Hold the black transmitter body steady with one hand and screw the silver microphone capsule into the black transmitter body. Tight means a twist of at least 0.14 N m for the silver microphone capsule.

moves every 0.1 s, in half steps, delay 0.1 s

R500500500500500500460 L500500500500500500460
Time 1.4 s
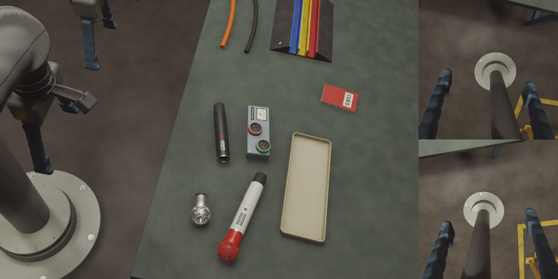C558 R442665348500600500483500401124e409608271 L451673419500600500483500401124e449630499

R507502498503502500460 L511502496500488500460
R516508492504506501460 L527506491500470500460
R531514486508510499500 L551510484500444500500
R542520482513514500460 L570516478500424500460
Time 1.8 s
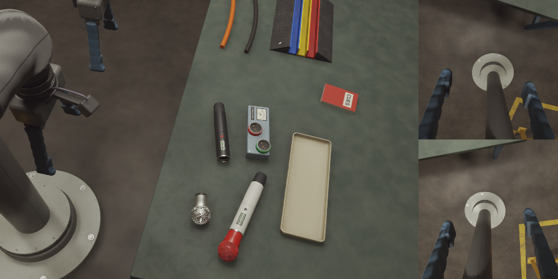C558 R443665347500600501482501402121e409609271 L453674418500600500490500400123e450631499

R550522478514518501480 L581518474500410500463e519526466
R551524476514518501500 L584520474500404500500e519530462
R553524478514520501500 L584520474500402497500e519532459
R553524478514520501500 L580520476500400497500e517520462
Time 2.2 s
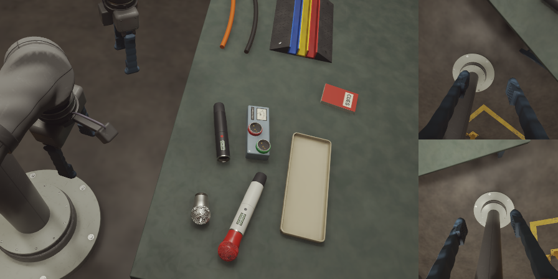C558 R452669343500599510471510405078e407614267 L468677413499600500547501412066e453634493

R553524478514520501500 L580522476500400497500e515514464
R553524478514520501500 L577522476501400498500e515512461
R553524478513520503500 L574522476500402497500e514508463
R554526479513520503500 L571520477500402497500e514508463
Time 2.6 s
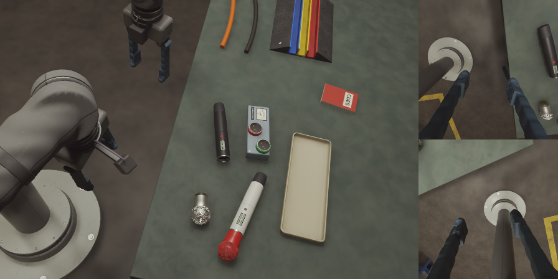C558 R462674339500598519459518410078e406620265 L482681409499600500590501456066e456638486

R554526479513522503500 L569522480500402497500e513504464
R553526480513522503500 L567522479498402499500
R552526479514522505500 L564522479500402497500e511506460
R553526480514522505500 L562522479500402497500e511510460
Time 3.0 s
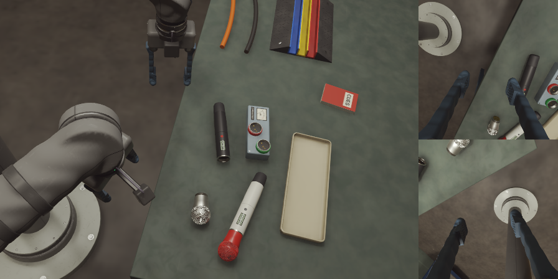C558 R471678335501596527447524418078e407625264 L494685405499600500599501515066e458639479

R553528480514524505500 L558522481501402498500e509502462
R553528480514524505500 L556524483500402500500e508508461
R552528482512524507500 L553524483500402497500e508504461
R553528480512524507500 L552524482500402497500e506508459
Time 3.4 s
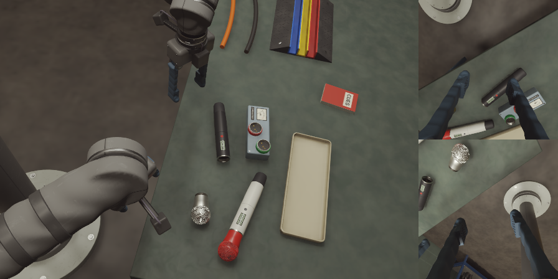C558 R481683332501594535435527429078e409630265 L505689402499600500572501569066e460639471

R553528483511526509500 L551524484500400497500e506508459
R552530482513526510500 L548524484501400498500e505508458
R552532485511526511500 L545524487501402498500e503506460
R552532485511528511500 L543524487501402498500e502504461
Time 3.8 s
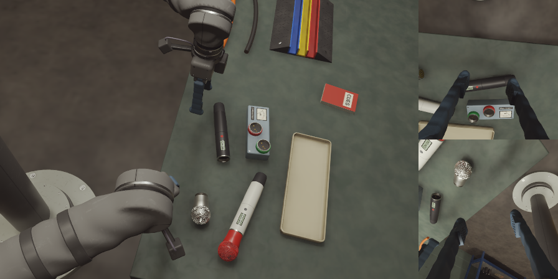C558 R489687329501591541425528440078e412634268 L512693399499600500527500596066e461641463

R552532485509530512500 L540524488500402497500e502508461
R551532486509530515500 L538524487500402497500e502506461
R551534489509532515500 L534524489498402499500e501508460
R550536491508532516500 L533526490500402500500e501504460
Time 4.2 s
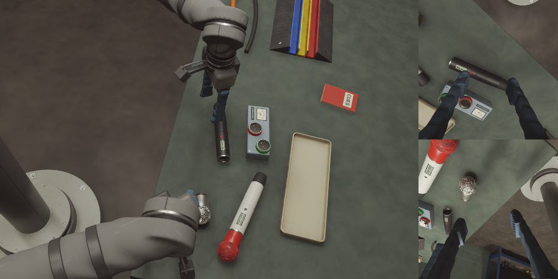C558 R499694326501588547412524458078e417638273 L520698396500600500460500592066e462642456

R549538492507534518500 L530526490500400500500e498506460
R549540495507538521500 L529526492501400498500
R547542498506540522500 L526526492501402498500
R543540500506540522500 L523528493501402498500e497506462
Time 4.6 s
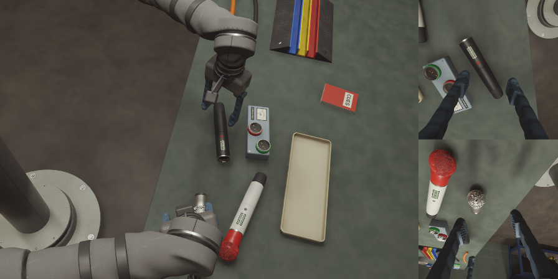C558 R507700325501586551404515476078e423642280 L525702395499600500418499558066e461643448

R536536503502536520500 L519526492501410498500
R528532504501532518500 L515520494501426498500
R518520503499522512500 L511512496498450499500
R509510502 L506506499498474499500
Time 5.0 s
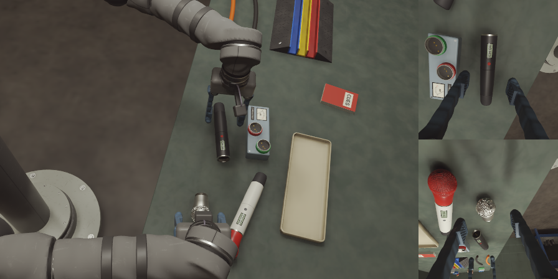C558 R513707325502585553400503499078e429645290 L529706394499600500400499506066e460644441

hold
hold
R502500501500500500500
hold
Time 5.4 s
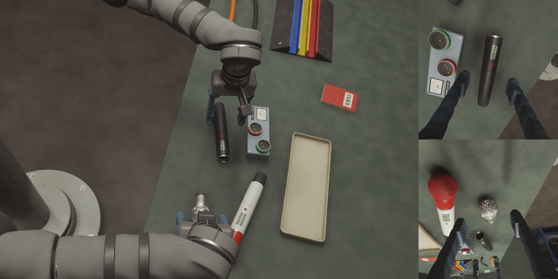C558 R514708325502585553400500504078e430646291 L529707394500600500400500495066e460644441

hold
R499504502 L500504500
R500516510 L498520499
R500534520 L497538500
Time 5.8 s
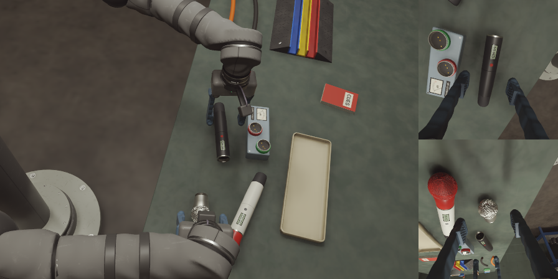C558 R515708325502585553400500504078e430646292 L529707394500600500400500495066e460644441

R501550531 L497558500
R500556536 L497566500
R501552531 L498562499
R502544527 L498554499
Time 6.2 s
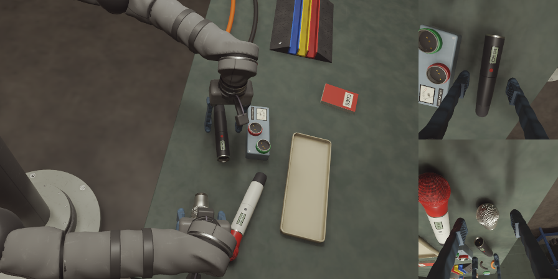C558 R515715330502585553400500504078e430650294 L529716394500600500400500495066e460649440

R501534521 L501540498
R501524516 L500530500
R499514507
L500506500
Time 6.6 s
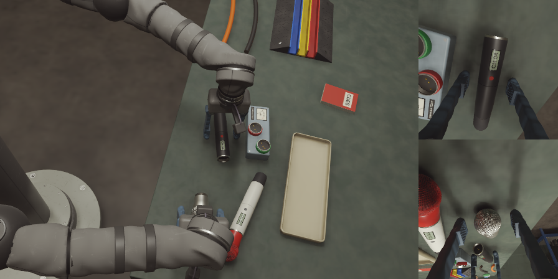C558 R515722334502585553400500504078e431654297 L529724393500600500400500495066e459653439

hold
R500500500500500500460 L500500500500500500460
R500500500500498500460 L500500500500500500460
R500500500500498500460 L500500500500500500460
R500500500500500500460
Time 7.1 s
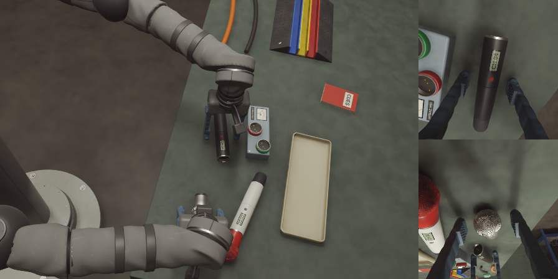C558 R515723334502585553400500504076e431654297 L529725393500600500400500495066e459654439

R500500500500500500460 L500500500500500500460
R500500500500500500490 L500500500500500500460
R500500500500500500490 L500500500500500500490
R500500500500500500490 L500500500500500500490
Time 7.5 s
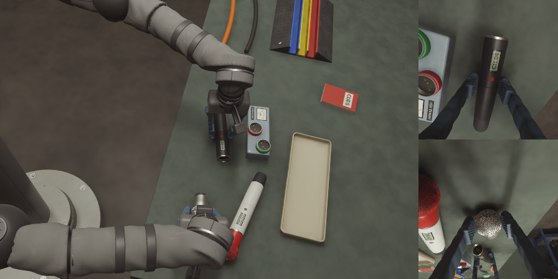C558 R515723334502585553400500504046e431654297 L529725394500600500400500495034e459654439

L500500500500500500490
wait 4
R500476500 L500480500
R499452502500502497500 L498460499
R494426505500506490500 L495436496500504500500
R487416507502510478500 L491424495502510501500
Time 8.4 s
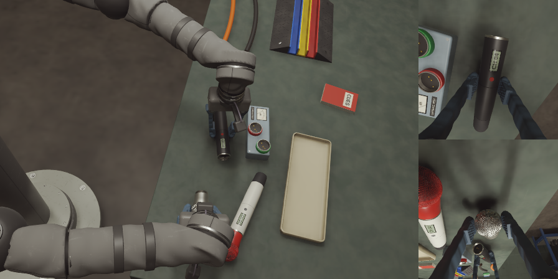C558 R515718335503585552400501504046e431653295 L529721393500600500400500495034e459652440

R479418511503516470500 L485420491502518501500
R471424518503520460500 L474420488502528501500
R460438525503524454500 L462424481500536500500
R447452535503526447500 L446436471500544500500
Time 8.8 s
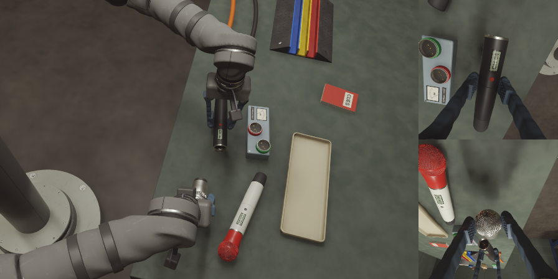C558 R511704337525583550403521515046e419650276 L526707392500600500400500507034e461646443

R437464542505526448500 L437450464499544502500
R434480545506522454500 L439472465500540503500
R444488540504516465500 L449488471500530503500
R465496526503508480500 L469498484
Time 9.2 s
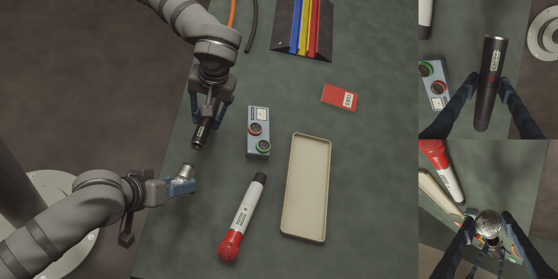C558 R501699343556569545417548529046e402654261 L515699386500600500405500533034e461641449

hold
hold
L500498500
hold
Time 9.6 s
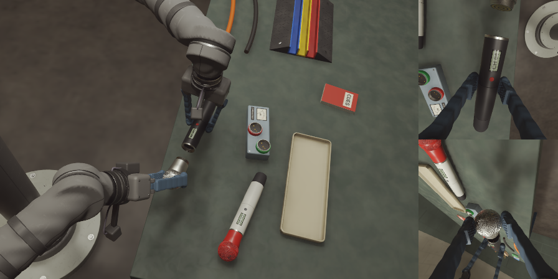C558 R498698346562565544421553531046e398656259 L513699385500600500407500537034e461641450

hold
R505500514500496500500
R511502529503494500500
R513502538
R515500537
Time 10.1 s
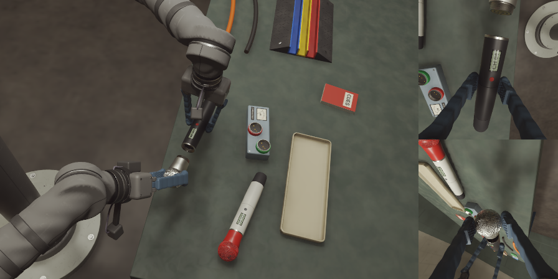C558 R499699348561565545421553530046e399657260 L513699384500600500407500537034e461641450

R511498529
R507498521
R505500514
R503500510
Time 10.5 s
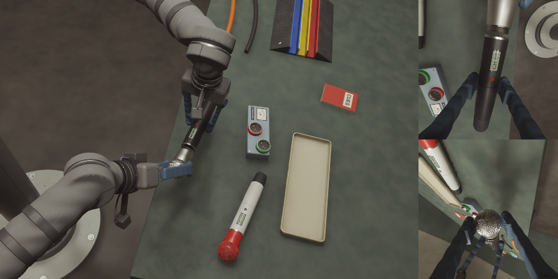C558 R501699353560565546420553530046e403658263 L513699384500600500407500537034e461641450

R503500510
R503500510
hold
R502500504
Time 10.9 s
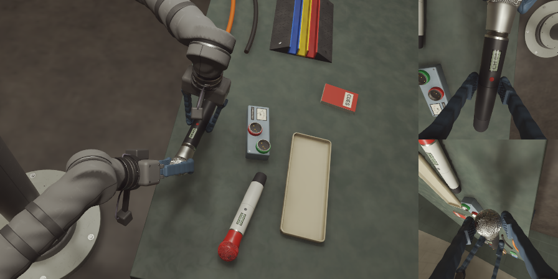C558 R502699355560565546420553530046e404658265 L513699385500600500407500537034e461641450

hold
hold
R500500503504500511500
R499500502508500522500
R499500502515500537500
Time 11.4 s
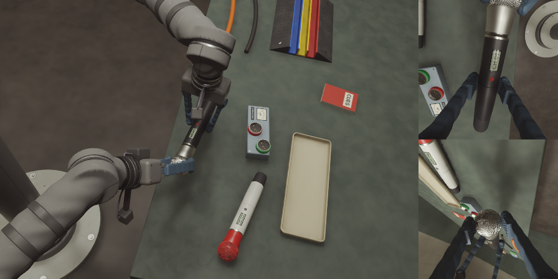C558 R502699355559565547420551530046e405658265 L513699385500600500407500537034e461641450

R499500502517500546500
R500500503520500553500
R499500504521500554500
R498500503521500554500
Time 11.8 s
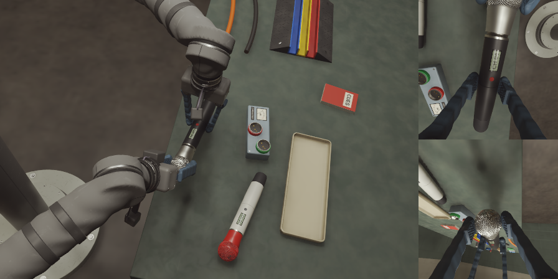C558 R502699355537574555408521534046e410655268 L513699385500600500407500536034e461641450

R498498503520500553500
R498498503520500553500
R498498506520500553500
R496500505521500554500
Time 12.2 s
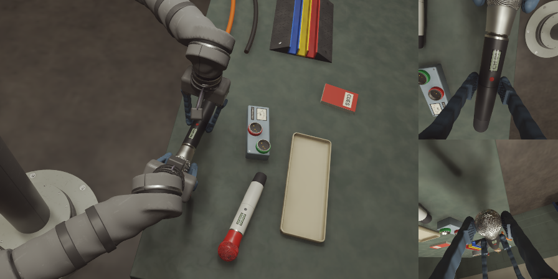C558 R501699355515575564407490534046e417653275 L513699385500600500407500536034e461641450

R498498503520500553500
R499498504517500546500
R499498504513500538500
R497498500507500523500
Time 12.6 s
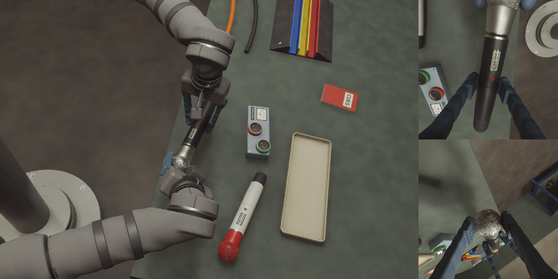C558 R501699355490567574417454530046e426652286 L513699385500600501407500537034e461641450

R497498498504500511500
R495498496
hold
hold
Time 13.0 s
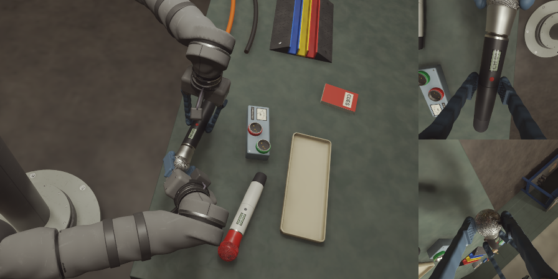C558 R501699355485564576420447529046e428652291 L512699384500600500407500537034e461641450

hold
R498500499500500500522
hold
hold
hold
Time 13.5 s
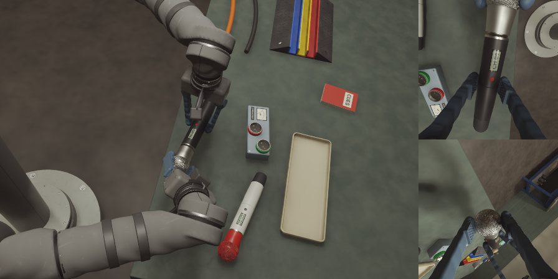C558 R501699355486564575420447530048e428652290 L512699384500600500407500537034e461641450

hold
hold
R502498501503496492500 L500498500497500500500
R503494502510490477500 L500498500493500502500
R503488502517484455500 L500498497489500504500
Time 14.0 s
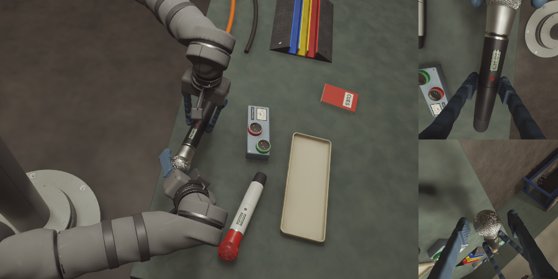C558 R501699355486564576420448529068e428652290 L513699384500600500407500537034e461641450

R502482501524478433500 L500498497482500507500
R500476500525476418500 L498498496481500508500
R500474500523476409500 L497498498478500508500
R502474501518478405500 L498496499479500507500
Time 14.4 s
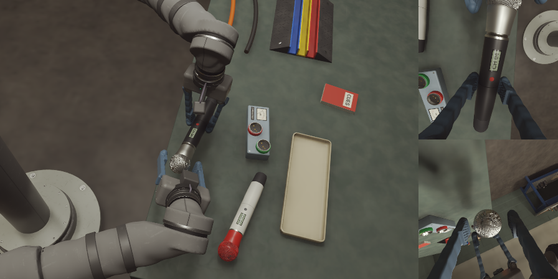C558 R501696355498557582403477513068e422657282 L513699384496600492407500537034e461644453

R502474501515480403500 L500496497479500507500
R502474504508482402500 L500498497478500508500
R502476504503486401500 L500498497478500508500
R502478504498490408500 L498498499479500507500
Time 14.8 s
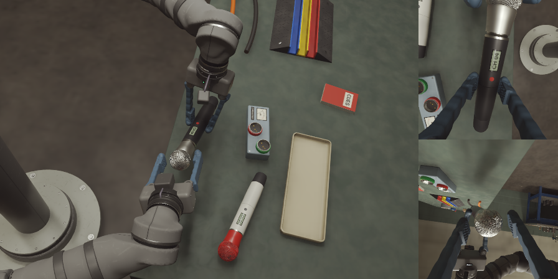C558 R501691356517546587407535500068e411666273 L512699383492597479407500537034e461647457

R502482501497492422500 L498496499484500505500
R502486501497496445500 L498496499489500504500
R502492501498498470500 L500498500493500502500
hold
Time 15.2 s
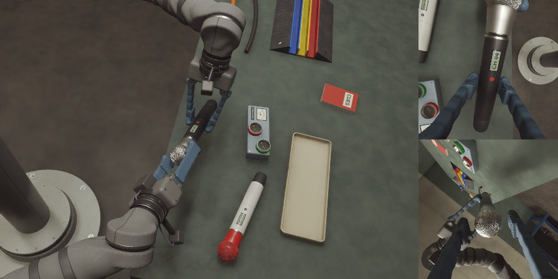C558 R502688356532536588432574494068e402674270 L512699383489595470407500537034e460651460

hold
L500498500499500502500
hold
hold
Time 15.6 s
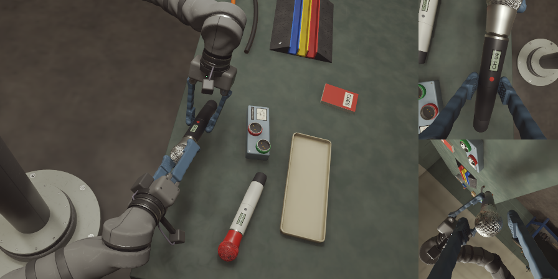C558 R502687356534534588439579493068e402674270 L512699383488594468407500537034e460651461

hold
R498502499503500500488
R498502499503500500460
R498502499503500500460
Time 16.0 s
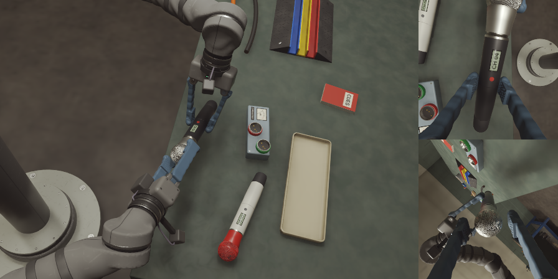C558 R502688356534533588439579494068e402674270 L512699383487594468407500537034e460651460

R500500500500500500460
R500500500500500500460
R499500502500500500460
R499500502500500500490
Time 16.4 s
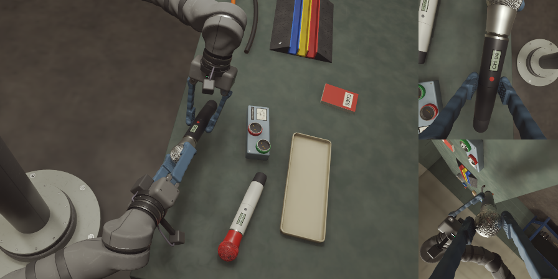C558 R502688356535533588439579495046e401675270 L512699383487594468407500537034e460651460

R500500500504502505490
R500500500513512533490
R500500500525524565500
R499500502536534594500
R499500502542540609500
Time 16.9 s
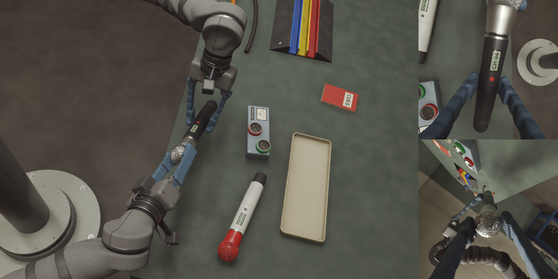C558 R502688356535532588431572501046e401675269 L512699383487594468407500537034e460651460

R500500500543542617500
R500500500545542618500
R500502500545542618500
R499502502545542618500
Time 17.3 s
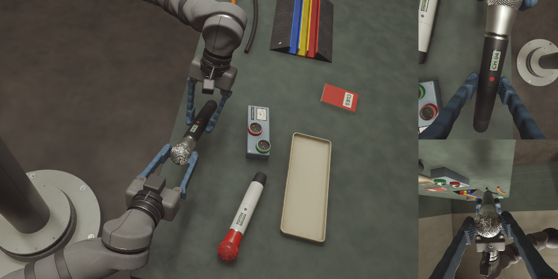C558 R502688356535532588407501536046e401672268 L512699383487594468407500537034e460651460

R499500502545542621500
R499500502545542621500
R499500502545542621500
R499500502545542618500
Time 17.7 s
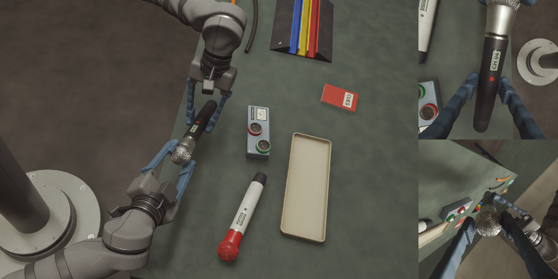C558 R502688356535532588437438548046e402670267 L512699383487594469407500537034e460651460

R499500502545544618500
R499500502545544618500
R499500502545544621500
R499500502545542621500
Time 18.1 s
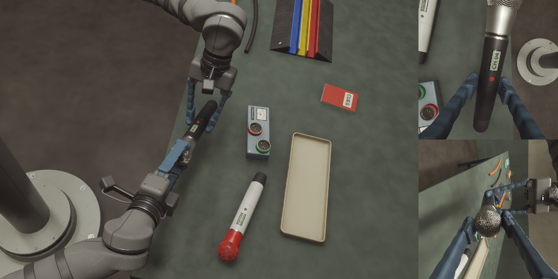C558 R502688356535532588519406527046e402666266 L512699383487594468407500538034e460651460

R499500502544542620500
R499500502545542618500
R499500502544542620500
R499500502544542620500
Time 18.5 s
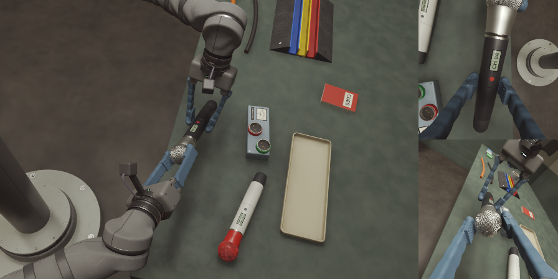C558 R502688356535532588580442489046e403662265 L512699383487594468407500537034e460651461

R499500502544542620500
R499500502545542621500
R499500502547542620500e510460497
R499500502547542620500e511460499
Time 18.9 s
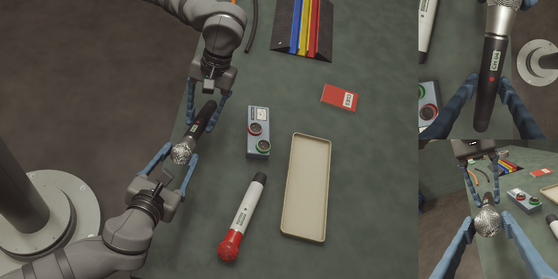C558 R502688356535533588589515458046e404657264 L512699383487594468407500537034e460651461

R499498502547542620500
R499498502547540620500
R499498502547540620500
R499500502545540616500e516446505
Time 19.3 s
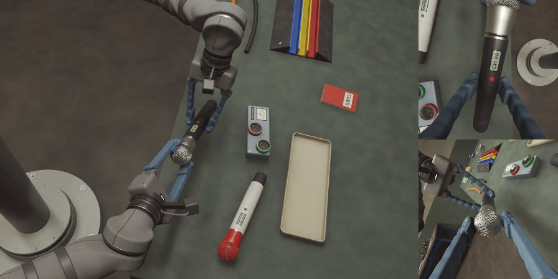C558 R502688356535533588540579454046e405650263 L512699383487594468407500537034e460651460

R499500502538536601500e518434509
R500500500530530579500e522424514
R500500500520520553500e517438513
R501500498511510529516e514456511
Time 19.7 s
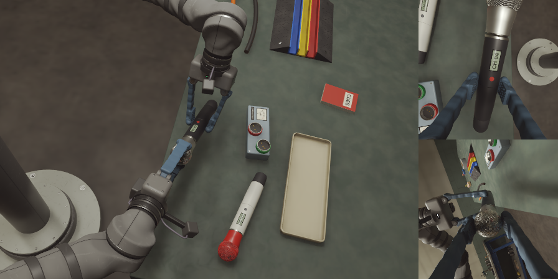C558 R502688357534532588474594476046e408639264 L512699383487594468407500537034e460651460

R501500498505504514500e508476509
R500500500e506484505
hold
hold
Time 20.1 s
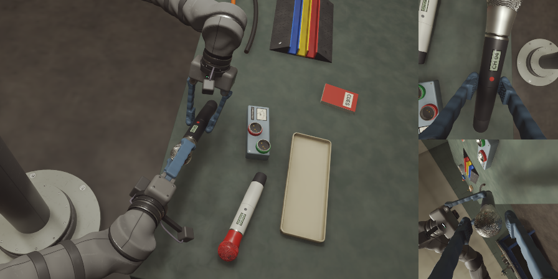C558 R502688356534532588461590482062e410634266 L512699383487594468407500537034e460651460

hold
R500500500
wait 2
R500500500487488467500e500500500
R500500500474476432500e497510498
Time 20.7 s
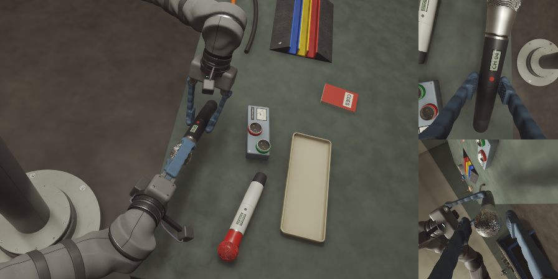C558 R502688356534533588461590482062e410633266 L512699383487594468407500537034e460651460

R500500500464464403500
R500500500459460390500
R500500500457458383500
R500500500455458382500
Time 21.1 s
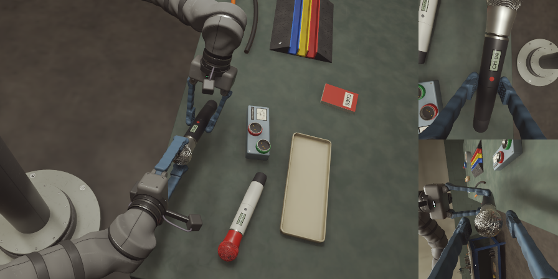C558 R502688357534533588513591461062e409636265 L512699383487594468407500537034e460651460

R500500500455456382500
R500500500455456382500
R500500497455456382500
R500500497455458382500
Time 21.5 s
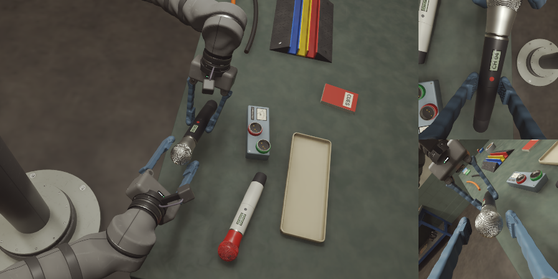C558 R502688357534533588577543454062e407643264 L512699383487594468407500537034e460651460

R500500500455458382500
R500500500455456382500
R500500500455456382500
R500500500456456380500
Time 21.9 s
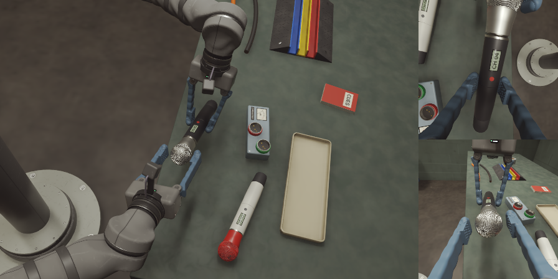C558 R502688356534533588592467476062e405650263 L512699383487594468407500537034e460651460

R499500502456456380500
R499500502455456382500
R500500500455456382500
R500500500455456382500
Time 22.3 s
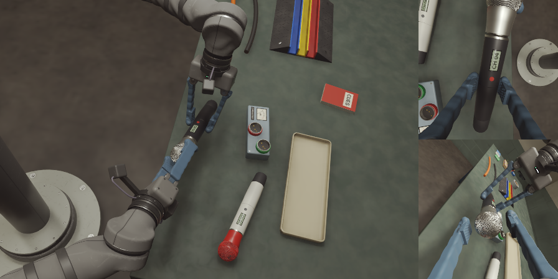C558 R502688356534533588554417510062e404657264 L512699383487594468407500537034e460651460

R500500500456456380500
R500500500456456380500
R500500500456456380500
R500500500455458382500
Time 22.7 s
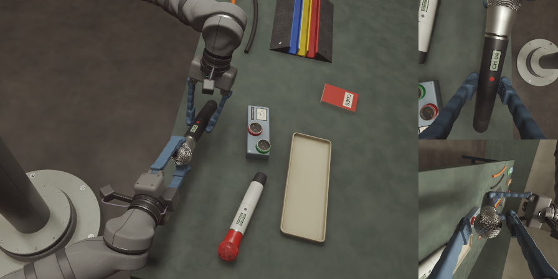C558 R502688357534533588480411541062e403662265 L512699383487594468407500537034e460651460

R500500500455458382500
R500500500455456382500
R500500500455456382500
R500500500455456382500
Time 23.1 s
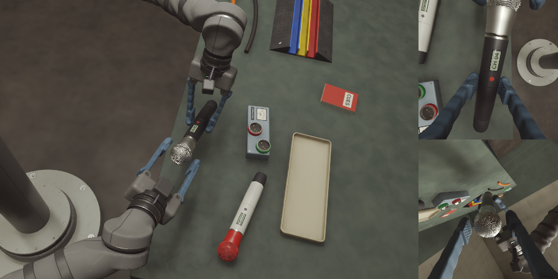C558 R502688356535533588419464546062e402667266 L512699383487594468407500537034e460651460

R499500502455456382500
R500500500457456383500e499514507
R500500500462462399500
R500500500470470421500
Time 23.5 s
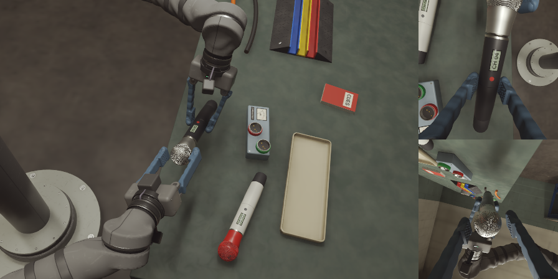C558 R502688357535533588414548516062e402671268 L512699383487594468407500537034e460651460

R499500502480480447500
R499500502489488471460
R500500500495496486460
R501500498498500496460
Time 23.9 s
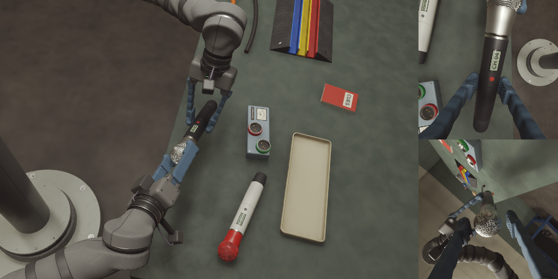C558 R502688357534533588438578495062e402672268 L512699383487594468407500537034e460651460

R500500500500500500460
R500500500500500500490
R500500500500500500490
R500500500500500500490
hold
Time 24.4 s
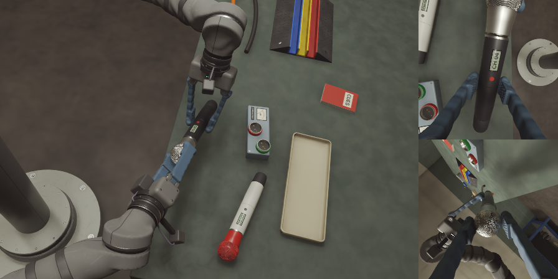C558 R502688357534532588439579495046e402672268 L512699383487594468407500537034e460651460

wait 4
R500500500513512533500
R500500500524524567500
R500500500536536597500
R500500500541540610500
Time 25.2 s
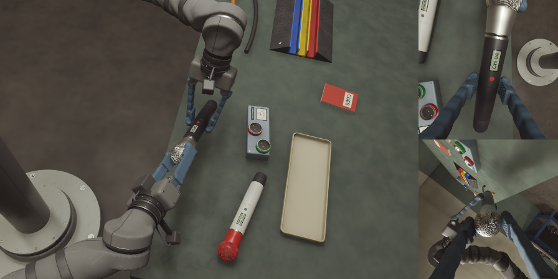C558 R502688357534532588427568504046e402671268 L512699383487594468407500537034e460651460

R500500500543542617500
R500500500544544620500 L500496500
R499500502544544620500
R497502500544544620500e503472490
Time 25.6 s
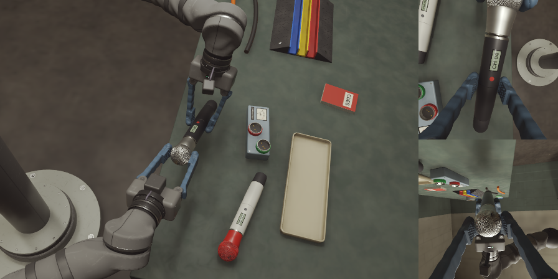C558 R502688356535532588406511533046e402669267 L512699383487594468407500537034e460651460

R497500500545542618500e505470491
R498500499547542620500
R499500502547542620500
R499500502545542621500
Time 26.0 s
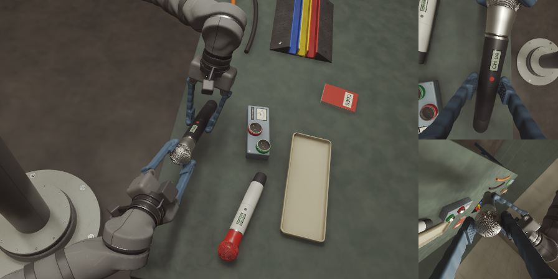C558 R502688356535532588445431547046e403664265 L512699383487594469407500537034e460651460

R499500502544542620500
R499500502544544620500
R499500502544544620500
R499500502544544620500
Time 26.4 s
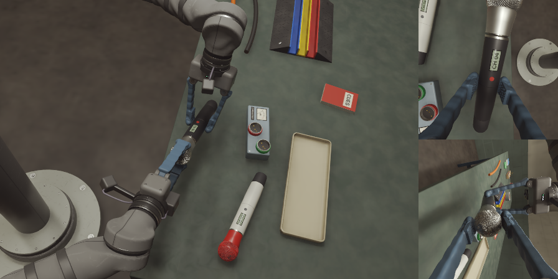C558 R502688356535532588519406527046e404660265 L512699383487594468407500538034e460651460

R499500502544542620500
R499500502544542620500
R499500502544542620500
R497500500544542620500e511456499
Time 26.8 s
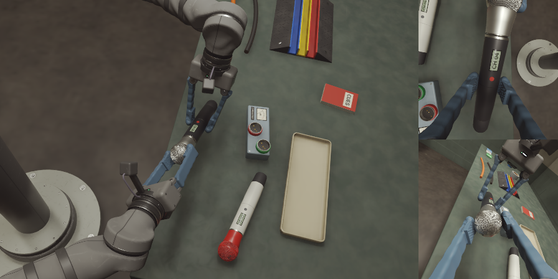C558 R502688357535532588581442489046e404655264 L512699383487594468407500537034e460651461

R499500502544542620500e512454501
R499498502545542618500e513456503
R499498502547540620500
R499498502547540620500
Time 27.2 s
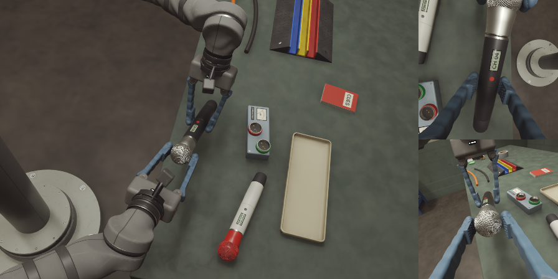C558 R502688357536533588589516458046e406647263 L512699383487594468407500537034e460651461

R500498500547542620500
R500498500547542620500
R500498500547542620500
R500500500545540616500
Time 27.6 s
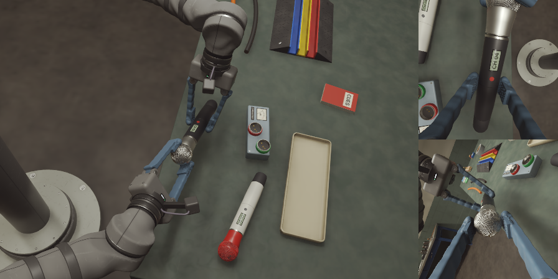C558 R502688357535533588540579454046e408640264 L512699383487594468407500537034e460651460

R500500500540536599500
R500500500530530579500e513462513
R500500500521520552500e510468510
R500498500511510529516
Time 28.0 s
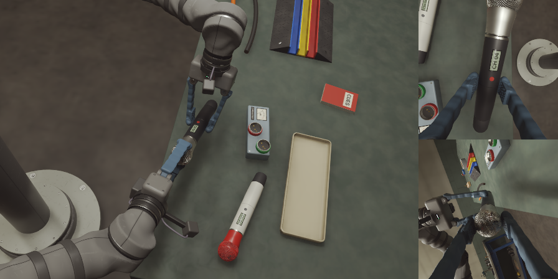C558 R502688357534533588474593475046e410634266 L512699383487594468407500537034e460651460

R500500500505504514500
hold
R500500500
hold
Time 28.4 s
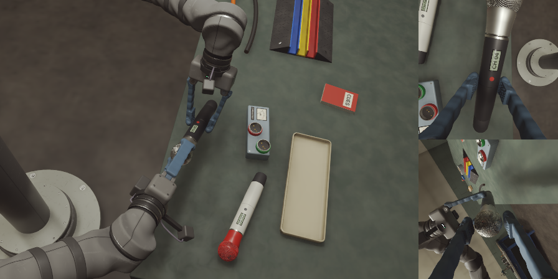C558 R502688357534533588461590482053e411631267 L512699383487594468407500537034e460651460

hold
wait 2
R500500500489488466500
R500500500474476432500
R500500500464464403500
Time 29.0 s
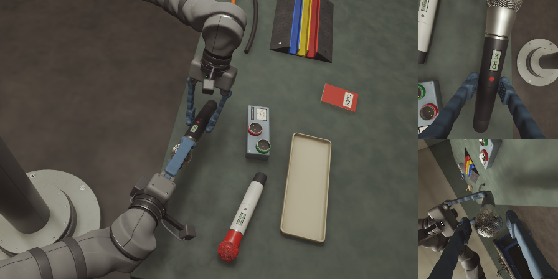C558 R502688357534533588471593477062e411631267 L512699383487594468407500537034e460651460

R500500500459460390500
R500502500457458383500
R498502499455458382500
R498500499455456382500
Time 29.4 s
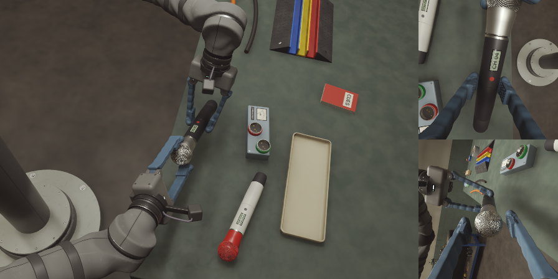C558 R502688357534532588541579455062e409638265 L512699383487594468407500537034e460651460

R500498500455456382500
R500500500455456382500
R500500500455456382500
R500500500455456382500
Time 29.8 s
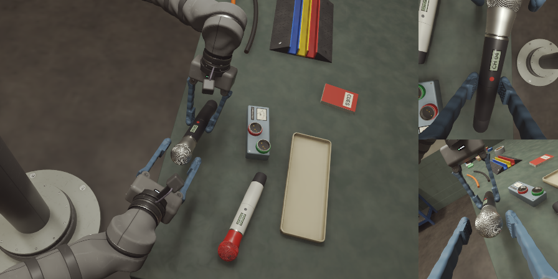C558 R502688357534533588590516459062e407645264 L512699383487594468407500537034e460651460

R500500500456458380500
R500500500456458380500
R500500500455456382500
R500500500455456382500
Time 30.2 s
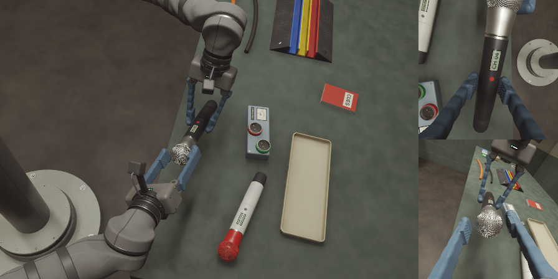C558 R502688357535532588580441490062e405652264 L512699383487594468407500537034e460651460

R500500500455456382500
R500500500456456380500
R500500500456456380500
R500500500455456382500
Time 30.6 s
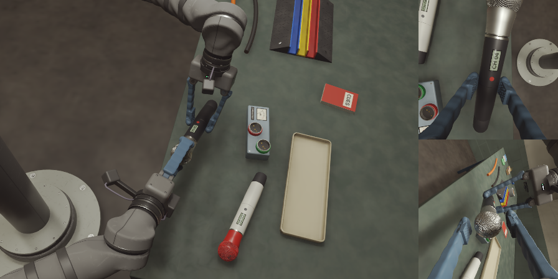C558 R502688357534533588528407524062e404658264 L512699383487594468407500537034e460651460

R500500500455458382500
R500500500455458382500e495522504
R499500502456456380500e496522505
R500500500455456382500
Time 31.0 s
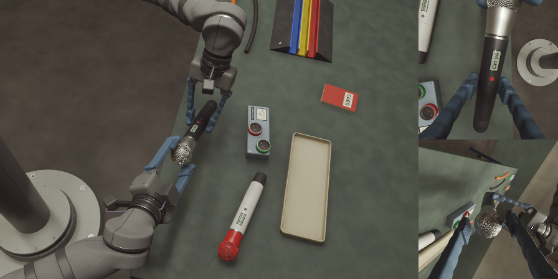C558 R502688357535533588445431548062e403663265 L512699383487594468407500537034e460651460

R499500502455456382500
R500500500455456382500
R500500500455456382500
R500500500455456382500
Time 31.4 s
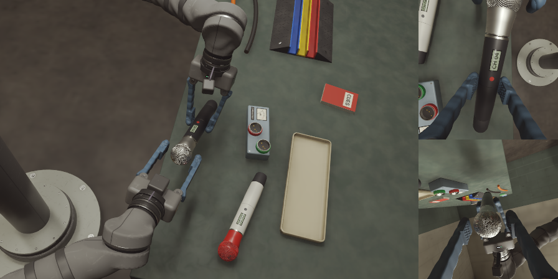C558 R502688357535533588408492539062e402667266 L512699383487594468407500537034e460651460

R500500500457456383500
R499500502462462399500
R500500500470470421500
R500500500480480447500
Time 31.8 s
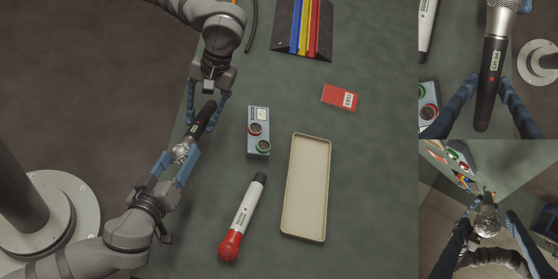C558 R502688357535533588425566504062e402671268 L512699383487594468407500537034e460651460

R500500500490488470460
R500500500495496486460
R500498500498500496460
R500500500500500500460
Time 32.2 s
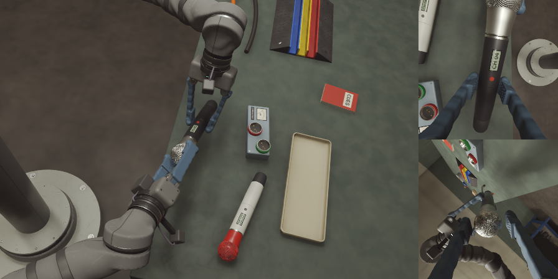C558 R502688357534532588439579495051e402672269 L512699383487594468407500537034e460651460

R500500500500500500490
R500500500500500500490
R500500500500500500490
hold
hold
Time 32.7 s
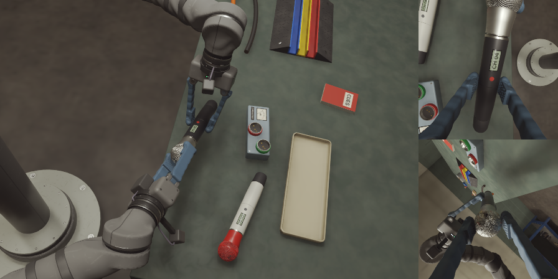C558 R502688357535532588439579495046e402672268 L512699383487594468407500537034e460651460

hold
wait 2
R500500500513512533500
R500500500524524567500
R500500500536536597500e502478491
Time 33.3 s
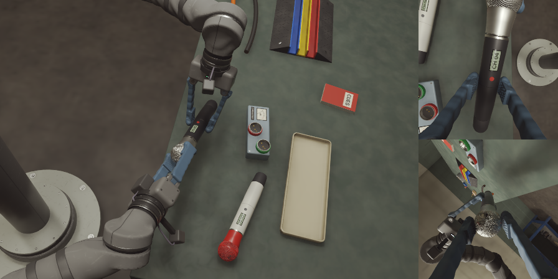C558 R502688357534532588436577497046e402672268 L512699383487594468407500537034e460651460

R500500500541540610500
R500500500543542617500
R500500500544544620500
R499500502544544620500
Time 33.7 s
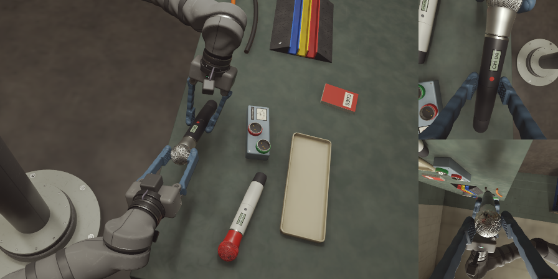C558 R502688357535532588408530525046e402668267 L512699383487594468407500537034e460651460

R497500500544544620500
R498500499547544620500
R499500502547542620500
R499500502545542618500
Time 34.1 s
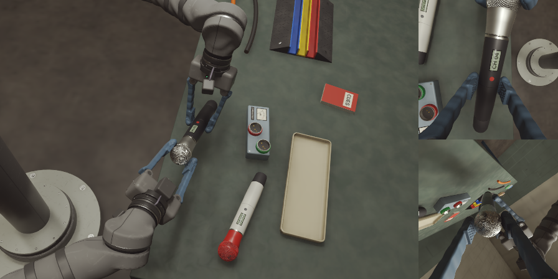C558 R502688357535533588431446548046e403665266 L512699383487594468407500537034e460651460

R499500502544542620500e508466493
R499500502544542620500e506464492
R499500502544544620500e506464495
R500500500544544620500e506466495
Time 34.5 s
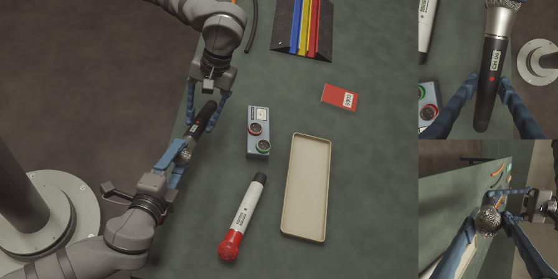C558 R502688357535532588499406535046e404660265 L512699383487594468407500538034e460651461

R497500500544544620500e506466495
R497500500544542620500e508464496
R499500502544542620500e510462497
R499500502544542620500
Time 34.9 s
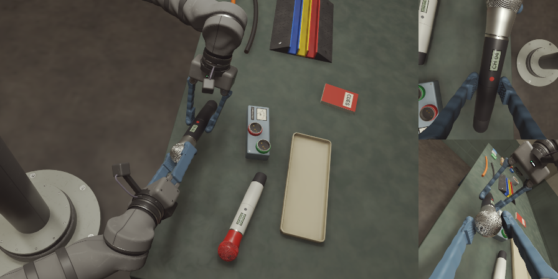C558 R502688357535532588562422504046e404655264 L512699383487594468407500538034e460651461

R499500502544542620500 L500498500501500498500
R499500502544542620500 L500498500
R499498502547540620500
R500498500547540620500
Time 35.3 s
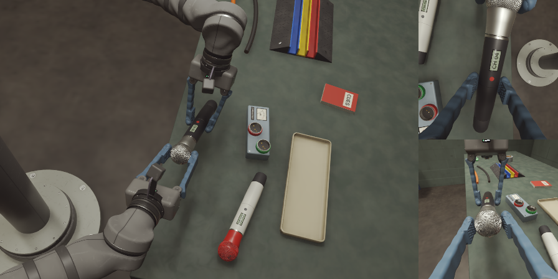C558 R502688357536532588593486467046e406648263 L512699383487594468407500537034e460651461

R500498500547542620500
R500498500547542620500
R500498500547542620500
R500498500545542618500
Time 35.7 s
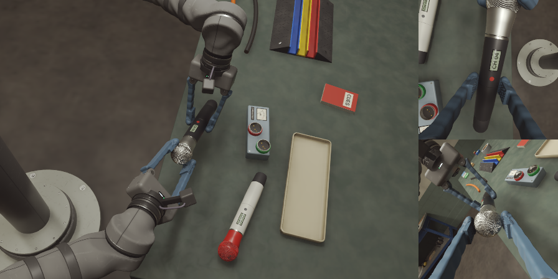C558 R502688357535533588556567452046e408642264 L512699383488594468407500537034e460651461

R500498500545540616500
R500500500538536601500
R500500500532530580500
R501500498521520552500
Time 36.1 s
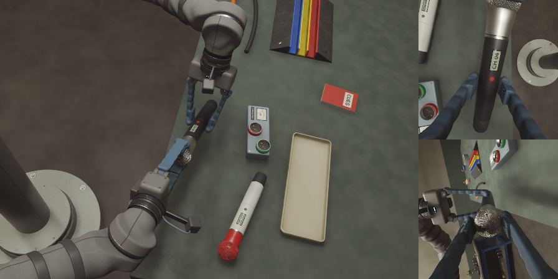C558 R502688357534533588486594470046e410635266 L512699383488594468407500537034e460651461

R500500500511510529516
hold
R500500500502502504500
hold
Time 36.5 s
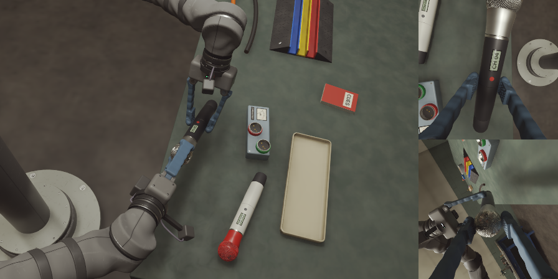C558 R502688357534533588462590482046e411632267 L512699383488594468407500537034e460651461

R500500500
hold
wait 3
R500500500487488467500
R500500500473476434500
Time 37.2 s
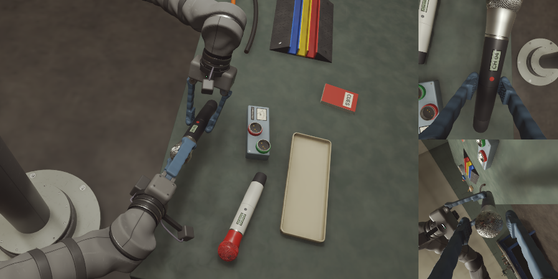C558 R502688357535532588461590482062e411632267 L512699383488594468407500537034e460651461

R500500500464464403500
R500500500459460390500
R500500500457458383500
R498500499455456382500
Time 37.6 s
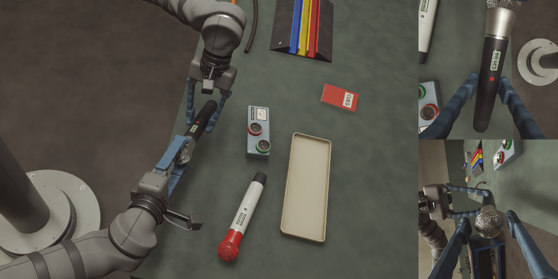C558 R502688357534532588513591461062e409637265 L512699383488594468407500537034e460651461

R498500499455456382500
R500500500455456382500
R500500500455458382500
R500500500455458382500
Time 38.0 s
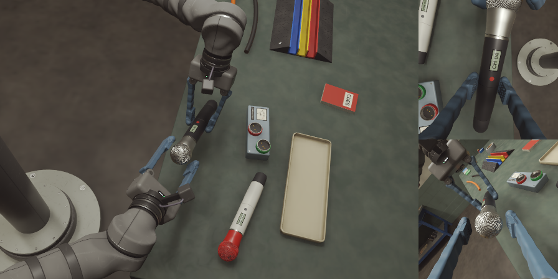C558 R502688357534533588578543454062e407645264 L512699383488594468407500537034e460651461

R500500500455456382500
R500500500455456382500
R500500500456456380500
R500500500456456380500
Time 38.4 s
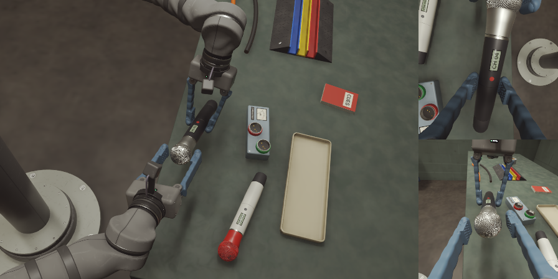C558 R502688357534533588593477473062e406651264 L512699383488594468407500537034e460651461

R500500500456456380500
R500500500455458382500
R500500500455458382500e493524502
R500500500455456382500e495522504
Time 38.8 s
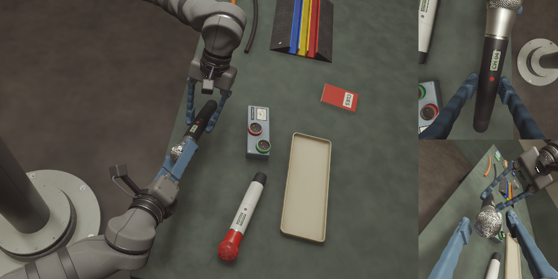C558 R502688357534533588546412515062e404658264 L512699383488594468407500537034e460651461

R500500500455456382500e496524505
R500500500456456380500e495528506
R500500500456456380500
R500500500456456380500
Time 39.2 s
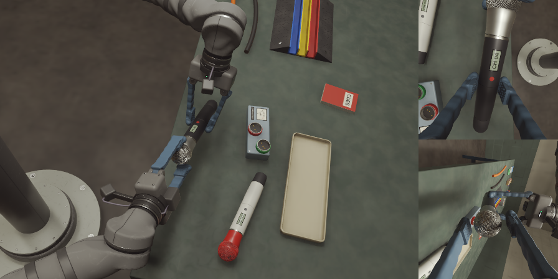C558 R502688357534533588471415543062e403662265 L512699383488594468407500537034e460651461

R500500500455456382500
R499500502455456382500
R500498500455456382500
R500500500455456382500
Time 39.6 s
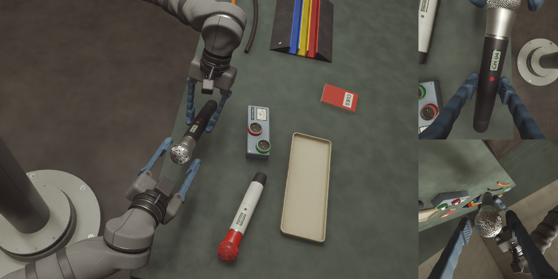C558 R502688357534533588414472543062e403666266 L512699383488594468407500537034e460651461

R500500500456456380500
R500500500457458383500
R500500500463464398500
R500500500470470421500
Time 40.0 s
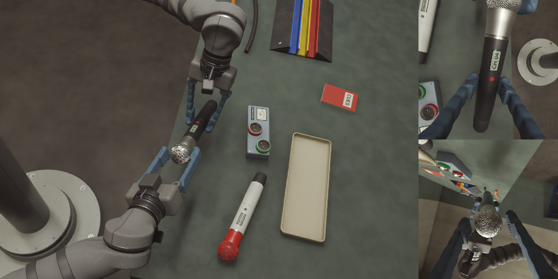C558 R502688357534533588410539520062e402671268 L512699383488594468407500537034e460651461

R499500502479480448500
R500500500488490470460
R500500500495496486460
R500500500498498496460
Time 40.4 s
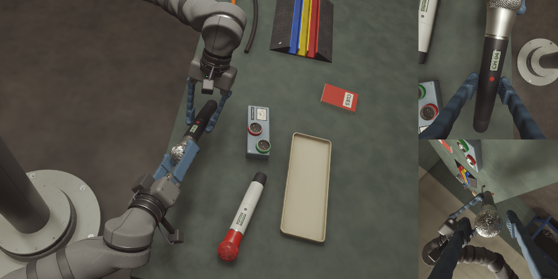C558 R502688357534533588438578495062e402672269 L512699383488594468407500537034e460651461

hold
R500498500500500500460
R500500500502500501490
R500500500502500501490
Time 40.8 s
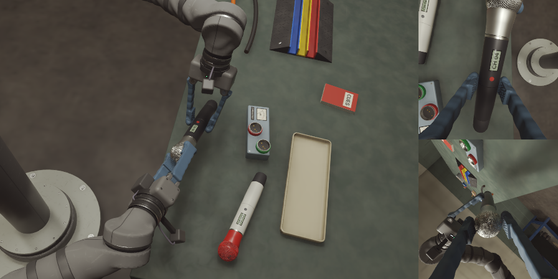C558 R502688357534533588439579494046e402672269 L512699383488594468407500537034e460651461

R500500500500500500490
hold
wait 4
R500500500512512530500
R500500500525524562500e502486494
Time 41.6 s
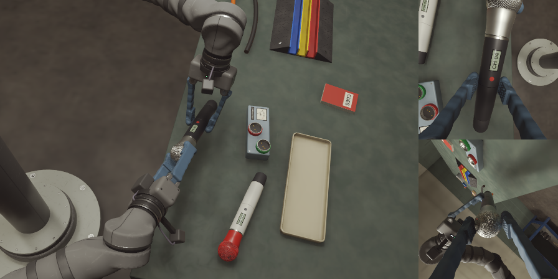C558 R502688357534533588439579494046e402672269 L512699383488594468407500537034e460651461

R500498500535534593500
R500498500539538606500
R500500500543542611500
R500502500543542614500
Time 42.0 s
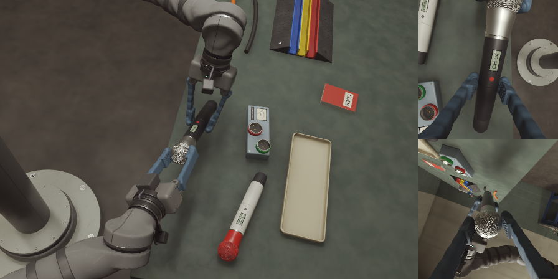C558 R502688357534533588411541519046e402670268 L512699383487594468407500537034e460651461

R500500500543542614500
R500500500543542614500
R500500500543542614500
R500500500543542614500
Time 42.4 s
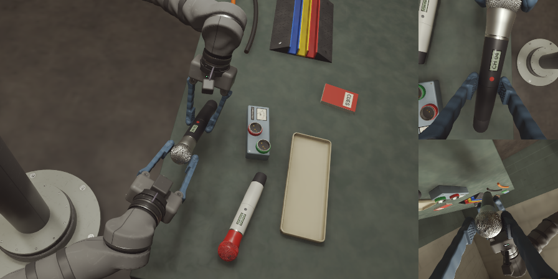C558 R502688357535532588416468544046e403667266 L512699383487594468407500537034e460651461

R500500500543540614500
R500500500541540613500e506468492
R500500500541540613500
R500500500541542613500
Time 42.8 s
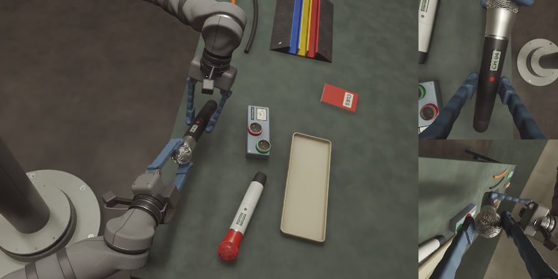C558 R502688357534532588471414542046e403663265 L512699383488594468407500537034e460651461

R500500500542542616500 L500498500
R500500500542542616500
R500500500542542616500
R499500502542540616500
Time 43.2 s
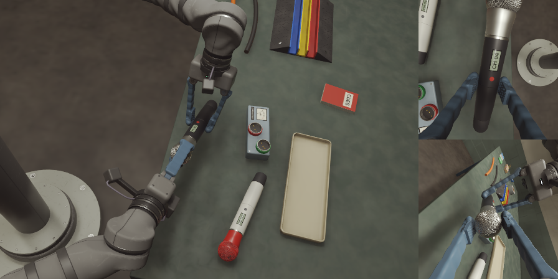C558 R502688357535532588535408519046e404658264 L512699383487594468407500537034e460651461

R499500502542540616500
R499500502543540614500
R497500500543540614500
R497500500543538614500e513456503
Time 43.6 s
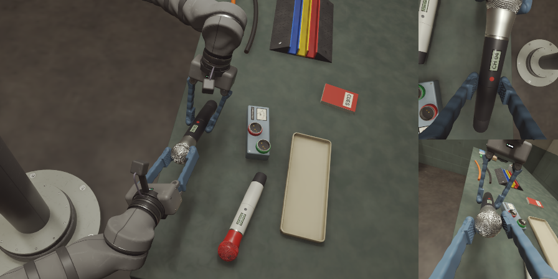C558 R502688357536532588590462477046e405653264 L512699383487594468407500537034e460651461

R500500500543538614500e515454504
R499500502543538614500e515456507
R499500502543538614500
R499498502543538614500
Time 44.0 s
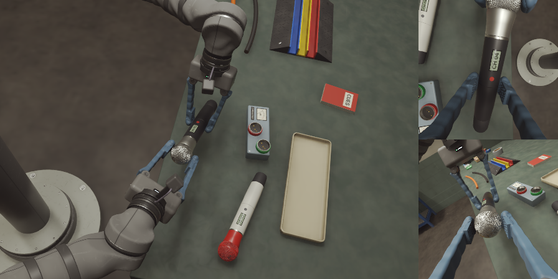C558 R502688357536532588582535454046e407645264 L512699383487594468407500537034e460651460

R500498500545540616500
R500498500544540613500
R500500500540536602500
R500500500535532588500
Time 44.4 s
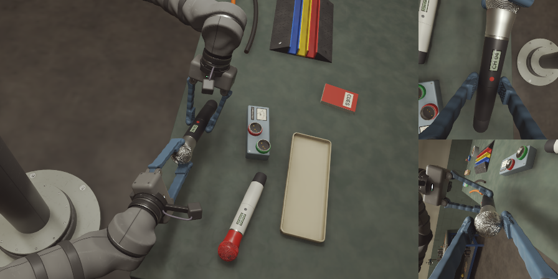C558 R502688357535533588533583455046e409638265 L512699383488594468407500537034e460651460

R500500500527526569500
R500498500521520554500
R500498500517516541500
R500500500512512530500e507478508
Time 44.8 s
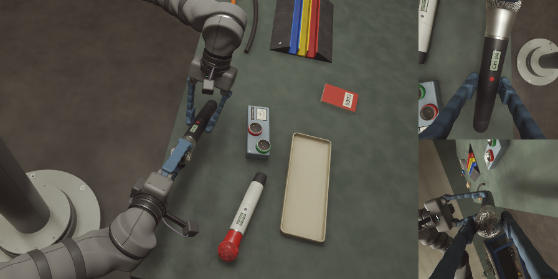C558 R502688357534533588479594473046e410634266 L512699383487594468407500537034e460651460

R500500500508506519500
hold
hold
hold
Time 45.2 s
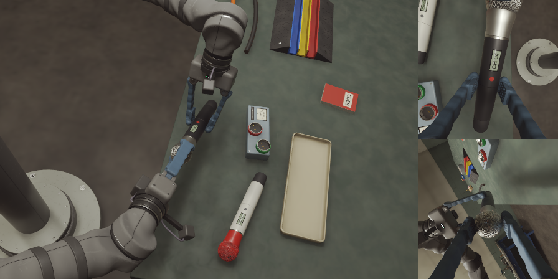C558 R502688357534533588462590481046e412631268 L512699383487594469407500537034e460651460

R500500500500502500534
hold
hold
hold
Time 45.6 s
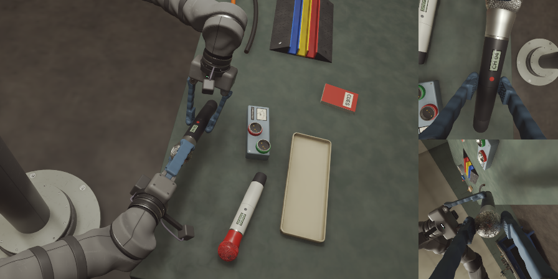C558 R502688357535533588462590481053e411630267 L512699383487594468407500537034e460651460

hold
hold
R498498496500500500540
R492492478500500500540
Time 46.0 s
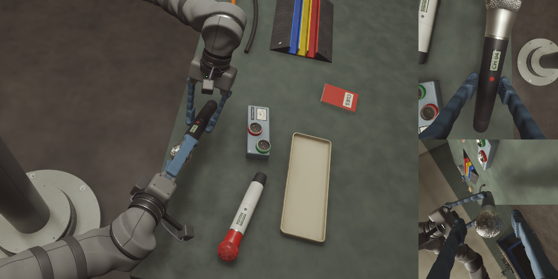C558 R502688357535533588461590482085e411631267 L512699383488594468407500537034e460651461

R483480457500500500528
R472464428
R466448413 L502498501500498500500
R462434405 L517498511503492500500
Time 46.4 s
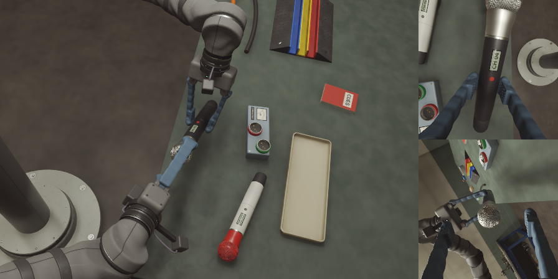C558 R499684348535533588461590482124e407628264 L512699383488594468407500537034e460651461

R464428409 L536498523510486500500
R472430425 L557506534518474499500
R479440446 L568518540527464498500
R488462470 L565536540529458495500
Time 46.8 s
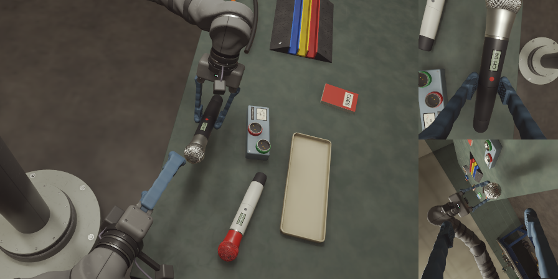C558 R493672333535533588461590482124e395621257 L519700387491596474404498527034e461648458

L551552535531456493500
L534570524526460492500
L523582516521468493500
L514580508512480494500
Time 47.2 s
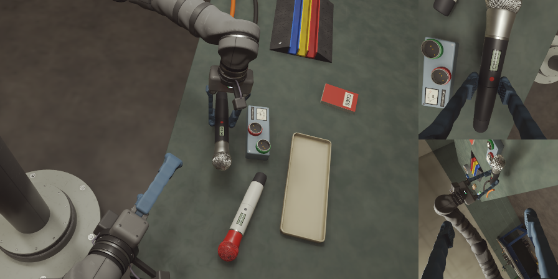C558 R492668331535533588461590482124e392619256 L528710393499600490400499501034e461647449

L506570505
L502552501
L500536500
L501520498
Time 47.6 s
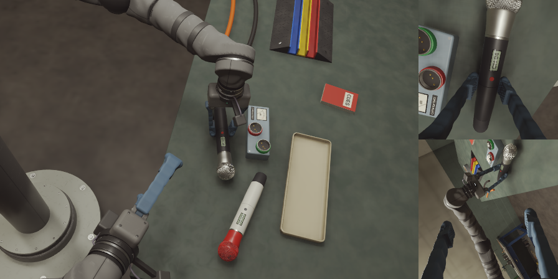C558 R492668331535533588461590482124e392619256 L529722394501600494400500495034e460653445

L500512500
hold
hold
L500500500499500502500
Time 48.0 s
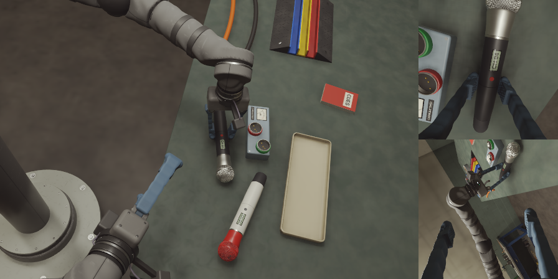C558 R492668331535533588461590482124e392619256 L529724394501600494400501495034e459655444

hold
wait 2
L500502500500500500527
hold
hold
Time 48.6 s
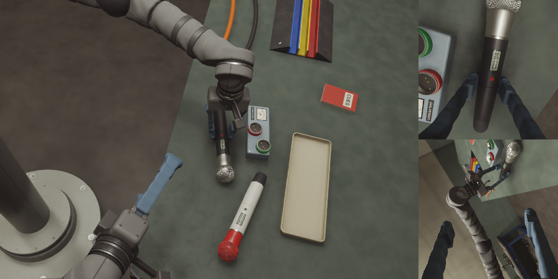C558 R492668331535533588461590482124e392619256 L529724394500600494400500495034e459654444

hold
hold
hold
L500496500
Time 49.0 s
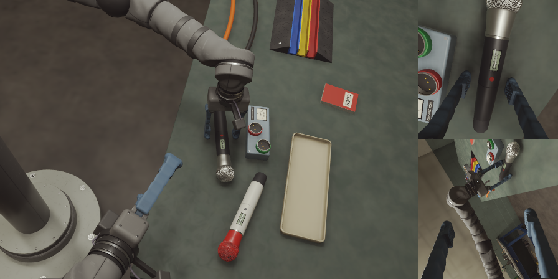C558 R492668331535533588461590482124e392619256 L529724394500600494400500495061e459654444

L500476500
L500452500
L500422500
L500400500500500500540
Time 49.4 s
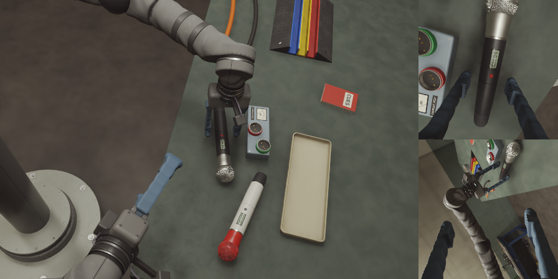C558 R492668331535533588461590482124e392619256 L529719394500600494400500495061e460653444

L500386500500500500540
L500386500502500501540
L500402500502500501540
L500422500500500503540
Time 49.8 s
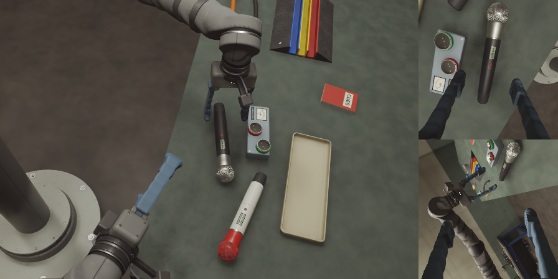C558 R492668331535533588461590482124e392619256 L529700394501600494400500495093e461642447

L498454499499500502522
L500478500500500500500
hold
hold
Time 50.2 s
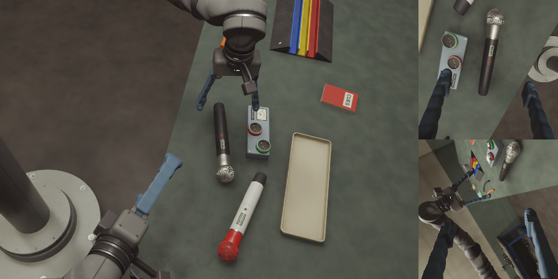C558 R492668331535533588461590482124e392619256 L529692393500600494400500495123e461636446

hold
hold
hold
hold
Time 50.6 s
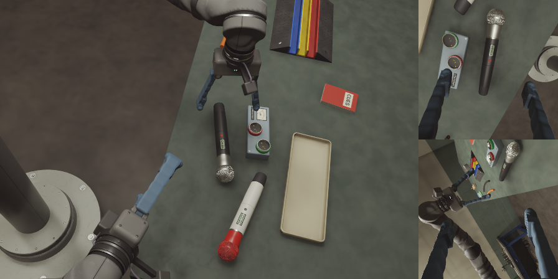C558 R492668331535533588461590482124e392619256 L529692394500600495400500495123e461636446

hold
hold
hold
hold
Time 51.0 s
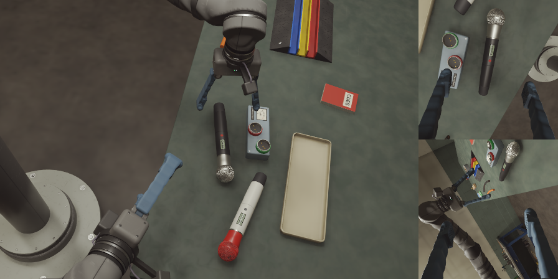C558 R492668331535533588461590482124e392619256 L529692394500600495400500495123e461636446

done
